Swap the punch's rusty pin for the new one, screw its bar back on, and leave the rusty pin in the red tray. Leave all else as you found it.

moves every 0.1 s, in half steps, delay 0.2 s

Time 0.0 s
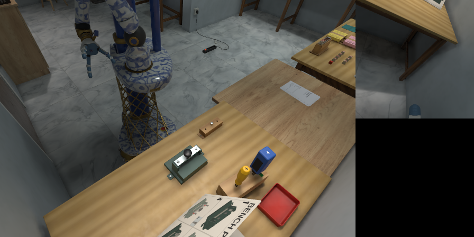C549 R405642461542532415411497454142t500418647i571541647m429541647e413550503

hold
Rt500506500i495497500m505497500
Rt500512500i490494500m510494500
Rt500511500i490494500m510494500
Rt500509499i491495499m509495499
Rt500506500i491495500m509495500
Rt500505500i490495500m510495500
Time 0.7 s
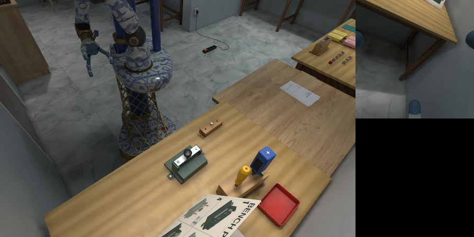C549 R405642461542532415411497454124t500430647i560535647m440535647e413550503

Rt500506500i490494500m510494500
Rt500507500i490494500m510494500
Rt500508500i490494500m510494500
Rt500508500i491495500m509495500
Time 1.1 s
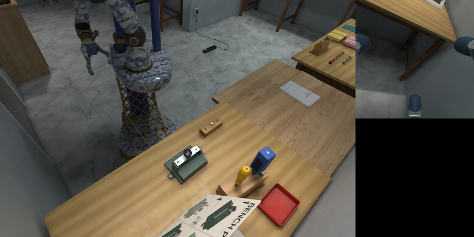C549 R405642461542532415411497454101t500438647i549528647m451528647e413550503

Rt500508500i496498500m504498500
Rt500508500i496498500m504498500
Rt500508500i498499500
Rt500501499i495497499m505497499
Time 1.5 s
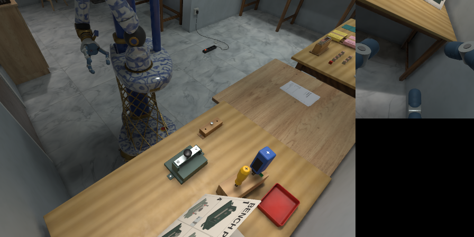C549 R405642461542532415411497454081t500448647i540523647m460523647e413550503

Rt500508499i486492497m513492497
Rt500501500i499499500m501500500
Rt500508499i495497499m505497499
Rt500500501i507504501m493504501
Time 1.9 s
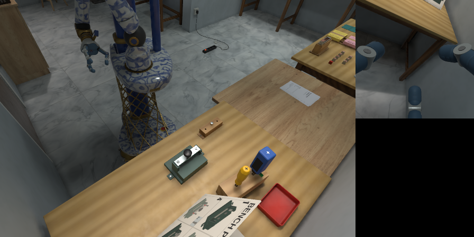C549 R405642461542532415411497454063t500455646i531518645m468518645e413550503

hold
Rt500498501
hold
R500494500
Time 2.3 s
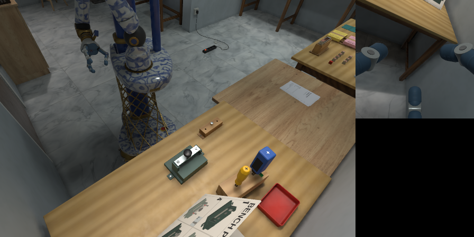C549 R405642461542532415411497454069t500456647i536521646m464521646e413550503

R500478500e502480500
R500464500e498464500
R500460500e496458500
R500462500e496460500
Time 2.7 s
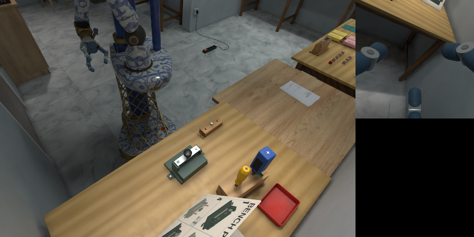C549 R405639461542532415411497454072t500456647i538522646m462522646e414548503

R500472500e496472500
R500490500
hold
hold
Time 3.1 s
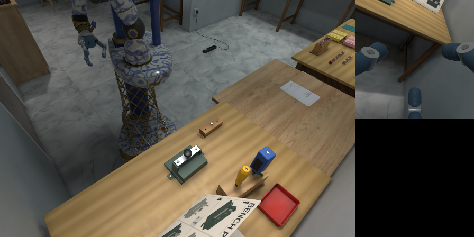C549 R405632461542532415411497454072t500456647i538522646m462522646e413540503

hold
hold
R502500498500498502500
R504504494502492504500
R510508488504484510500
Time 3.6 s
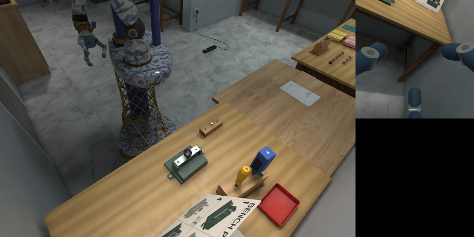C549 R405632461542532415411497454072t500456647i538522646m462522646e413540503

R514512482506476518500
R520516476506466524500
R522520470506456530500
R524522466504448538500e522494462
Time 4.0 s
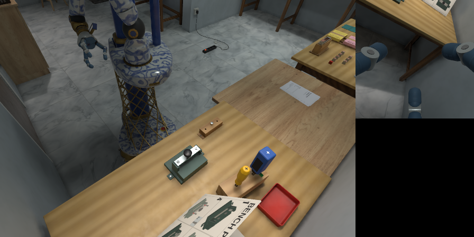C549 R407634458549538421417491444072t500456647i538522646m462522646e414540500

R526524460502440544500e530492460
R528522452500432550500e538492464
R528520444496426554500e544490468
R532514432488420556500e546490472
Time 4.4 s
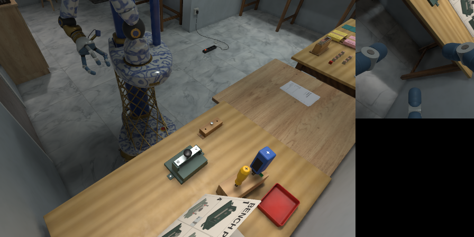C549 R413640452562555445450475417072t500456647i538522646m462522646e419538493

R536508420482416558500e552492480
R544498408476414560500e556492486
R556488400468412558500e554492494
R568480394464412554500e550492498
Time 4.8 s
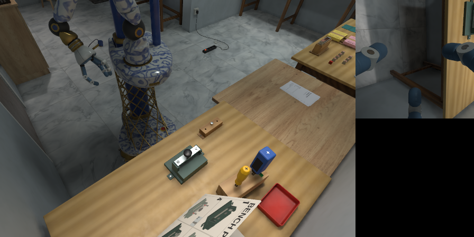C549 R420644438557579477519460410072t500456647i538522646m462522646e428537487

R580474394460416550500e546494502
R592468396456420546500e542494506
R602462404456424540500e536496508
R610458414456428534500e532498510
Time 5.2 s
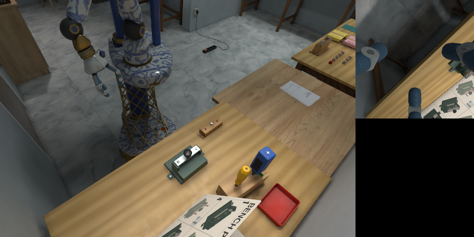C549 R433641416533593485583464456072t500456647i538522646m462522646e439535485

R614454424456434530500
R622450436456438526500
R622448450458444520500
R616450464462450516500
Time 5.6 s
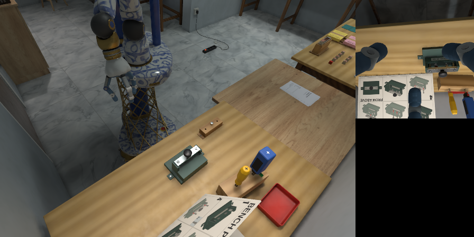C549 R456632396519593469597486517072t500456647i538522646m462522646e446535486

R606454476468458512500
R594458486472464508500
R574466492478472506500
R552476496484480504500
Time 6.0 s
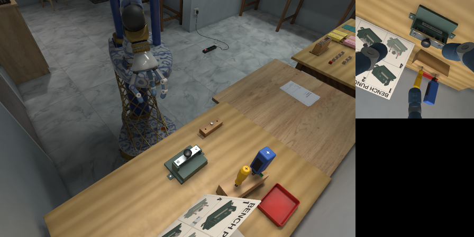C549 R482621387522585452584509554072t500456647i538522646m462522646e449534488

R532486498490488502500
R514494500
hold
hold
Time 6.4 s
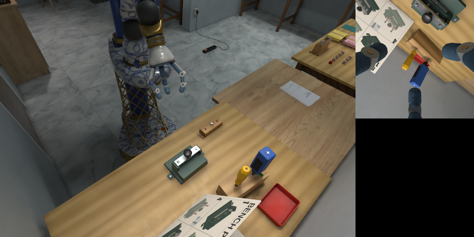C549 R495615386527579446573520566072t500456647i538522646m462522646e451534489

hold
B503499502
B508498506
B515497510
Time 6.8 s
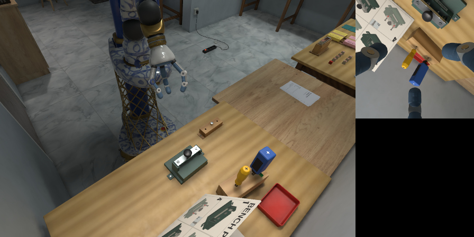C549 R495615386528579445573520566072t500456647i538522646m462522646e451534489

B522495515
B528494520
B532493523
B537492526
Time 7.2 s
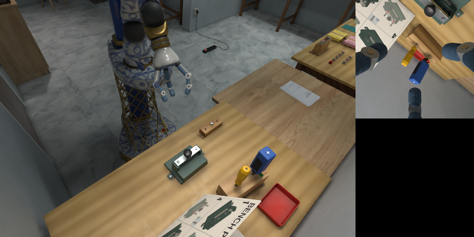C549 R500615381529579446571520568072t500456647i538522646m462522646e453534483

B541492529
B543491530
B544491531
B545491532
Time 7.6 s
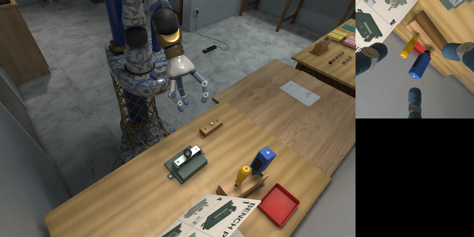C549 R512615372533579448566520572072t500456647i538522646m462522646e459534469

B544491531
B542491529
B538492527
B535493524
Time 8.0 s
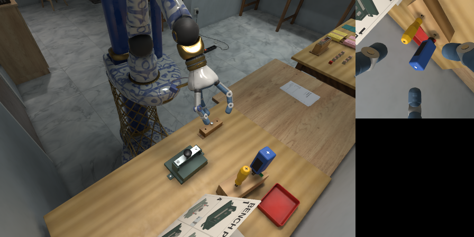C549 R532615359538579452558520579072t500456647i538522646m462522646e467534451

B529494520
B524495517
B517496512
B510498507
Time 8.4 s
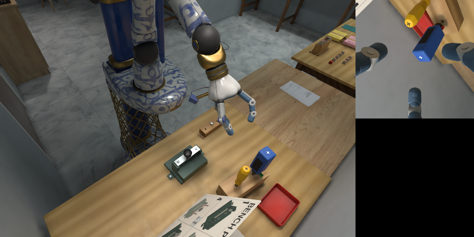C549 R547615351542579455552520583072t500456647i538522646m462522646e475534438

hold
hold
hold
hold
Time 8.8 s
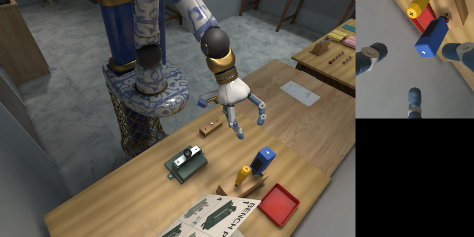C549 R552615349543579456550520584072t500456647i538522646m462522646e478534434

hold
hold
R512502496506500506500
R526506492514500512500
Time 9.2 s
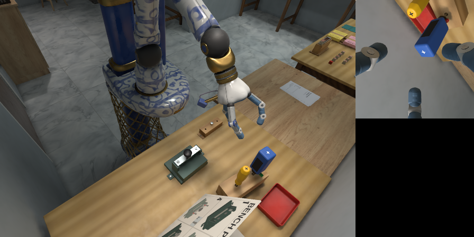C549 R551615349543579456550520584072t500456647i538522646m462522646e478534434

R546510484524500522500
R560514478532500530500
R570518474538502536500
R576520472540502538500
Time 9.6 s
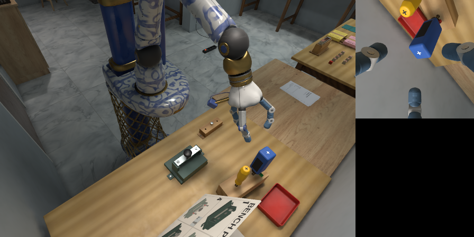C549 R558617347532589467548514586072t500456647i538522646m462522646e483536426

R570528474536502534500
R560542480530502530500
R536546490520500518500
R514544496
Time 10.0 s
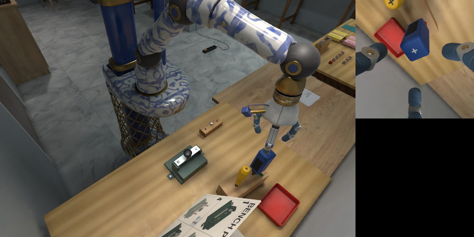C549 R572622342506600494548503588072t500456647i538522646m462522646e506554402

R500526500502500500500
R500510502
R502502500
hold
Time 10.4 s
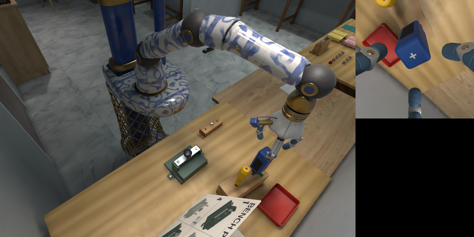C549 R575630341500600500548500588072t500456647i538522646m462522646e515566395

hold
hold
R498516498
R494536498
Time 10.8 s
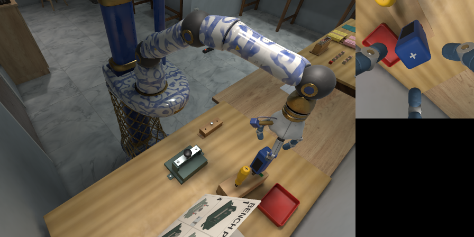C549 R575630341500600500548500588072t500456647i538522646m462522646e515566395

R494560498
R498578500
R500584500498500500500
R500578500t500503499i498499500m502499500
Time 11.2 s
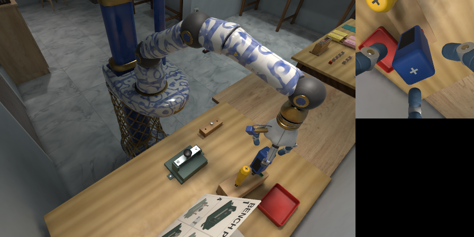C549 R575640341500600500548500588072t500456647i538522646m462522646e515567394

R498560500t500505499i496498500m504498500
R498546500t500505500
R500534500t500504500i496498500m504498500
R500526502t500502500i497498500m503498500
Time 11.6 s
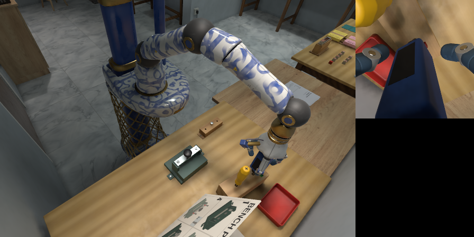C549 R575655341500600500547500588066t500460646i536521646m464521646e516570392

R500514502t500508499i490494498m510494498
Rt500501500i499499500m501499500
hold
Rt500501501i500500501m500500501
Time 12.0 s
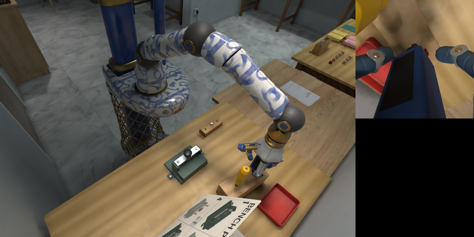C549 R575660341500600499547500588052t500466646i529517646m471517646e517572391

Rt500504501i497498501m503498501
hold
Rt500505500i496498500m504498500
Rt500506500i495497500m502499500
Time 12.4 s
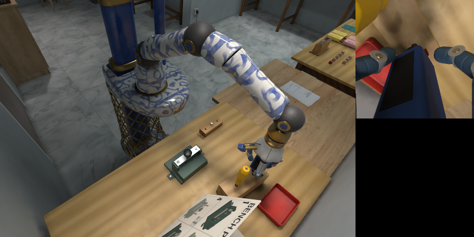C549 R575660341500600499547500588051t500467647i529517647m471517647e517572392

Rt500501500i495497500m500499500
Ri495497500
Rt500499499i495497499
Rt500506498i495497498m506496498
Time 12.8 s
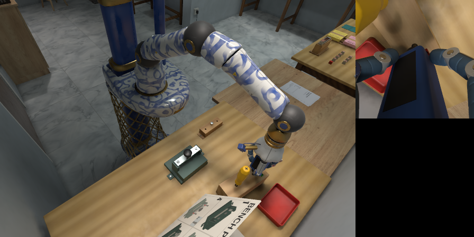C549 R575660341500600499547501588045t500469647i524514647m471517647e517572392

Rt500516495i486492493m517490493
Rt500524491i476487487m527485487
Rt500525489i473485484m529483484
hold
Rm528482485
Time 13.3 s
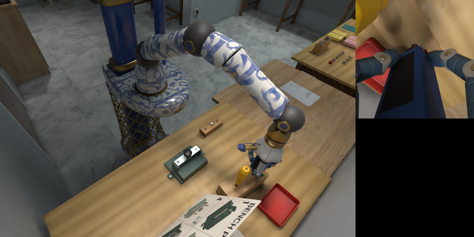C549 R575660341500600499547501588040t500472647i521512646m473517646e517572392

hold
Rm527481485
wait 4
R500496498
hold
hold
hold
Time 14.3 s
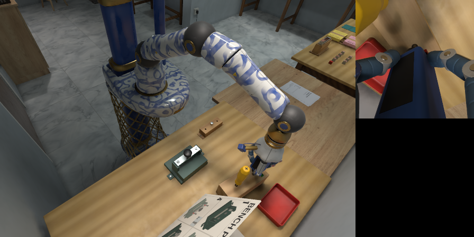C549 R575660341500600500547501588039t500472646i521512646m474517646e517572391

R500478500
R502456500
R502428500
R498408502500502500500
R486406508500510500500
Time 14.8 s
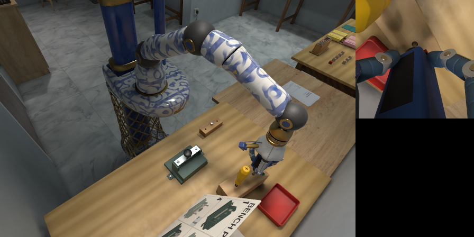C549 R575657341500600500548500588039t500472646i521512646m474517646e516571392

R470414514500522500500
R444440526500542500500m527480485
R420466536502560500500
R408478544502570500500
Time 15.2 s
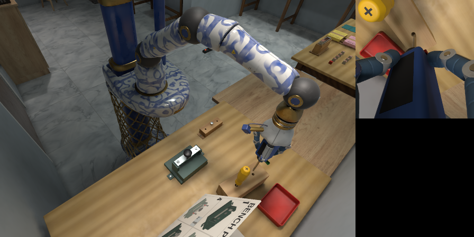C549 R572637342500600499555501584039t500472646i521512646m474517646e512563396

R404482546502574500500
R404486546502574500500
R404492544502572502500
R404498546502572502500
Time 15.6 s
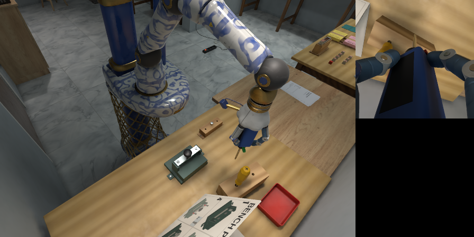C549 R553632351501600499588500547039t500472646i520512646m474516646e500547409

R408504544502570502500
R418504538502562502500
R436504530502550502500
R458512520502534502500
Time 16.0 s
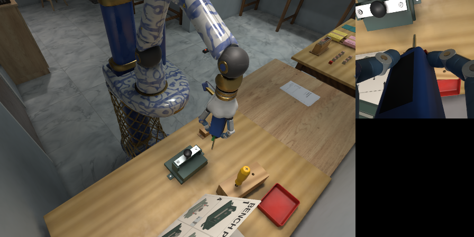C549 R535632360501600499600499502039t500472646i520512646m473516646e488538422

R476518510500518502500
R490512504
hold
hold
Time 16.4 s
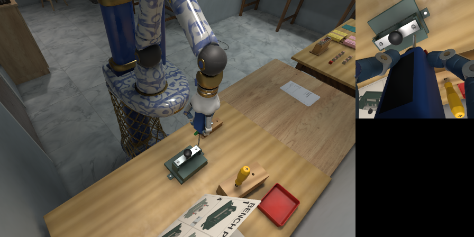C549 R523635365500600499595500468039t500472646i520512646m473516646e484536427

hold
R500512506i474486485m527479485
R498526512
R498528510
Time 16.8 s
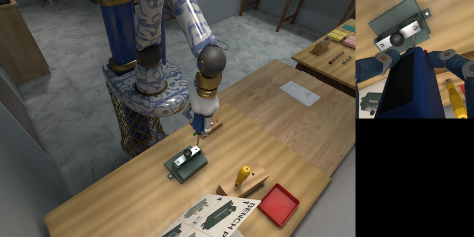C549 R522635366500600500595500468039t500472646i520512646m473516646e484536427

R498524506
R500522502
R500518500
R500512500
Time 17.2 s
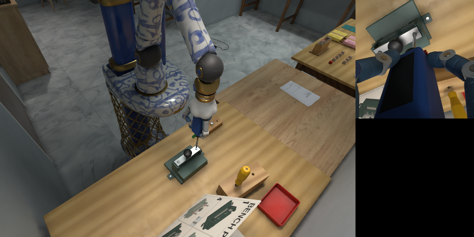C549 R522642367500600500595500468039t500472646i520512646m473516646e485537426

R500512500
Ri476484485m530485485
hold
hold
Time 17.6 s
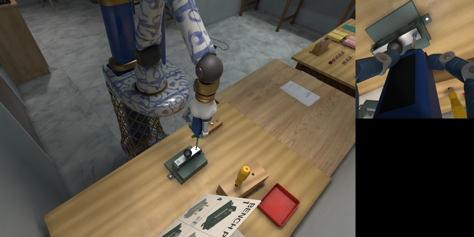C549 R522642368500600500595500467039t500472646i518514645m471514646e485537425

hold
hold
hold
hold
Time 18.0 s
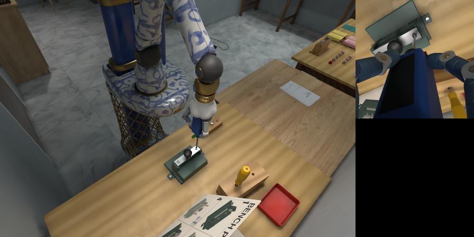C549 R522642368500600499595500468039t500472646i518513646m472515646e485537425

hold
hold
hold
hold
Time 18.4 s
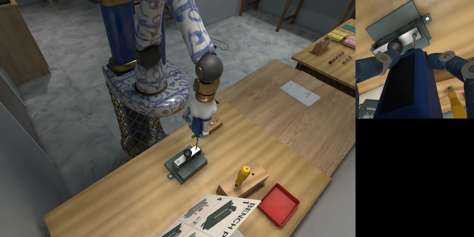C549 R522642368500600499595500468039t500472646i518513645m472515646e485537425

hold
hold
hold
hold
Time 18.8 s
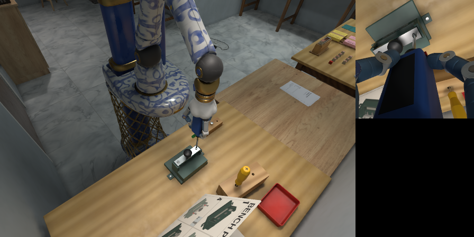C549 R522642368500600499595500468039t500472646i518513645m472515646e485537425

hold
hold
hold
hold
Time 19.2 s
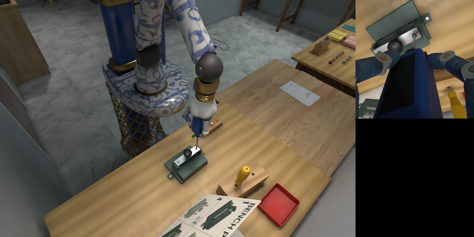C549 R522642368500600499595500468039t500472646i518513645m472515646e485537425

hold
hold
hold
hold
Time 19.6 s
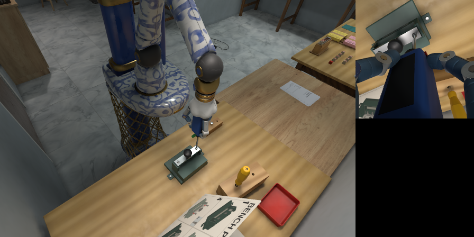C549 R522641368500600499595500468039t500472646i518513645m472515646e485537425

hold
hold
hold
hold
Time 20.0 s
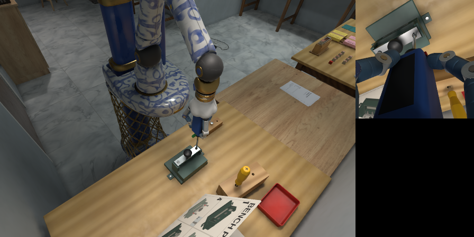C549 R522641368500600499595500468039t500472646i518513645m472515646e485537425

hold
hold
R500504498
R498486496
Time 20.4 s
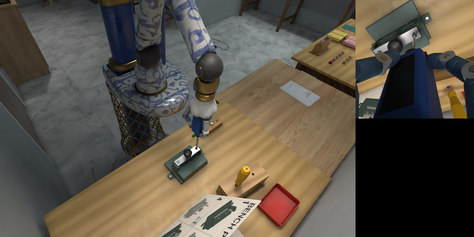C549 R522641368500600499595500468039t500472646i518513645m472515646e485537426

R484464488
R468448476
R452460460
R440482450
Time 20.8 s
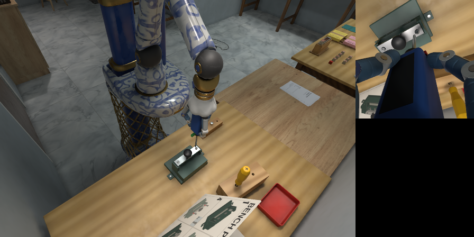C549 R520636366500600500595500468039t500472646i519513646m472516646e483536427

R442504452
R450516460
R464524472i475485484m529482485
R474524480
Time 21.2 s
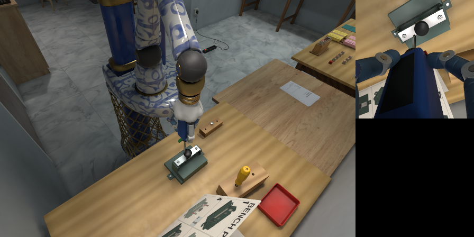C549 R508634356500600500595500468039t500472646i519513646m472516646e481536425

R486514490
hold
hold
hold
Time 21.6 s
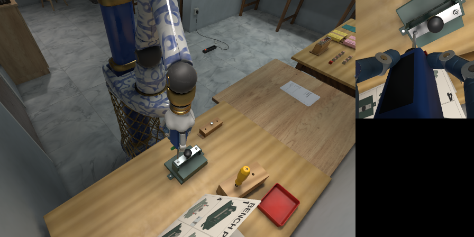C549 R504638352500600500595500468039t500472646i519513646m472515646e482538420

R502506500
R504514498
R504518498
R502518500
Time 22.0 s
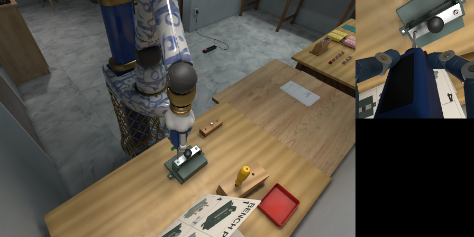C549 R504639352500600500595500468039t500472646i519513646m472515646e482538420

R500516502
R500514500
R500514500
hold
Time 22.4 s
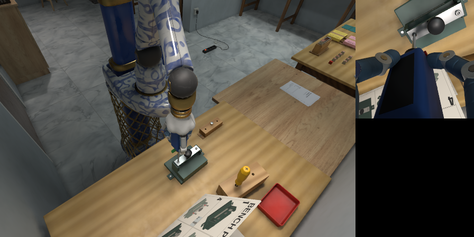C549 R504642352500600499595500468039t500472646i519513646m472515646e483538418

hold
hold
hold
hold
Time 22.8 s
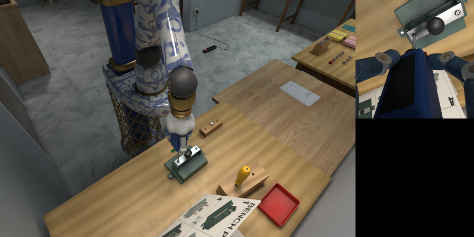C549 R504642352500600499595500468039t500472646i518513645m472515646e483538418

hold
hold
hold
hold
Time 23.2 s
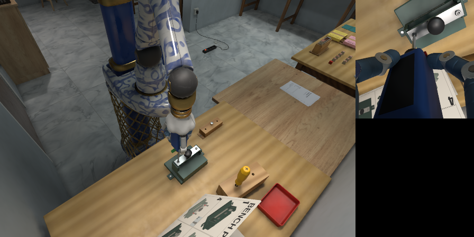C549 R504642352500600499595500468039t500472646i518513645m472515646e483538418

hold
hold
hold
hold
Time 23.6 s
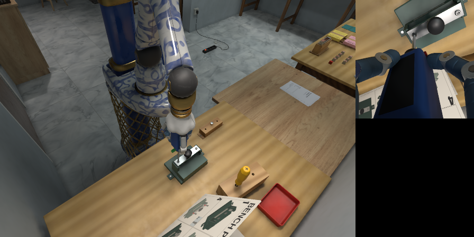C549 R504642352500600499595500468039t500472646i518513645m472515646e483538418

hold
hold
hold
hold
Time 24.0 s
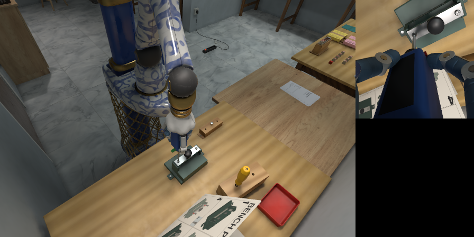C549 R504642352500600499595500468039t500472646i518513645m472515646e483538419

hold
hold
hold
hold
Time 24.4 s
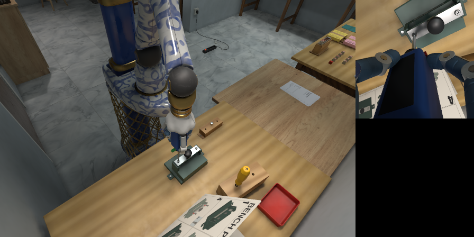C549 R504642352500600499595500468039t500472646i518513645m472515646e483538419

hold
hold
hold
hold
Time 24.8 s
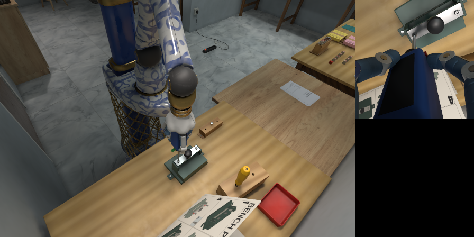C549 R504641352500600499595500468039t500472646i518513645m472515646e483538419

hold
hold
hold
hold
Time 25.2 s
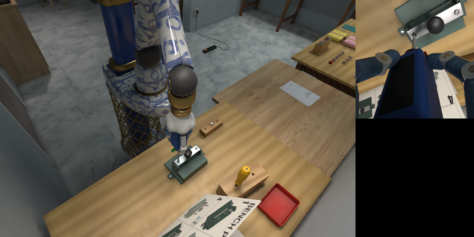C549 R504641352500600499595500468039t500472646i518513645m472515646e483538419

hold
R500504500
R502486500
R508456498500506500500
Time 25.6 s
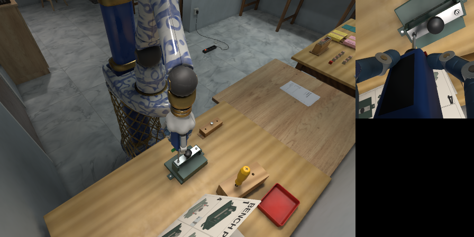C549 R504641352500600499595500468039t500472646i518513645m472515646e483538419

R520432498500514500500
R546450494500532500500
R574478486500550500500
R594490482500560500500
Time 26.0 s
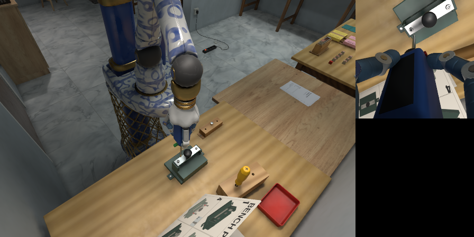C549 R507632352500600499592500460039t500472646i518513645m472515646e482537422

R598492484500564498500
R598496486500566498500
R600498484500568498500
R600504484500568498500
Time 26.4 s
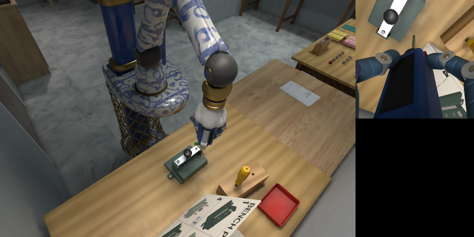C549 R525630349499600500570500428039t500472646i518513646m472515646e490541417

R598508484500568498500
R598512484500568500500
R598516484498568500500
R596520484498564498500
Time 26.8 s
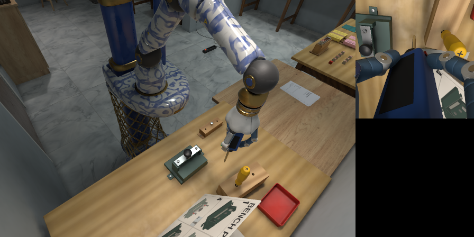C549 R546630345499600501525501403039t500472646i518513646m472515646e503548410

R590518484498560498500
R578518486500554498500
R562518490500542498500
R534522492498526498500
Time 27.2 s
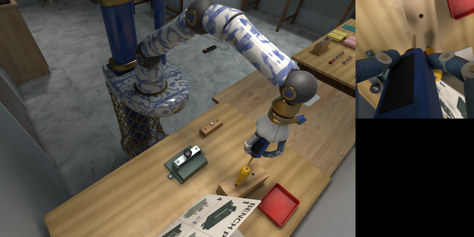C549 R570635342499600501472501404039t500472646i518513646m472515646e518561404

R514524496498512498500
R502514498
hold
R498498500
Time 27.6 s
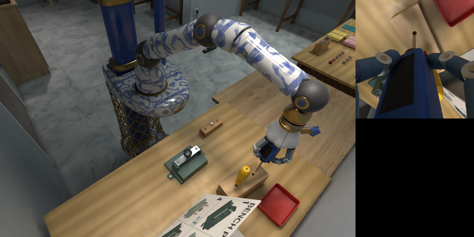C549 R577640341499600501456501410039t500472646i518513646m472515646e525570401

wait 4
R498498500
hold
hold
hold
R498512500500498500500
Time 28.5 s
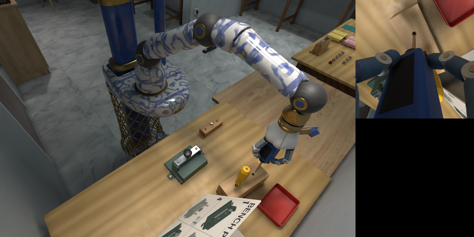C549 R576640340500600501456501410039t500472646i518513646m472515646e524570401

R494528500
R496536500500498502500
R498540500
R500550500
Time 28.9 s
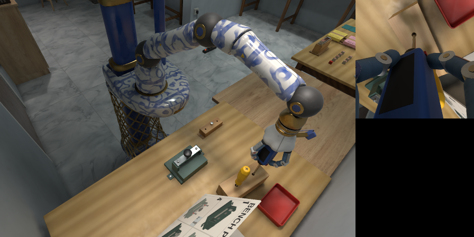C549 R576645340500600501457501410039t500472646i518513646m472515646e524570401

R498558502
R498550502
R498534500
R498516500
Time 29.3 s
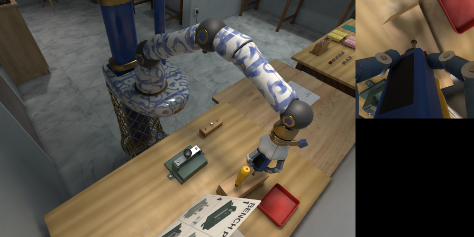C549 R576655340499600501458500409039t500472646i518513646m472515646e526573400

hold
hold
hold
R498498500t500512496i487492494m515490494
Rt500501500i499500500m501500500
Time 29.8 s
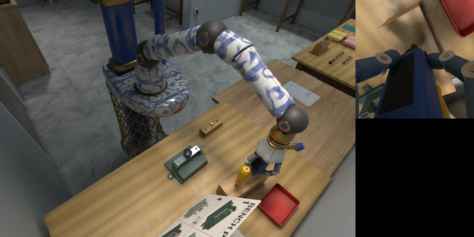C549 R576660340499600501458500409039t500472646i518513646m472515646e527574400

Rt500499500i501500500m499500500
Rt500499500i501501500m499500500
Rt500499499i501501499m499500499
Rt500498499i501501499m498501499
Rt500492500i511506500m493504500
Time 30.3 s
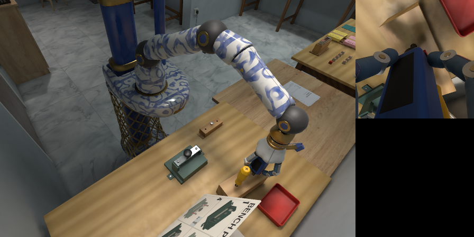C549 R576660340499600501458500409044t500469647i521514646m470517647e527574400

Rt500488500i514507501m490506500
Rt500491500i513506501m494504500
Rt500496500m499501500
hold
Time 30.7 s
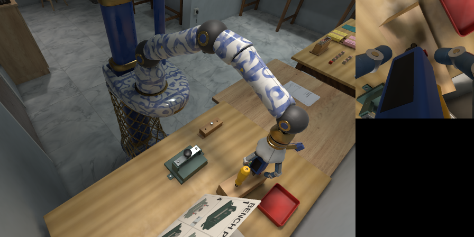C549 R576660340499600501458500409059t500462647i529518646m465520647e527574400

hold
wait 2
R500482500
R500460500
R500432500
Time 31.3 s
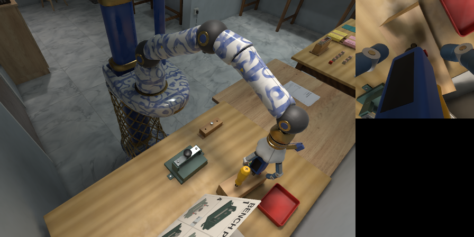C549 R576660340499600501458500409068t500458646i536521647m463521647e527574400

R502414500
R500404500
R494406502498502498500t500503500i498498500m502499500
R472438508490506488500t500508500i493495500m507496500e466432544
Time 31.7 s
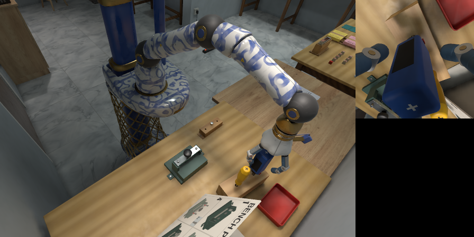C549 R576649340499600500458500409068t500458646i536521647m463521647e525570401

R446472518480510480500t500512500i490494500m510494500
R424490524472514474500t500502499i497498499m503498499
R406502528466518468500t500509497i488493496m512493496
R394514534466520468500t500503500i497498500m503498500
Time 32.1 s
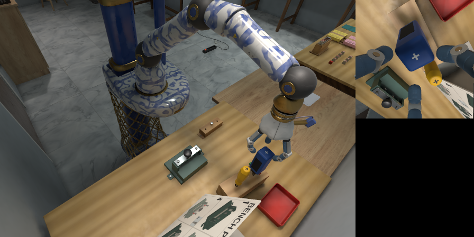C549 R570633342507599492454497411055t500465647i530517647m469518647e517556410

R386526540474520476500t500504500i494497499m505497499
R386540538490522488500t500511497i486492495m514492495
R392554532512522504500t500500501i499500500m501500500
R398562528530522518500t500506499i494496498m507496498
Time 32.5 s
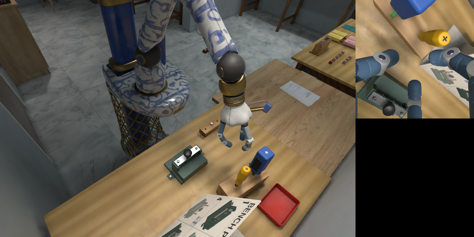C549 R549635348527591467440489421041t500471646i524514646m475514645e494538427

R402568524540520526500t500494503i509505504m492505504
R408568522544518528500
R424564518540516526500
R446558514530512520500t500498500
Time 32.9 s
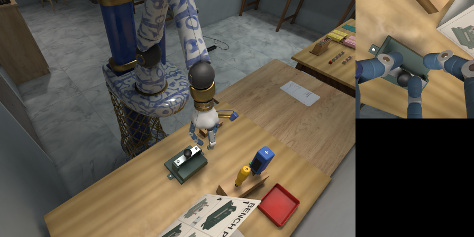C549 R526648355515597479429496430028t500476645i518510644m482511644e491538426

R472550508516506512500
R492538502
R498520502
R498506500
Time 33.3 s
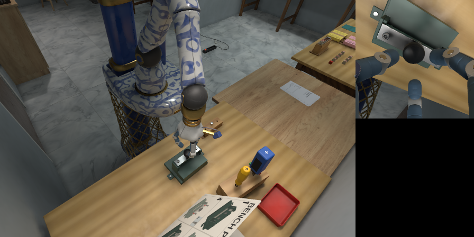C549 R514661359500600500423500436042t500471647i525514647m475515647e499543416

hold
hold
hold
R500502500
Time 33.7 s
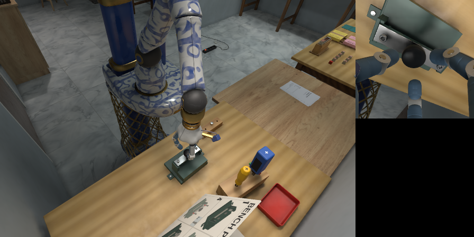C549 R513663359500600500423500436042t500471646i525514647m475515647e500544415

R500510500
R500518502
R500524502
R500524502500500498500
R500522500
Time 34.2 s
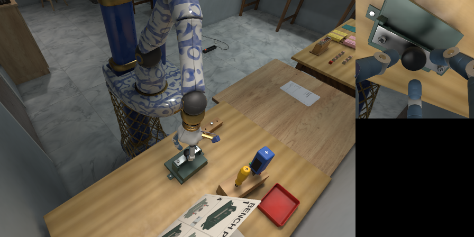C549 R513666359500600500423500436042t500471646i525514647m475515647e501545414

R500518500
R500512500
hold
hold
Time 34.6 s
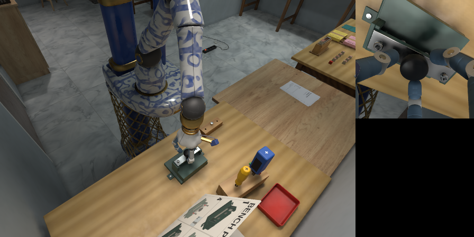C549 R513671359500600500423500436042t500471646i525514647m475515647e502547411

Rt500503500i497498500m503498500
Rt500508500i492496500m507496500
Rt500512500i490495500m510494500
Rt500505498i492496497m507496497
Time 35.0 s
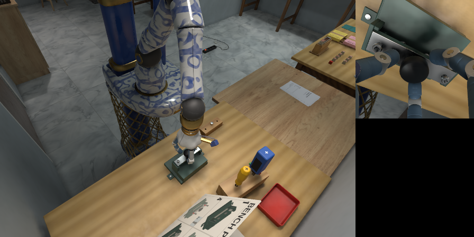C549 R513671359500600500423500436039t500472646i524513647m476514647e503547411

Rt500511494i484491491m515491491
Rt500518490i476486484m524486484
Rt500519491i477486485
Rm523488486
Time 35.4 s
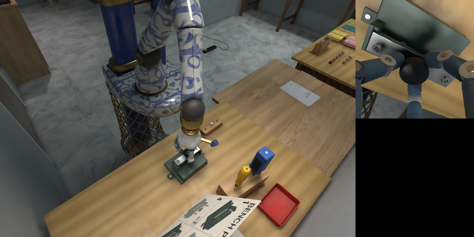C549 R514671359500600500423500436024t500479645i516510645m483510645e503547411

Ri477488486
hold
hold
hold
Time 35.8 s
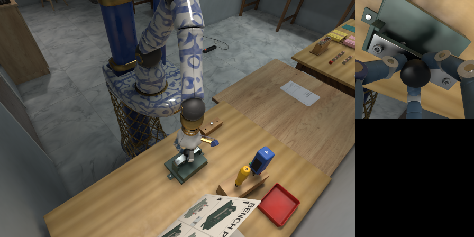C549 R514671359500600500423500436022t500481644i517508645m483509645e503547411

R500496500
R500492500
R500490500
R500490500i477490486m524489486
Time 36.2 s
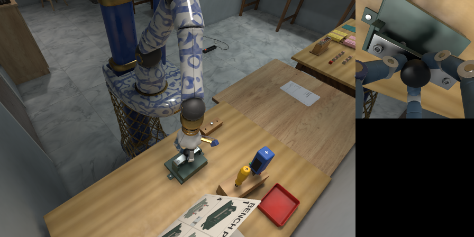C549 R514671359500600500423500436022t500481644i517508645m483509645e503547411

R498488500
R498484500
R500476500
R500470500t500514493i476489485m524488485
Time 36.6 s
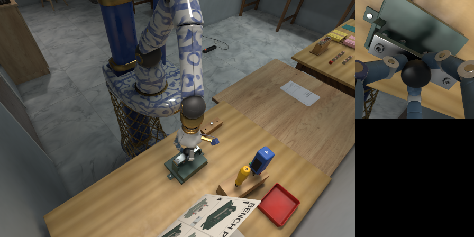C549 R513669359500600500423500436022t500482644i517509645m483509645e502546412

R500468500
R502468500
R500474500
R500480500
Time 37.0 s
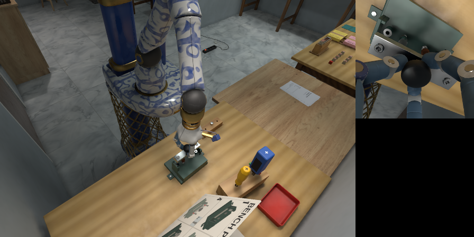C549 R514663359501600500423500436022t500482644i516509645m483509645e500544415

R500488498i476490485
hold
hold
hold
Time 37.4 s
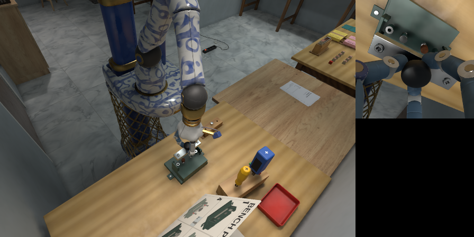C549 R513659359500600500423500436022t500482644i516509645m483509645e498543417

R488494490
R472492478502500500500
R452492460t500513494i475491485m525489485
R436496446
R428508442502500498500
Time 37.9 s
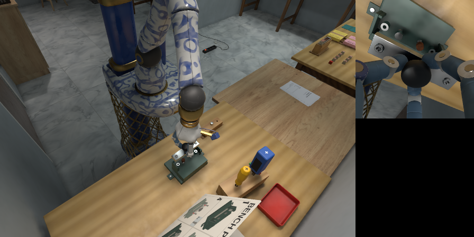C549 R511659356500600501423501436022t500482644i516509645m483509645e497543416

R428520442t500514492i477488485m523487485
R434538444
R440554450500502500500
R442562454
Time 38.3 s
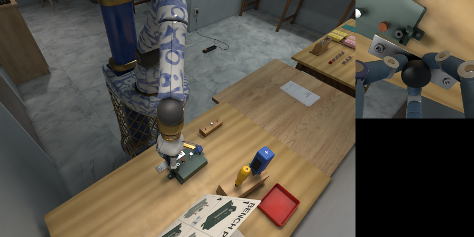C549 R496661344502600502423503436022t500482644i516509645m483510645e495547405

R446564458500500500500
R454564464
R464560472500500500500
R478552484
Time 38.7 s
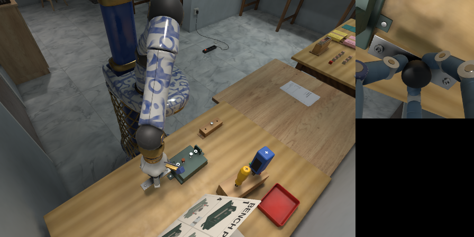C549 R483674334502600503423504437021t500483644i516509645m483509645e492557391

R494542496
R500532502
R500526502
R500514500
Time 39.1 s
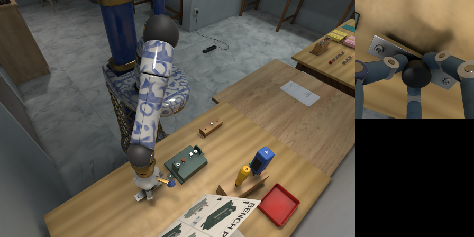C549 R479686330502600504423504437021t500483644i516509645m483509645e490565382

hold
Rt500512494m524489485
hold
R500502500t500509496i482491490m519491490
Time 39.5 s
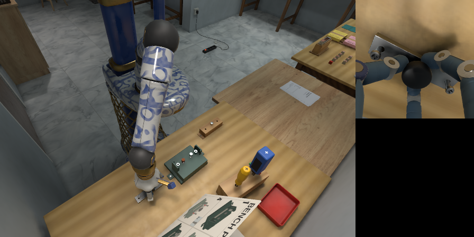C549 R478689330502600503423504436020t500483643i516508645m482509645e490567380

Rt500503499i494497497m507497497
Rt500499500i501500500m499500500
R498502498t500498500i501501500m499501500
Rt500498500i502501500m498501500
Rt500497501i502501500m498501500
Rt500496501i503502500m497502500
Rm498501500
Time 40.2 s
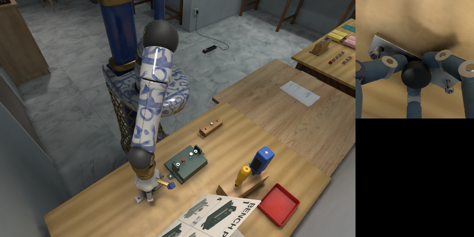C549 R478690330502600503423504436024t500482643i518509645m481510646e489567380

Rt500496501
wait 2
Rt500497501
R500502502
R498502500
R496502500
hold
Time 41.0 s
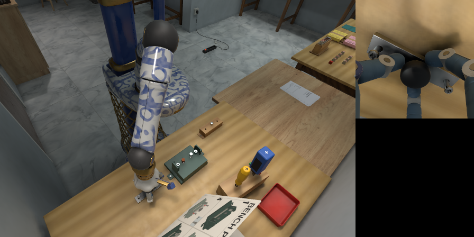C549 R478689329502600503423504436030t500478643i521510645m479511646e489567380

hold
hold
R500484502
R504464504t500492503i499501501m501501501
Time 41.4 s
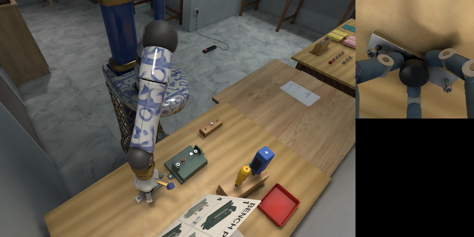C549 R478689329502600503423504437031t500477643i521510645m479511646e489567380

R520444516t500498501i496499499m504499499
R540434532t500508498i486493494m514493494
R562434550498500502500t500519493i477487487m523487487
R578442564498500502500t500497502i503502502m497502502
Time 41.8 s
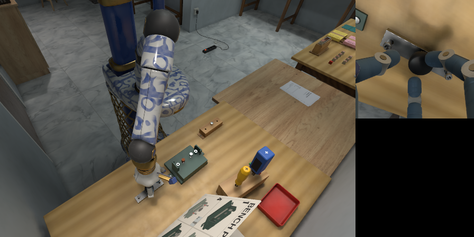C549 R481681332502600503423504437031t500473645i519510645m481511645e490562384

R586456572498498502500t500495504m490506506
R588470574
R582484568500498502500t500500501
R568498556
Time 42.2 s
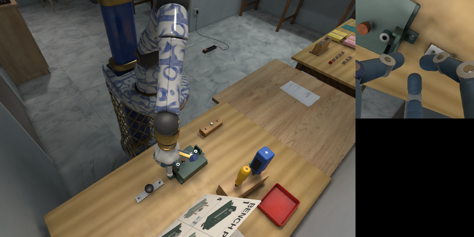C549 R497669346501600501423501436024t500477646i516509645m484509645e496551401

R538516534
R512528512500500500500
R502520502500500500500
R500506500
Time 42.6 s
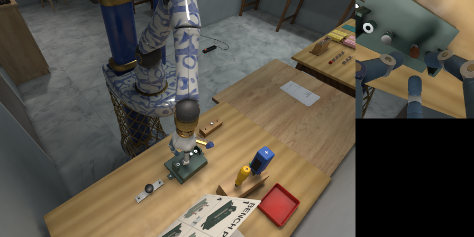C549 R509671356500600500424500435029t500477646i519511646m481511646e501547409

R500500500
hold
hold
hold
R500512498
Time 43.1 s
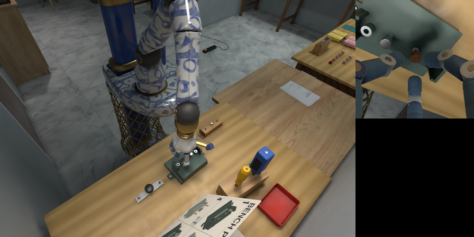C549 R509672356500600500424500435029t500477646i519511646m481511646e502549408

R502526496
R502528498500502500500
R500524500
R500514500
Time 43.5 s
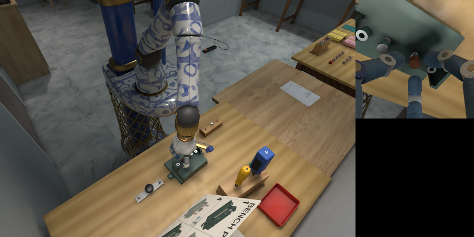C549 R509675355500600500424500435029t500477646i519511646m481511646e503550406

hold
hold
Rt500502500i498499500m502499500
Rt500504500i496498500m504498500
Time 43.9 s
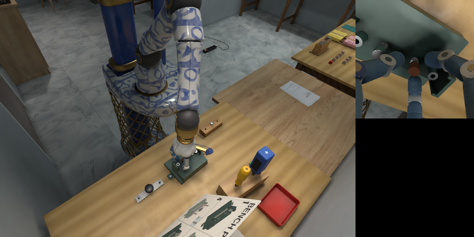C549 R509679355500600500423500436028t500477646i519511646m481511646e504552404

Rt500504500
Rt500504500i496498500m504497500
Rt500504500i496498500m504497500
Rt500504500i496498500m504498500
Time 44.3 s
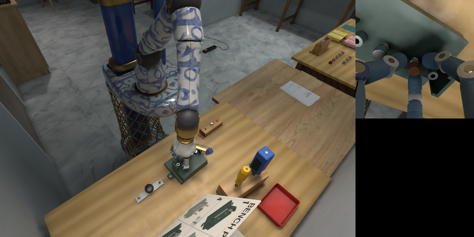C549 R509679355500600500423500436022t500481646i516509646m484510647e504552404

Rt500502499i497498498m503498498
Rt500507497i491495495m509495495
Rt500501500i499499500m501499500
Rt500504499i495497499m505497498
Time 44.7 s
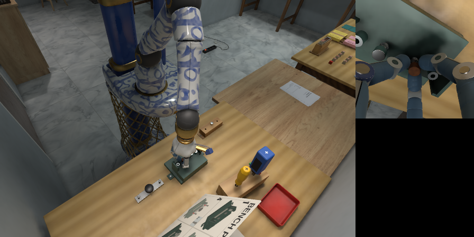C549 R509679355500600500423500436012t500485646i512507645m488507646e504552404

Rt500508496i490494495m511494494
Rt500511495i487492492m514492492
Rt500509496i489494494m511494494
Rt500507497i491495495m509495495
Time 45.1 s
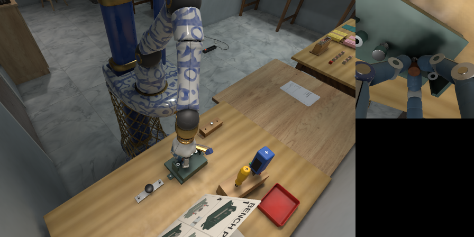C549 R509679355500600500423500436010t500486646i511506646m489506646e504552404

R500498500t500506497i492495496m508496496
R500496500i493496496m507496496
R500496500t500505497
R500494500t500505498i494496497m506496497
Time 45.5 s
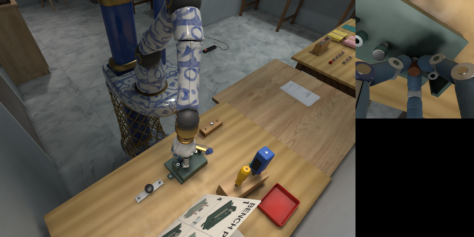C549 R509678355500600500423500436009t500486646i511506646m490506646e504552404

R500492500
R500492500i493496496m507496496
R500486500t500506497
R500480500i494496497m506497497
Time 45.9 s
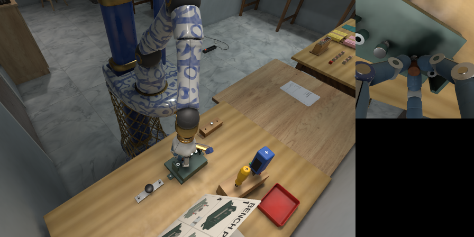C549 R509677355500600500423500436010t500486646i511506646m489506646e504551405

R500474500
R500468500t500505498i494497497
R500466500
R500470500
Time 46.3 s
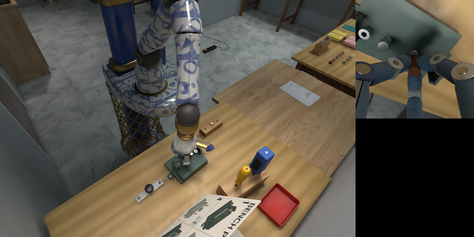C549 R509672355500600500423500436010t500486646i511506646m489506646e503549407

R500474500
R500482500t500504498i495496497
R500490500m505497498
Ri495497497
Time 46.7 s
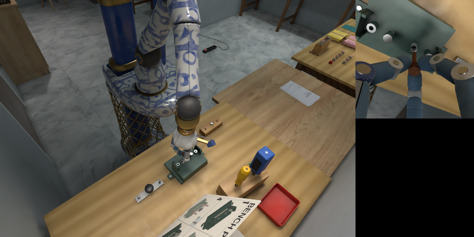C549 R509667355500600500423500436010t500486646i511506646m489506646e501546411

hold
hold
R506484502500498498500m505497497
R516472506496498496500
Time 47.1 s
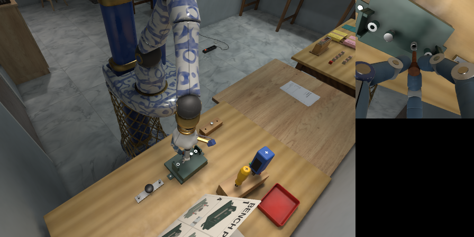C549 R509665355500600500423500436010t500486646i511506646m489506646e500546412

R546474520492496492500
R578482534486492486500
R598486542482488482500t500505498i494496497
R606486546480488482500m506496497
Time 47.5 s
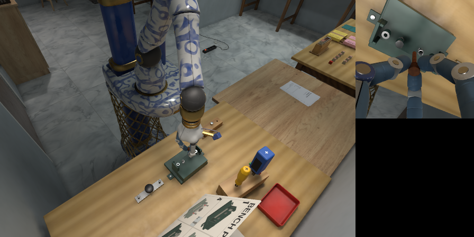C549 R517661358504600496425501434010t500486646i511506646m489506646e499543416

R610486548480488480500
R610486546480486480500
R614486538480486482500
R618486530478486484500
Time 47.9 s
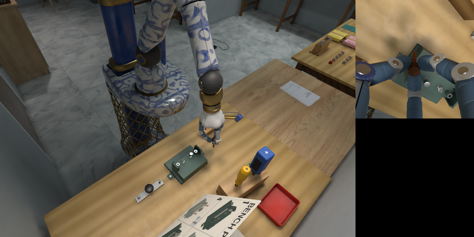C549 R540658368519597482431500427010t500486646i511506646m489506646e498540426

R620488516478486490500i495497497m505497497
R620488500476486496500
R620490482476488500500
R620492470476488504500
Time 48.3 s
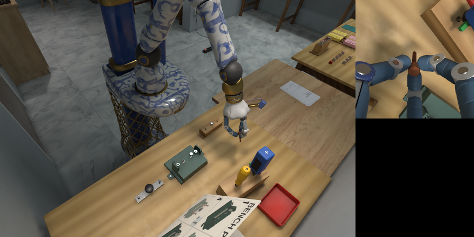C549 R566655372529591470439493421010t500486646i511506646m489506646e505541432

R616494458476488510500
R610496448474488514500
R598502432476488520500
R582508416480490526500
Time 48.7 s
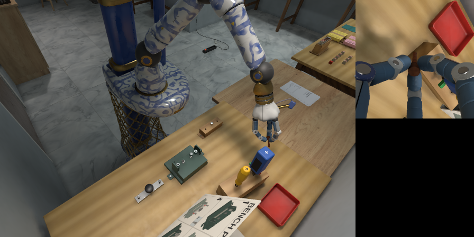C549 R591653365527586457447476418010t500486646i511506645m489506646e524552438

R554518402484490534500
R530524392488492540500
R512530394492494540500
R502534406494494536500
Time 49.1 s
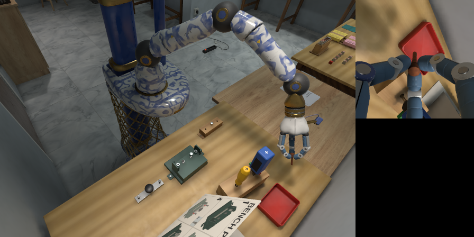C549 R606655347511585448462455419010t500486646i511506645m489506646e541573433

R492542432496496522500
R486546456496498510500
R488542474
R490534484
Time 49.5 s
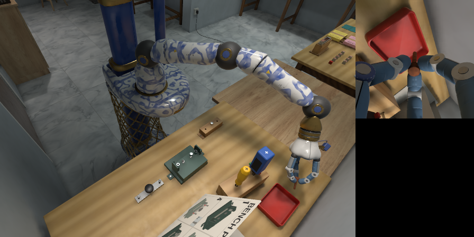C549 R606662330494584446475446420010t500486646i511506645m489506646e546598414

R494520492
hold
hold
hold
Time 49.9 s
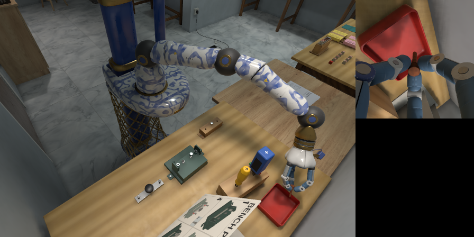C549 R604669326493583444476445420010t500486646i511506645m489506646e546603411

R494512492
R490526484
R486536480
R486538480
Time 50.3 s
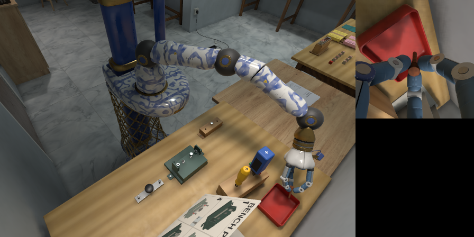C549 R604671325493583444476445420010t500486646i511506645m489506646e546603411

R488538482
R490534486
R490530490
R492524492
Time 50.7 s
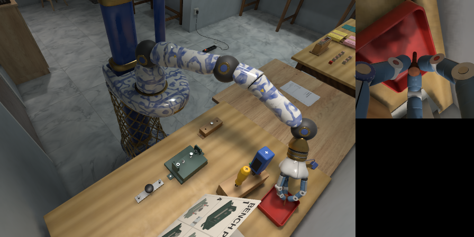C549 R601680321493583444476445420010t500486646i511506645m489506646e546608408

R496514494
hold
hold
hold
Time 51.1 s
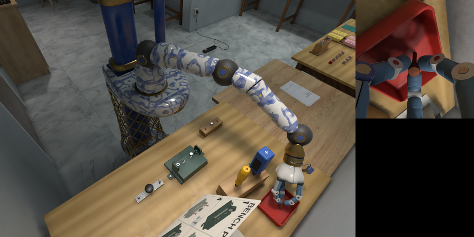C549 R600684319493583444476445420010t500486646i511506645m489506646e545611407

Rt500503499i497498499m503499499
Rt500500501i499500500m501500500
Rt500499500i501500500m499500500
Rt500498500i501501500m498501500
Rt500498499i502501499
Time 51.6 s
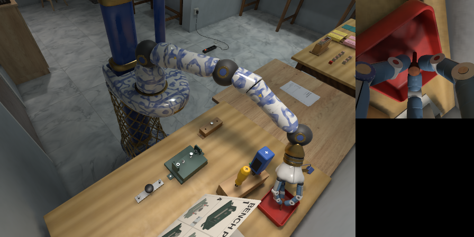C549 R600684319494583444476445420012t500485647i511507646m489506646e545611407

Rt500497500i503502500m497501500
Rt500494500i506503500m494504500
Ri506503501
hold
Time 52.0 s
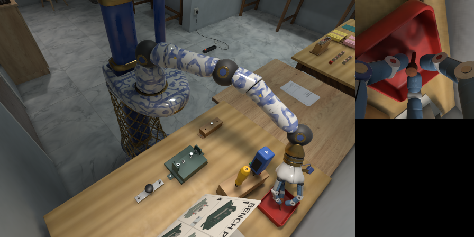C549 R600684319494583444476445420017t500482647i514508646m486507646e545611407

Rm498502501
Ri501501500
hold
Rm499500500
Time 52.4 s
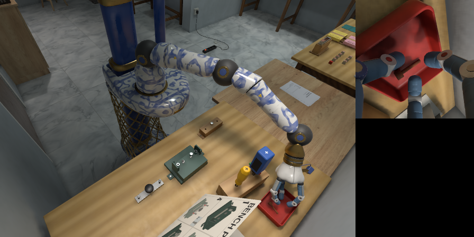C549 R600684319494583444476445420028t500478647i519510646m481511647e545611407

hold
hold
hold
R504484506
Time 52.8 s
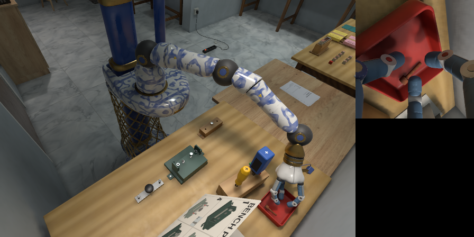C549 R600684319494583444476445420029t500478647i519511646m480511647e545611407

R510464512
R516442520
R520426528
R522422540502500496500
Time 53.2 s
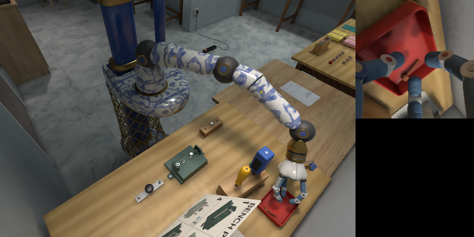C549 R601679321494583444476445420029t500478647i519511646m480511647e546609408

R520424554502502490500
R516436576502502480500
R510448600502504472500
R498458612506506466500
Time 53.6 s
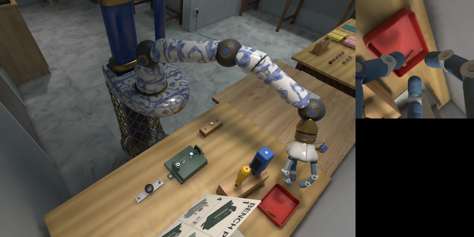C549 R606663331499583445472447420029t500478647i519511646m480511647e546596415

R486468614508508464500
R462482608512512464500
R442494602518514468500
R422504590522514472500
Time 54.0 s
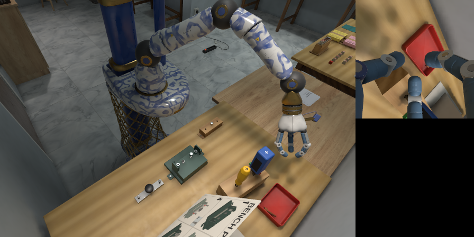C549 R606655352516583447458457420029t500478647i519511646m480511647e541571435

R410514580524514476500
R404520574526514480500
R402520570526516484500
R402522568528516494500
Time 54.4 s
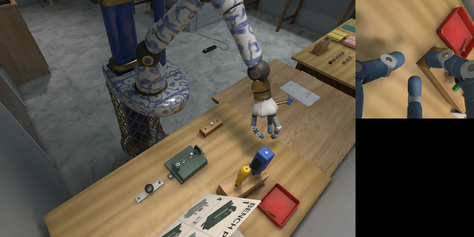C549 R589656375533585458442484421029t500478647i519511646m480511647e525553444

R404524566530516504500
R404526564532516516500
R404526562534514528500
R406526558536514536500
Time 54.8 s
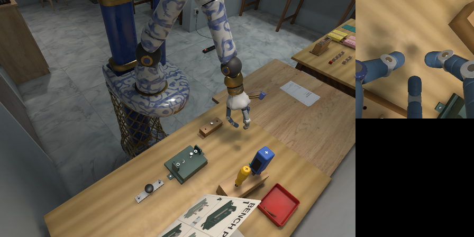C549 R568661391532591472432501427029t500478647i519511646m480511647e509542441

R414528552536512538500
R432534540530510532500
R454540526520506522500
R476542512510504512500
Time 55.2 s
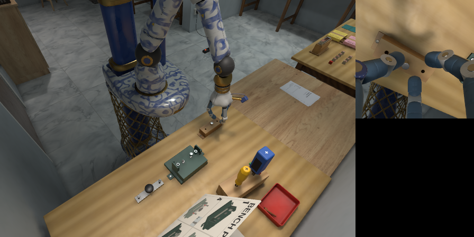C549 R550666403511599491426502433029t500478647i519511646m480511647e505541441

R490536504504502506500
R498520500
hold
R500500500
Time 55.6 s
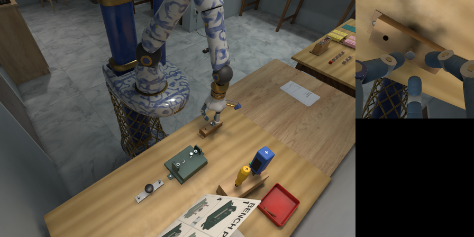C549 R543675407500600500423500436029t500478647i519511646m480511647e512544438

hold
R500502500
R502510502
R504518506
R504522506
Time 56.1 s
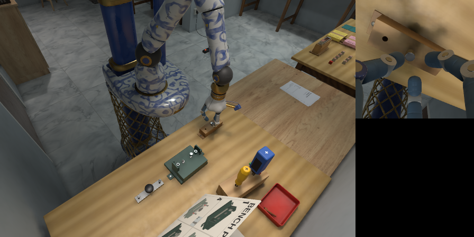C549 R543676407500600500423500436029t500478647i519511646m480511647e513545438

R502524506
R502522502
R500518500
R500510500
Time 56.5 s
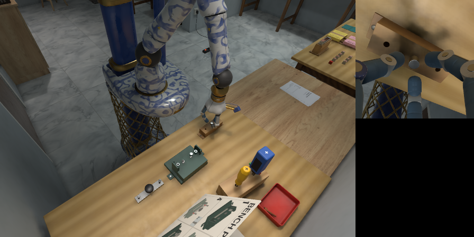C549 R544681408500600500424500436029t500478647i519511646m480511647e517547437

hold
Rt500505500i496498500m504498500
hold
Rt500505500
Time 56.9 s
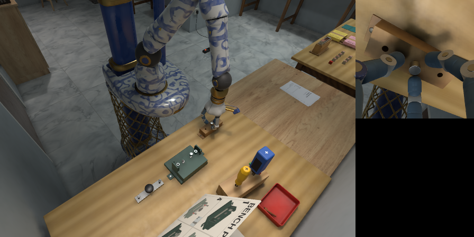C549 R544683408500600500423500436029t500478646i519511646m480511646e519549436

Rt500505500i496498500m504497500
Ri496498500m504498500
Rm504498500
Rt500503499i496497498m505497498
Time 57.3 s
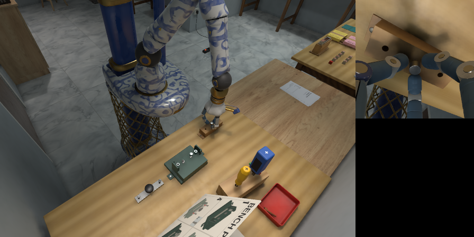C549 R544683408500600500424500436019t500483647i515509646m484509647e518549435

Rt500508497i491494495m510494495
Rt500511495i488492493m513492493
Rt500509495i490494494m510494494
Rt500507496i491495495m508495495
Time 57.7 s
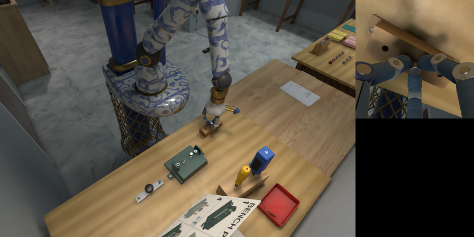C549 R544683408500600500424500436011t500487646i511507645m488507646e518549435

Rt500506497i492495496m507496496
hold
R500496500t500507497m508495496
R500492500
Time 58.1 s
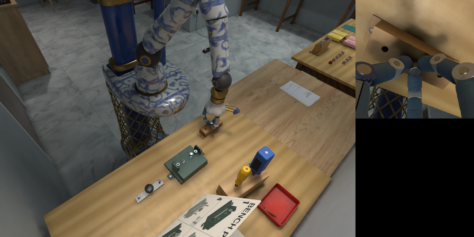C549 R544683408500600500423500436009t500488645i511507645m489506645e519549435

R500482500
R500472500
R500464500i493495496m507496496
R500458498t500506497m506496497
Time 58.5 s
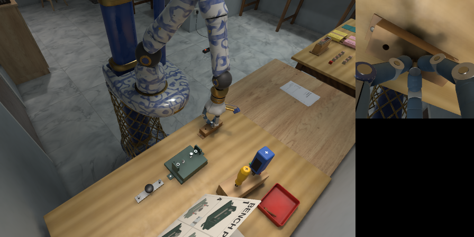C549 R544681408500600500423500436010t500488646i511506645m489507645e517548436

R500458500i493496496
R500468500
R500482500
R502492500
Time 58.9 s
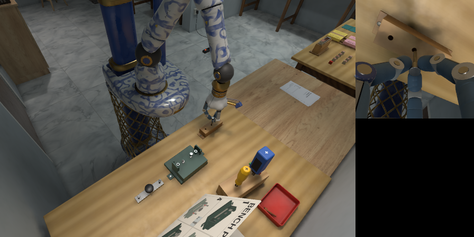C549 R544672408500600500423500436010t500487646i511506645m489507645e511543440

hold
Ri494496497m506497497
hold
R498492496
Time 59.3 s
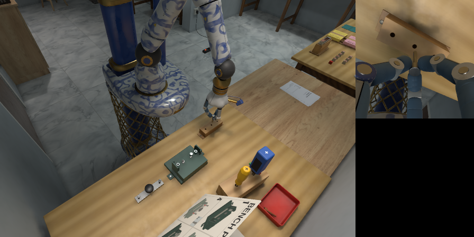C549 R544670408500600500423500436010t500488646i511507645m489507646e509542441

R494476492t500505498
R482468474
R464470446
R452476426
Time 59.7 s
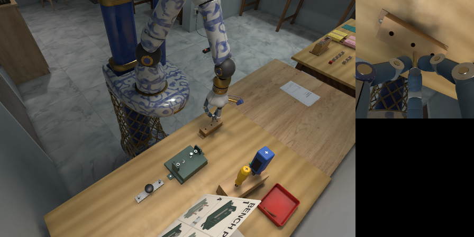C549 R543668407500600500423500436010t500488646i511507646m489507646e507541441

R446476420
R446480420i495496497m504497498
R444484418
R446488416t500505498
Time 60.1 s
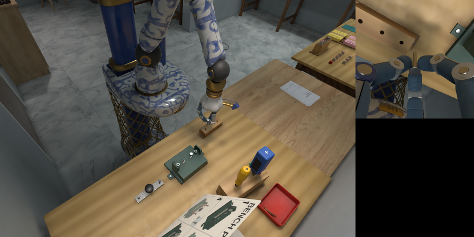C549 R534662393500600500423501436010t500487646i511507646m489507646e501539436

R444494416
R444500416
R444504416i496497498
R448508422t500504498m504498498
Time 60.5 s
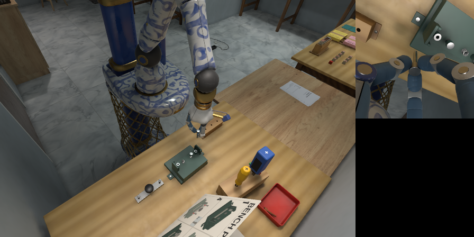C549 R524659377500600501423501436010t500487646i511506646m488507646e500540428

R456512436m503498498
R472518458
R488526480
R496524496
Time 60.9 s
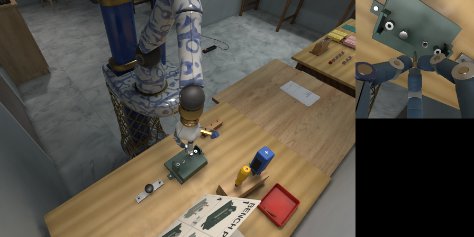C549 R511661358500600501423501436010t500487646i511506646m488507646e501544417

R498512500m504497498
R500502500t500505498
Ri495497497
hold
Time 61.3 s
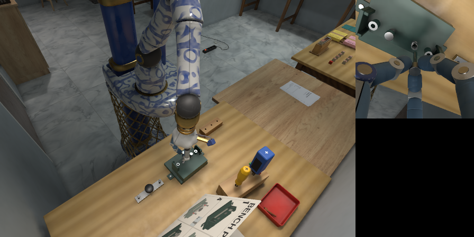C549 R509665355500600500423500436010t500487646i511506646m488507646e503546413

hold
R502510502
R502520504
R502520502
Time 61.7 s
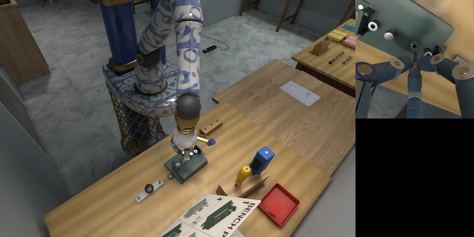C549 R509665355500600500423500436010t500488646i511507645m488507646e503546413

R500516500
R500514500
R500512502
R500508500
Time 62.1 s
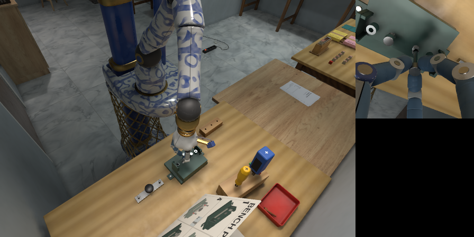C549 R510669356500600500423500436010t500488646i511507645m488507646e505548411

R500502500
hold
hold
R498508500
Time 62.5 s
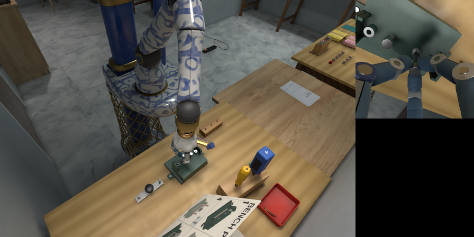C549 R510671356500600500423500436010t500488646i511507645m488507646e505549410

R498518500
R500524498
R500524498
R500522500
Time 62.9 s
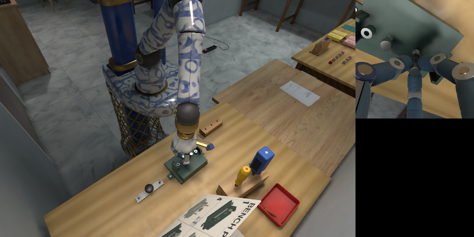C549 R510673356500600500423500436010t500488646i511507645m488507646e506550409

R500518500i496496498
R500512500
hold
hold
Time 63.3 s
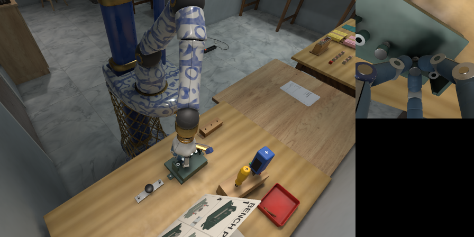C549 R510678356500600500423500436010t500488646i511507646m488507646e507552406

Rt500503498i497497498m503498499
Rt500501499i499499499m501499499
Rt500499500i501500500m499500500
Rt500499500i501501500m499501500
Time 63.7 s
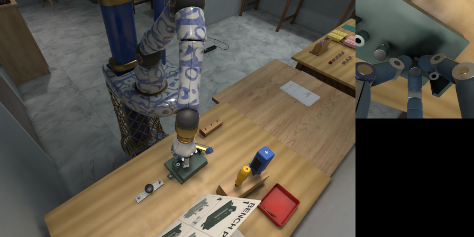C549 R510678356500600500423500436011t500487646i511507646m488507646e507552406

Rt500498500i502501500m498501500
Rt500497500i502501500m498501500
Rt500493500i505503500m495503500
hold
Ri504502501m496502501
Rt500498501
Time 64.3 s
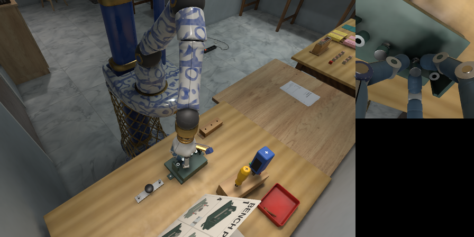C549 R510679356500600500423500436018t500483646i514509646m485509646e507552406

hold
hold
Rt500499500
hold
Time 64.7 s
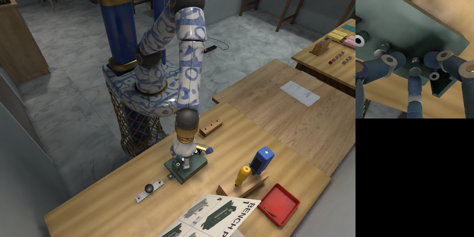C549 R510679356500600500423500436027t500479647i518511647m482511646e507552406

Ri501500500
Rt500499500
R500496500
R500482500
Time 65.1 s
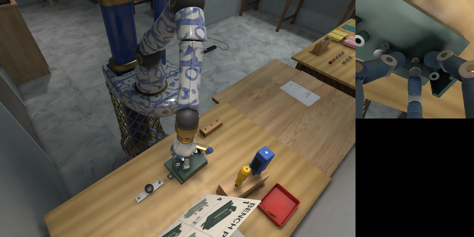C549 R510679356500600500423500436027t500478647i519511647m482511646e507552406

R496466496t500497500i502502500m497502500
R474458478t500493500i506504500m493504500
R450460458
R428478440
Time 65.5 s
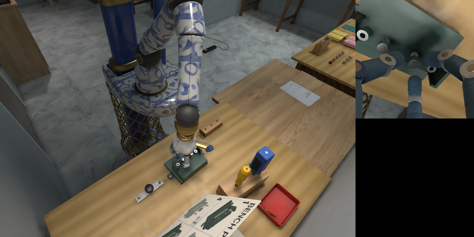C549 R509673355500600500424500436031t500476647i520511647m480512646e506550408

R412496428
R408514422e478534436
R412524426
R428530442
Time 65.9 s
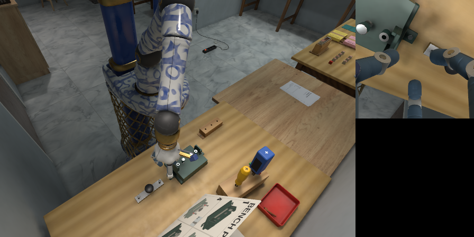C549 R492670341500600500423501436042t500471647i525514647m475515647e500551402

R446534458
R470538476
R490536492
R500520500
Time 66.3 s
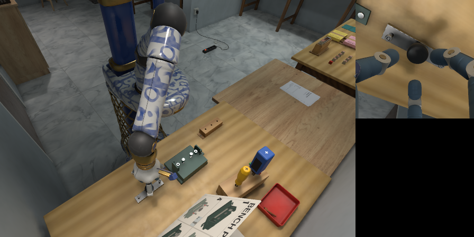C549 R478677329500600501423501436042t500471647i525515647m475515647e495560389

R502506502
hold
hold
R498514500500500502500
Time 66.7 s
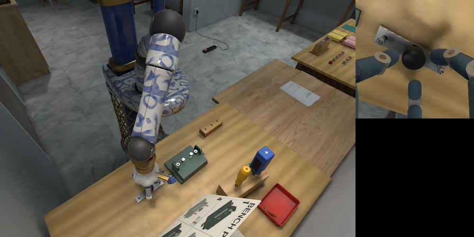C549 R478681329500600500423500436042t500471647i525515647m475515647e494563386

R498528502
R498532502500502500500
R498528502
R498518500500500500500
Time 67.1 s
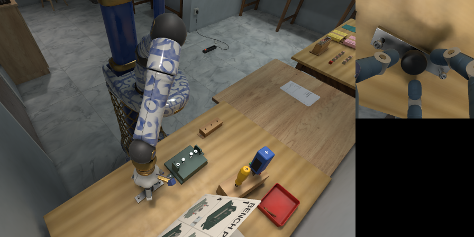C549 R478685329499600500423500436042t500471647i525515647m475515647e495564384

hold
hold
Rt500503500i497498500m502499500
Rt500508500i492496500m507496500
Rt500512500i490494500m510494500
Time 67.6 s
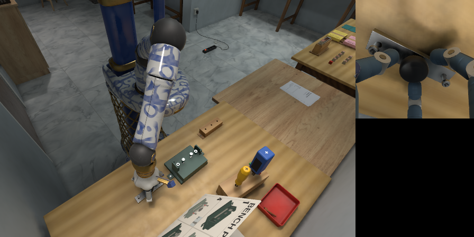C549 R477688329500600500423500436042t500471647i525515647m475515647e494566382

Rt500503499i495497498m504497498
R500500500t500508495i489493493m511494494
Rt500513493i482489489m517490490
Ri483490491
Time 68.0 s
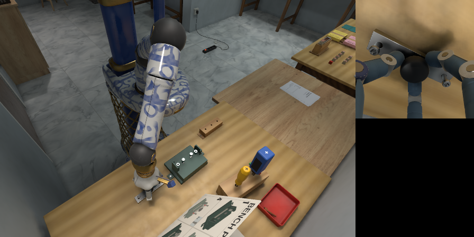C549 R478688329500600500423500436030t500477648i519512648m480512647e494566382

Ri485491492
hold
hold
Rm515491492
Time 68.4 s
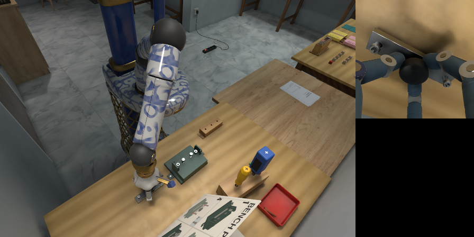C549 R478688329500600500423500436025t500478645i517509645m482510645e494567382

hold
R502496500
hold
hold
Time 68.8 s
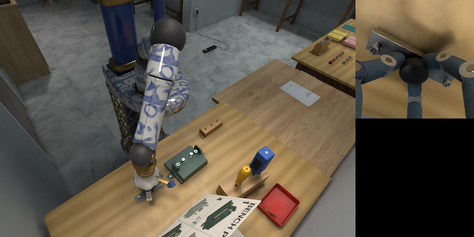C549 R478688329500600500423500436025t500478645i517509645m482510645e494567382

hold
R500480500
R500460502
R506440506i487493493
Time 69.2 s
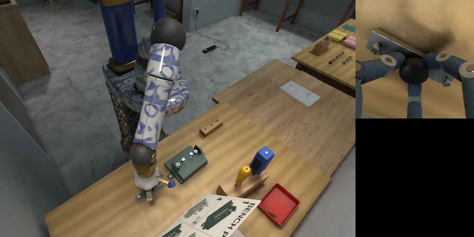C549 R478687329500600500423500436025t500478645i517509645m482510645e494566382

R514428510500500498500t500513494i486492493m516490491
R532428524500500496500t500515493i484490491m518489489
R548436540500500494500t500517491i481489489m521487487
R560442548498500494500t500518491i480488488m522487487
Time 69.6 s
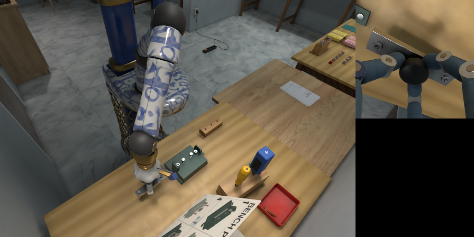C549 R480674331501600500423500436025t500479645i516510645m482510645e495559389

R564446552498500494500
R568458556500500494500i481487488
R570474558500500492500
R572490560498500492500
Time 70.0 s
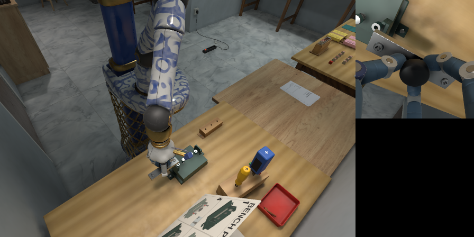C549 R493662342505600498423503436023t500480644i515511644m482509645e495549403

R572502560498500492500
R566510554500498492500
R554514546500498492500i483486489
R530522528
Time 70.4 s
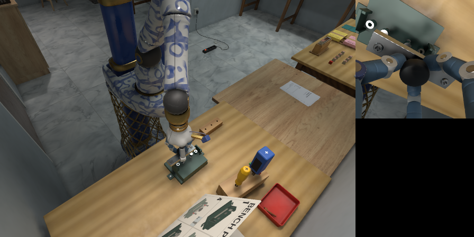C549 R509661355511599496424506436023t500480644i515511644m482509645e496543414

R512526510
R502516502
hold
hold
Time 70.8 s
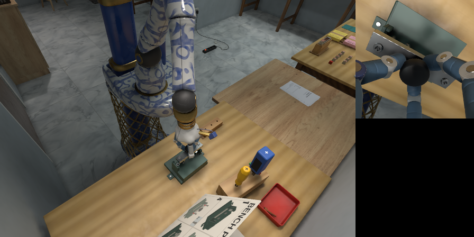C549 R515667360513599497424508435023t500480644i515510644m483509645e498543415

Ri483485489
hold
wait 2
R496508496500498504500
R492518494498496506500i484484489m521489487
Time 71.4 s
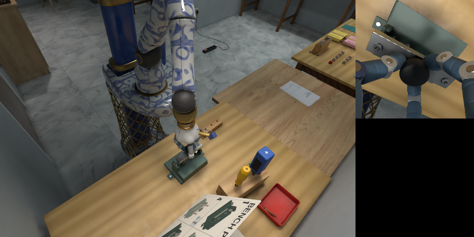C549 R515666360514599497424508435023t500480645i515510644m483509645e498544415

R496520496498496504500
R498514500
R496506500
R496502498
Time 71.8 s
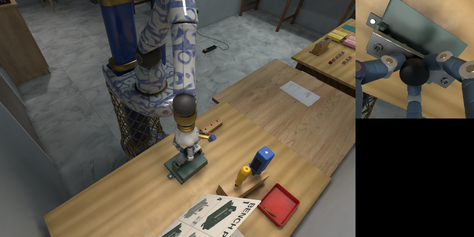C549 R514670359511599496425505434023t500480645i516510644m483509645e500545413

R498500500498500504500
R500500502496500506500
R500500504496500504500
R498500504500500502500
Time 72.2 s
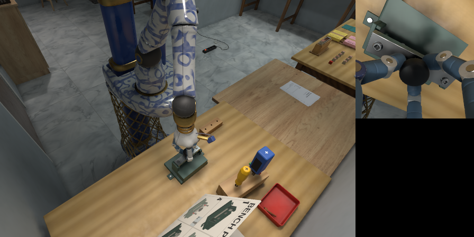C549 R513671359510599495425504434023t500480645i516509644m483509645e500546412

R498500502506500506500
R502500500512500510500
R504502498512500510500
R502504496510500508500
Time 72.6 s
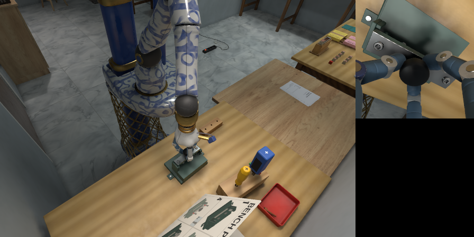C549 R513671359506600496425502434023t500480645i516509644m483509645e502546413

R502502498
R502502498
Ri484484489m522489486
hold
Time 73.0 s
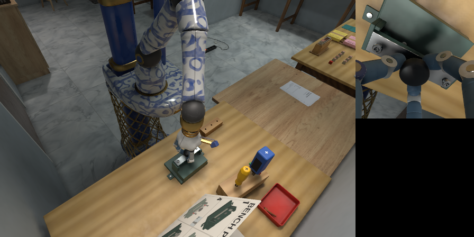C549 R514672359500600503425502434023t500480645i516509644m483509645e507549411

hold
Rt500509496i492492495m512494494
Rt500501500i499500500m501500500
R500500500t500499500i501500500m499500500
Rt500498500i501500500m498500500
Rt500498500i502501500m499500499
Rt500498500m499501499
Rt500498500i503501500
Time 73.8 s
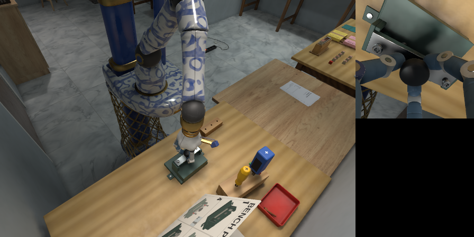C549 R514672359501600503425502434027t500478644i517510644m481510645e507549411

Rt500497500i502500500
hold
Rt500498501i499500500
R498500500i499500500
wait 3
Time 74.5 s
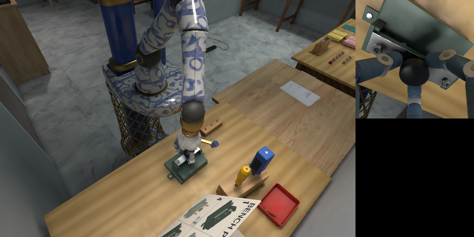C549 R514672359501600503425502434031t500475645i519511644m480511645e507549411

R500484500t500501500
R502466500500498502500t500497501i503502501m496502501
R514452502494486500500t500489501i511506501m490506501
R532448504486474496500t500483501i516509501m485509501
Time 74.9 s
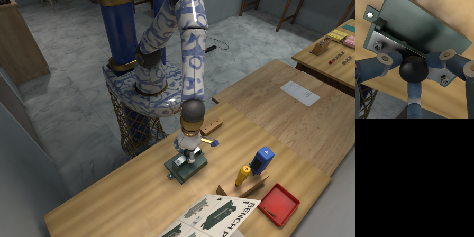C549 R514670359500600503425502434032t500475645i520512645m479512645e506549411

R548454506478460494500t500485501i515508501m486508501
R560462506472450494500
R568466508468444494500
R568470508468444496500i502501500m498502500
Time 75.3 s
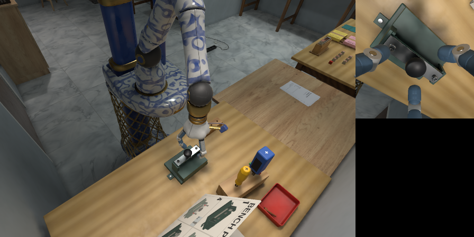C549 R521660359504599490442495418066t500458646i535520646m465520646e501543420

R570474508466442498500m499501500
R570480508464444500500
R570486508462446502500
R570490508460446506500
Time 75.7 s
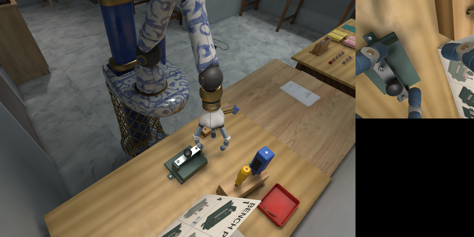C549 R537654360515594470481473406071t500456647i538521646m462522646e497539429

R568494508460450508500
R564496508460452508500
R558502504464458508500
R550508496470466506500
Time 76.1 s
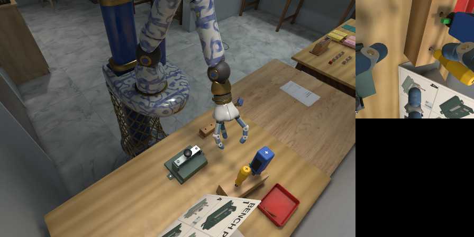C549 R552652361526584452519446418071t500456647i538521646m462522646e502540436

R540518484480478504500
R530530476488488502500
R522532474
R514526478
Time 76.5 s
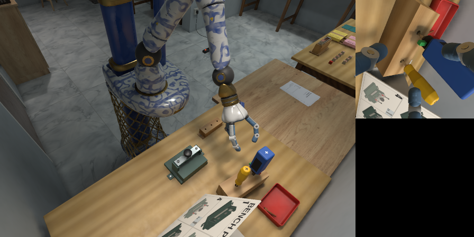C549 R563654359534575443538434435071t500456647i538521646m462522646e515545443

R506514488
hold
hold
hold
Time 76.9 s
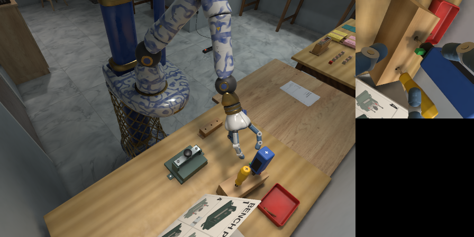C549 R566659356535574443539433437071t500456647i538521646m462522646e522550439

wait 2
R504502488
R510504474502500500500
R518504462
R524502458
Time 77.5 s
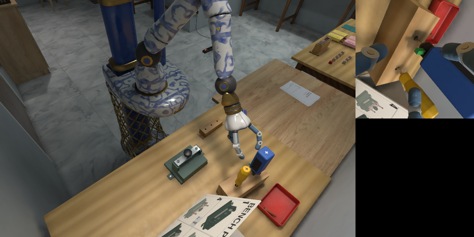C549 R566659355535574443539433437071t500456647i538521646m462522646e522551438

R524500458
R524500462
R518500472
R512498480
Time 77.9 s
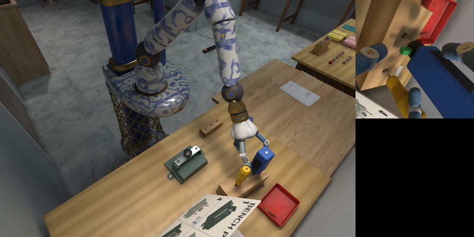C549 R571659346535575443539433436071t500456647i538521646m462522646e523553430

R508498484
R508500486
R506500490
hold
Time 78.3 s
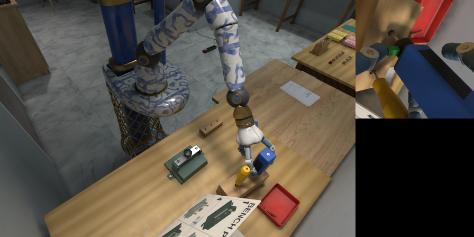C549 R574659341535575443539433436072t500456647i538521646m462522646e523555425

hold
hold
hold
hold
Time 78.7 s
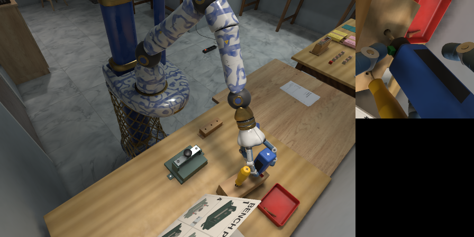C549 R574659340535575443539433436071t500456647i538521646m462522646e523555424

hold
R500502500
hold
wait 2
R498494506508500504500
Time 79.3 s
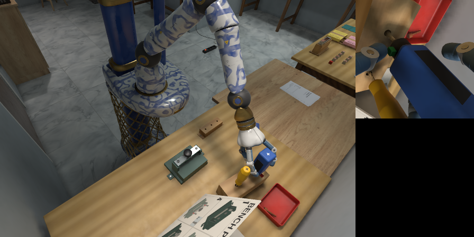C549 R574660340535574443539433436071t500456647i538521646m462522646e524555424

R496490508516500510500
R496484504526500516500
R498484502536498524500
R504484492546496528500
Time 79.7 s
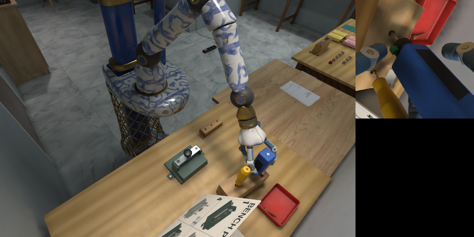C549 R574659341531580449542441431071t500456647i538521646m462522646e519553421

R512492486552494530500
R514496484548494528500
R510500486542494526500
R508500492532494518500
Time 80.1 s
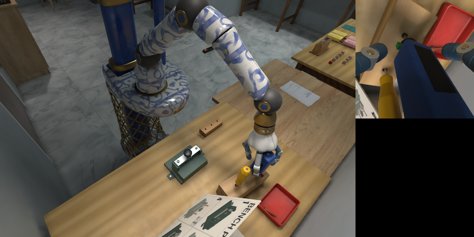C549 R574656341515596475552471420071t500456647i538521646m462522646e511557402

R504502494520496512500
R502502498510498506500
hold
hold
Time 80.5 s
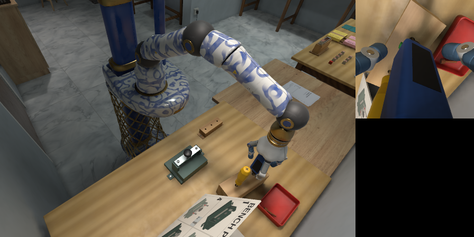C549 R575656339501600499557498418071t500456647i538521646m462522646e516571391

hold
R498506504500502500500t500503500i498499500m502499500
R496512508500504500500t500505500i496498500m504498500
R496516506t500505500
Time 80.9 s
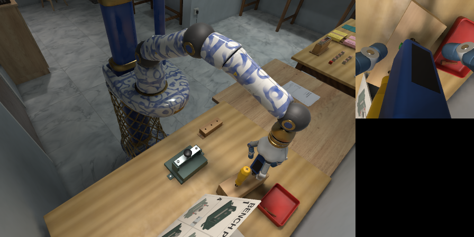C549 R576657339500600500558500418071t500456647i538521646m462522646e517573391

R498516502t500504500i496498500m504498500
Rt500503500i496498500m504498500
Rt500508498i490495498m510494498
Rt500503500i497498500m503498500
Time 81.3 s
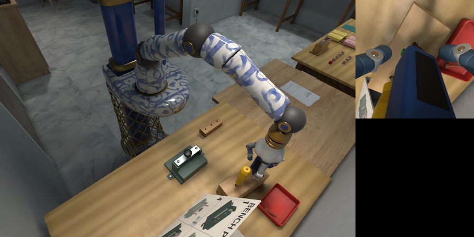C549 R575660340500600500556500417061t500462647i534519646m466520646e517572391

Rt500505500i497498500m503498500
Rt500503501i502501501m498501501
R500500500t500504501
Rt500505500
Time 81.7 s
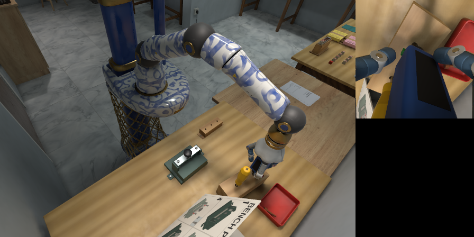C549 R575660340500600500556500417050t500468646i529516646m471517646e517573391

Rt500506500
Rt500506499
Rt500505500
Rt500504499i495497499m505497499
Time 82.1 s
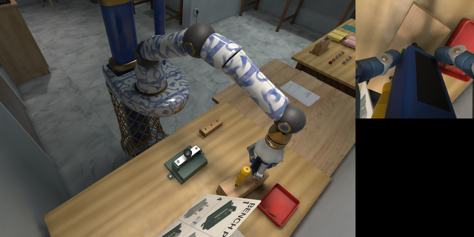C549 R575660340500600500556500417048t500474647i530517646m470517647e517573391

Rt500510496i486492496m514492496
Rt500518491i477487490m523487490
Rt500522488i474486487m527485486
Rt500521489
Ri476487488
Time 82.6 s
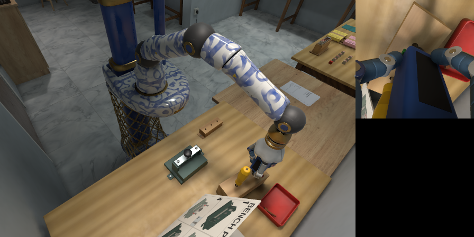C549 R575660340500600500556500417039t500477646i526514645m474515646e517573391

Rt500520490m525486487
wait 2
R502478498
R502456498
R500430500
R498412500
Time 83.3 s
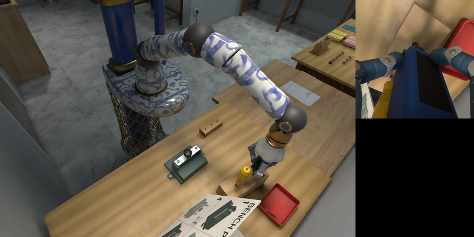C549 R575658340500600500556500417039t500477646i526514645m474514645e517572391

R484404508498494500500
R466410518500488500500
R432432534500478500500
R404456548500468502500
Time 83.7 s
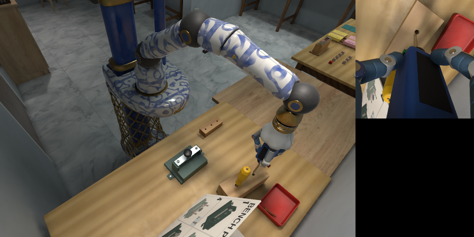C549 R573640341500600499559499419039t500477646i526514645m474515645e514566394

R388470556500462502500
R386478558502462502500
R386488558502462502500
R388496558502462502500
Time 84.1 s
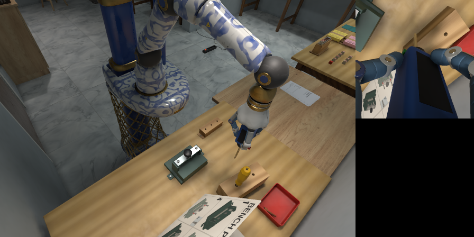C549 R552631352501600499576499435039t500477646i526514645m474515645e498549405

R394502554502464502500
R408504546502468502500
R436512532502478502500
R466518518502488502500
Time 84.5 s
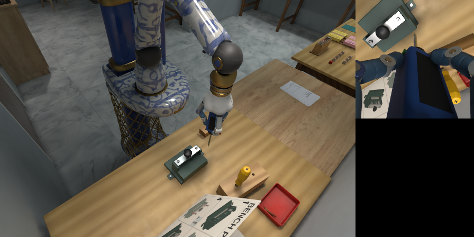C549 R529631363501600499591499458039t500477646i526514645m474515645e483538420

R488514506
hold
hold
hold
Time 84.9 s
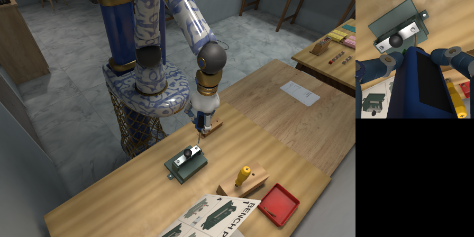C549 R523634367500600500594500466039t500477646i526514645m474515645e480536426

R496510498
R494522498
R496526498
R498524500
R498520502
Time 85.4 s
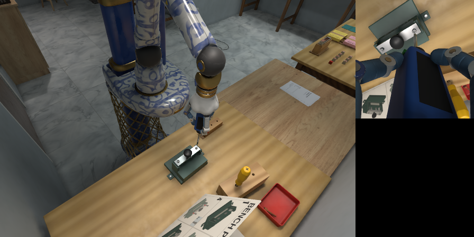C549 R522637367500600500594500466039t500477646i526514645m474515645e480536424

R498518502
R500518500
R500522502
hold
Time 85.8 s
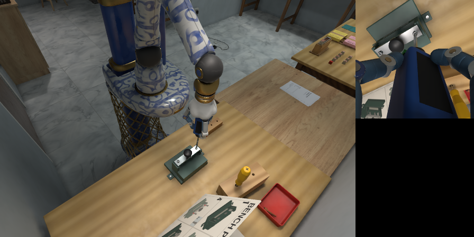C549 R522641366500600500594500466039t500477646i526514645m474515645e481537422

R500522500
hold
hold
hold
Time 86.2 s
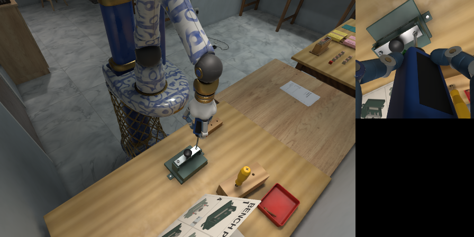C549 R522641367500600500594500466039t500478645i526514645m474514645e481537422

hold
hold
hold
hold
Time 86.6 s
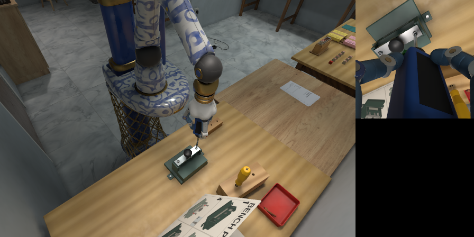C549 R522642366500600500594500466039t500478645i526514645m474515645e481537422

hold
hold
hold
hold
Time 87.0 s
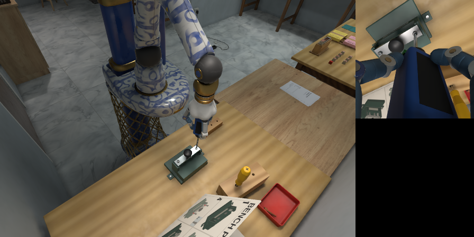C549 R522642366500600500594500466039t500478645i526514645m474515645e481537422

hold
hold
hold
hold
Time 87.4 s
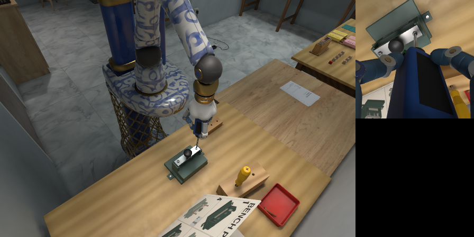C549 R522642366500600500594500466039t500478645i526514645m474515645e481537422

hold
hold
hold
hold
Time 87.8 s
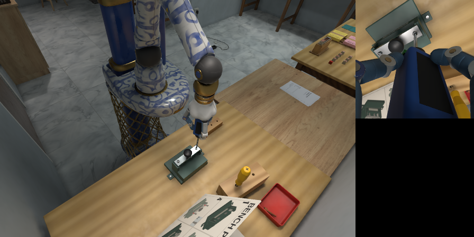C549 R522642366500600500594500466039t500478645i526514645m474515645e481537422

hold
hold
hold
hold
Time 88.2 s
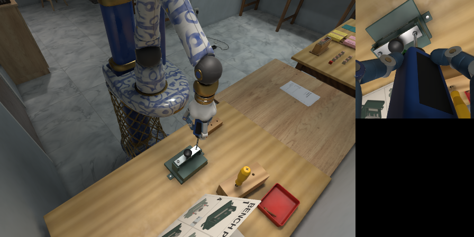C549 R522643366500600500594500466039t500478645i526514645m474515645e481537421

hold
hold
Ri473489487m522483488
Ri471492488
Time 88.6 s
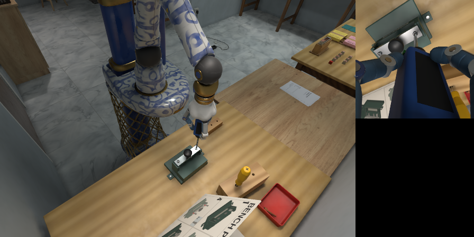C549 R522643366500600500594500466039t500478645i528512645m476517645e481537421

Ri470494488m518480489
hold
hold
R500504500i469495488m518479489
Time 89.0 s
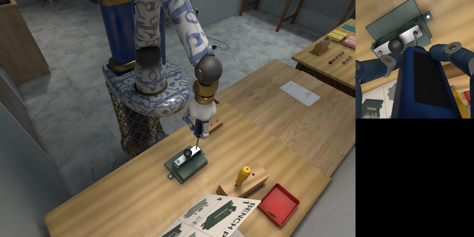C549 R522643366500600499595500468039t500478645i529510645m478518645e481537422

R498496498
R498496500500502500500m517478488
R500496500500496500500i468496487
R500496500502490500500
R500496500502486500500
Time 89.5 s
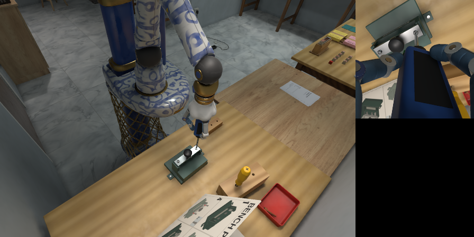C549 R521642366500600499595500470038t500478645i529511645m477515645e481537422

R500496500500488500500i468494486m519482489
R500494500500492500500
R498482498
R494466496t501519490i470492486m521485488
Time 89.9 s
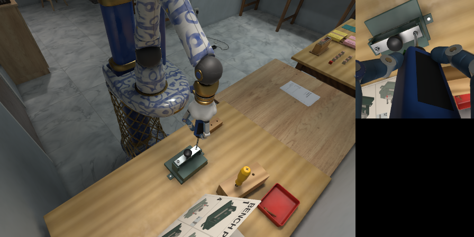C549 R522642366500600500598500479038t500478645i528513645m476513645e481537421

R478450482i474487487m524487487
R462442470
R448470458t500516492i479482487m529492486
R444490454
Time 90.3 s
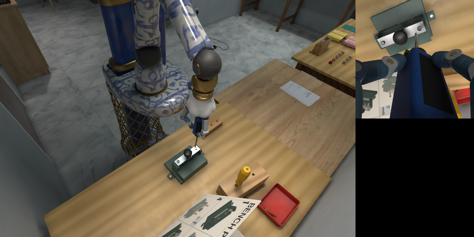C549 R518635364500600500598500481036t500481644i524517645m472510646e479536423

R448504458
R456516466i475485487m526489487
R466520472
R478516482
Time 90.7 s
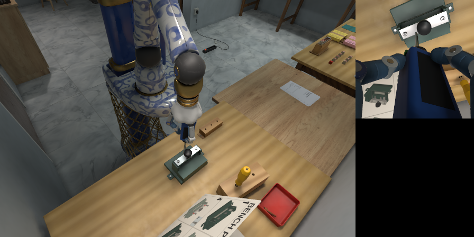C549 R507634354500600501598500480036t500481644i527513645m475513645e477537421

R488508492i473487487m524487487
R496502498498500500500
hold
hold
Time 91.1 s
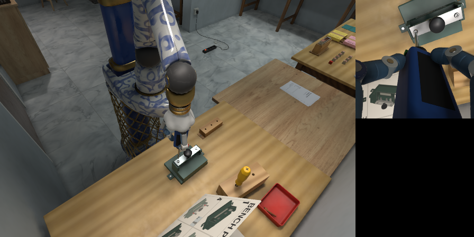C549 R503637351500600501598500480036t500481644i527514645m474512645e476538418

R502506500
R502516500
R500520500
R500520500
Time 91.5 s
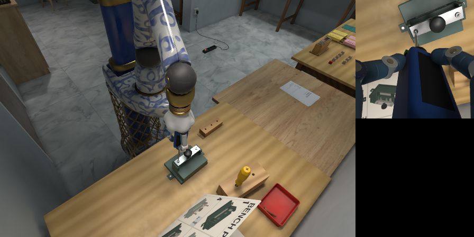C549 R503638351500600500598500480036t500481644i526514645m474512645e476538417

R500520502
R500526502
hold
hold
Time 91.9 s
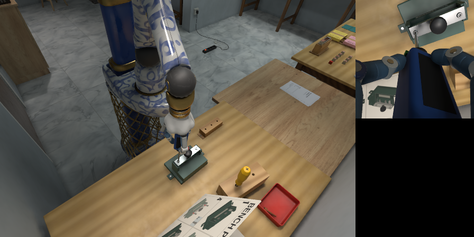C549 R503641351500600499598499480036t500481644i526515645m474512644e477538416

R500524500i476486488m525489489
hold
hold
hold
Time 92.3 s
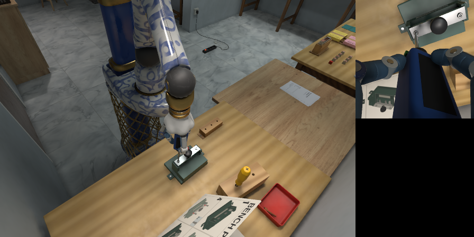C549 R503641351500600499598499480036t500481643i526515645m474512644e477539416

hold
hold
hold
hold
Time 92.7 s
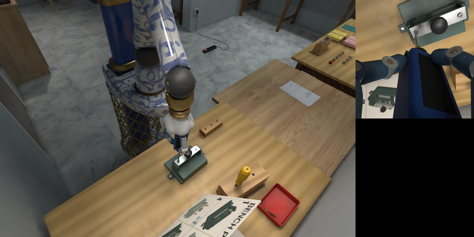C549 R503641351500600499598499480036t500481643i526515645m474512644e477539416

hold
hold
hold
hold
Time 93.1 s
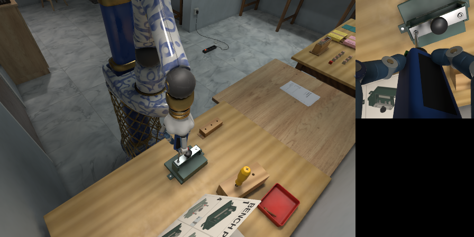C549 R503641351500600499598499480036t500481643i526515645m474512644e477539416

hold
hold
hold
hold
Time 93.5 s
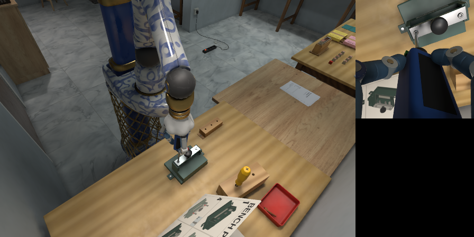C549 R503642351500600499598500480036t500481643i526515645m474512644e477539416

hold
hold
hold
hold
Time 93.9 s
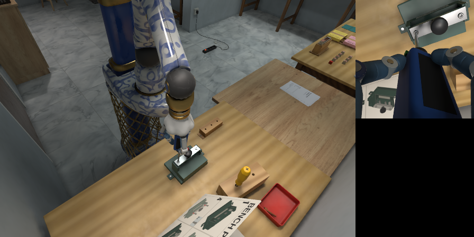C549 R503642351500600499598500480036t500481643i526515645m474512644e477539415

hold
hold
hold
R500514506502502502500
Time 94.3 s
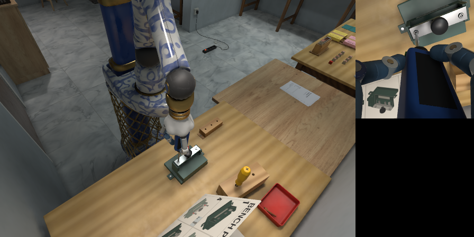C549 R503642350501600499598499481036t500482643i531509644m479519644e477539415

hold
hold
hold
hold
R500504502
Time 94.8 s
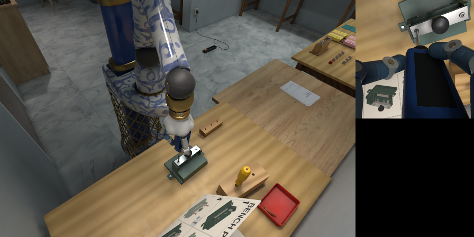C549 R503642350501600498599499483036t500482643i531508644m480520644e477539416

R500496500504504502500
R500496502504500502500
R500496502502494500500
R500496502502486500500
R500496502502480502500
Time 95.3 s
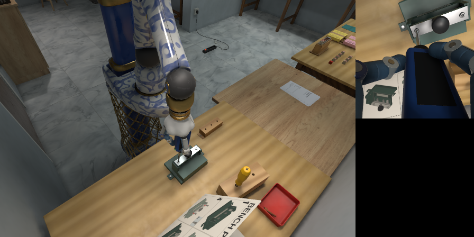C549 R503642350500600499599500484036t500482644i532508645m480519645e477539416

R500496502502482502500
R500494502502488500500i471490488m521485488
R498480502
R502464500500498500500i473488488m523488488
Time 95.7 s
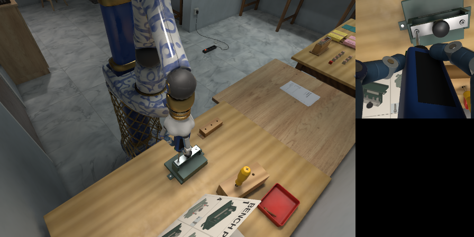C549 R503642350500600499600500498036t500481644i530510645m478516645e476539415

R516452498500488500500
R536450494500476500500
R560464490502458500500
R582482486502444498500i473487488m523489488
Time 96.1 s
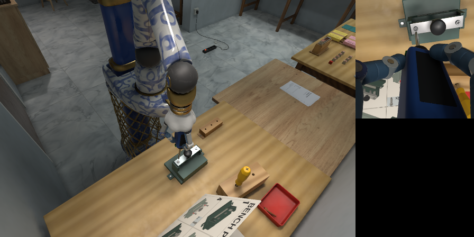C549 R505635350500600500600500505036t500481644i530510645m478516645e476538417

R592492484502436498500
R596494484502434498500i474486487m524490488
R596496484500432498500
R596500484500432496500
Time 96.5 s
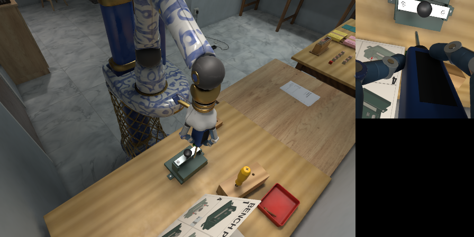C549 R521630347500600501591499542036t500481644i531509645m479517645e480541411

R596504486500434496500
R596506486500434496500
R596510484500432496500
R594516484500434494500
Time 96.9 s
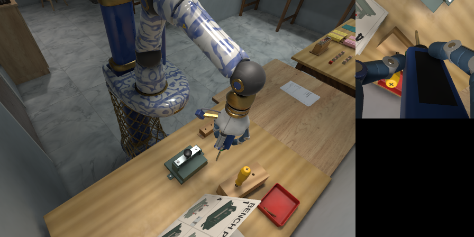C549 R542630344500600503558498581036t500482644i531508645m480518645e488549400

R592518484500436494500
R588518486500438496500
R576516488500448496500
R560516490500458496500
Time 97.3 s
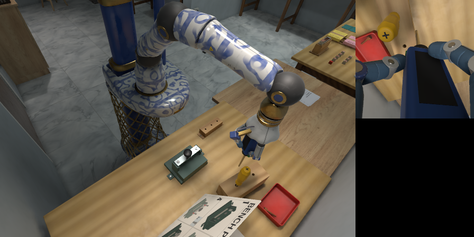C549 R562633340501600505511495599036t500482644i531507645m480519645e500562389

R536520494498474498500
R516526498498490498500
R502516498
hold
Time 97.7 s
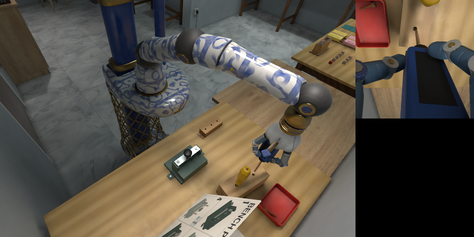C549 R576638338501600506479495598036t500482644i531507645m480519645e512575385

hold
R500496502
hold
hold
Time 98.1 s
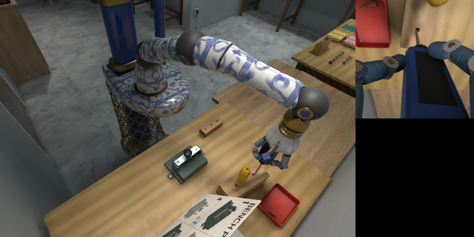C549 R576640338502600505479495598036t500482644i531507645m480519645e511575385

R500512504502498500500
R500526508
R500534506502498500500
R498540502
R500552500
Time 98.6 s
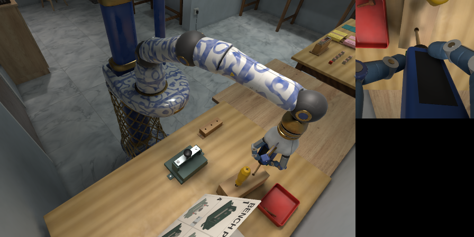C549 R576643339501600506478495597036t500482644i531507645m480519645e511575384

R500566502
R500562500i470495489m518481489
R496534502
R498514502
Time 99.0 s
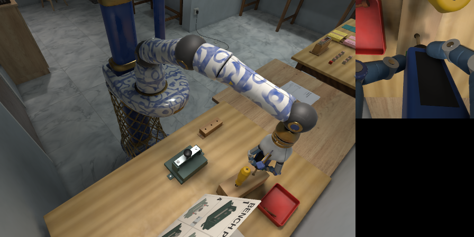C549 R577654339502600506477494597035t500483643i531506644m481519645e511578383

R500504500i473492488m522486487
Ri475490488m525488486
hold
Ri476488488m526489486
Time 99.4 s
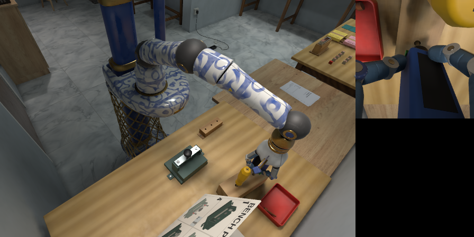C549 R576659339501600506477494597035t500482644i528510645m476515646e511580382

hold
R500498502t500507497i487494496m513493495
Rt500501500i499501500m499499500
Rt500499500i499502500m498499500
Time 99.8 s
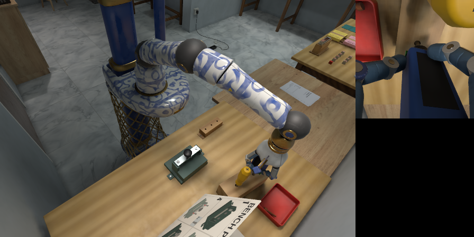C549 R576659339501600506477494597035t500482644i529507645m478517645e511580382

R500500500t500499500i500502500m498500500
Rt500498500i500502500m498500500
Rt500498500i501502500m498501500
Rt500487501i506508500m492503500
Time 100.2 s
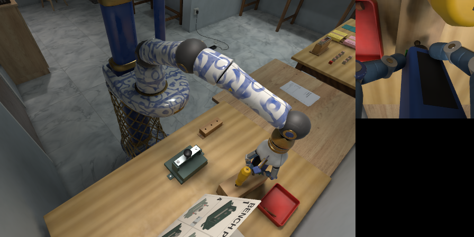C549 R576659339501600506477494597039t500480644i531509646m475517646e511580382

Rt500481502i510513501m489505501
Rt500483502i508510501m491503501
Ri503505501
Rt500496500i498501500
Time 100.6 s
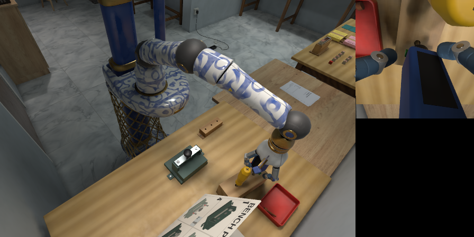C549 R576659339501600506477494597062t500465646i538519646m467521646e511580382

Ri497500500
hold
hold
R500480500
R500458500
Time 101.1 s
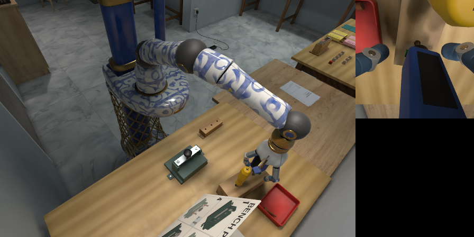C549 R576659339501600506477494597068t500458646i537521647m464521647e511580382

R498432500
R500410500
R500396500500500500500
R496394504496500496500t500497500i502501500m497501500
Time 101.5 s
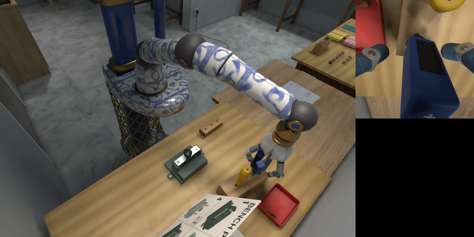C549 R576648339502600506477494597068t500458646i537521647m464521647e511577383

R484406516484500486500t500491500i507504500m492504500
R472422528472502476500m493504500
R462434538464502470500
R462444540462502468500
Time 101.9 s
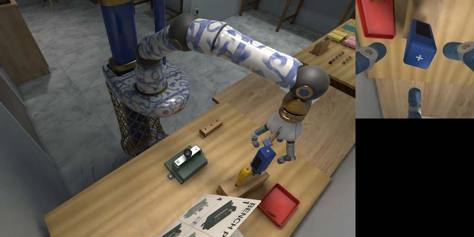C549 R574627341509600498477504597078t500453646i540523647m459523647e506566389

R462452540464500470500
R464458536468500472500
R474468528476500478500
R482480516484502486500
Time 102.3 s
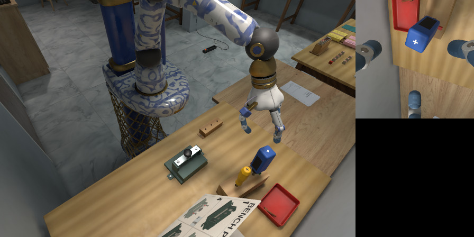C549 R568617347529592473482533593085t500450646i544525647m457525647e486542410

R492490506492502492500
hold
R500500500
hold
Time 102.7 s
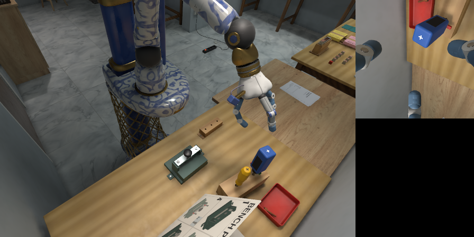C549 R564611351540583460488547587085t500449646i544525647m457525647e479536425

hold
hold
hold
hold
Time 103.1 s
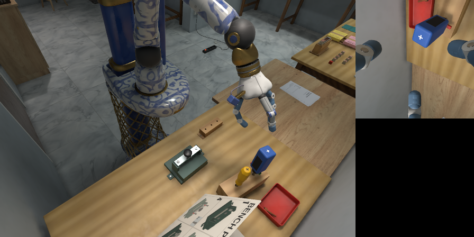C549 R564612351540583461488547587085t500449646i544525647m457525647e479536425

hold
hold
hold
hold
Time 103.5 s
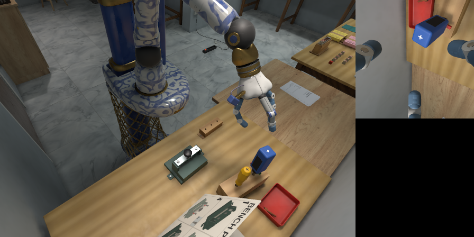C549 R564612351539583461488547587085t500449646i544525647m457525647e479536425

done
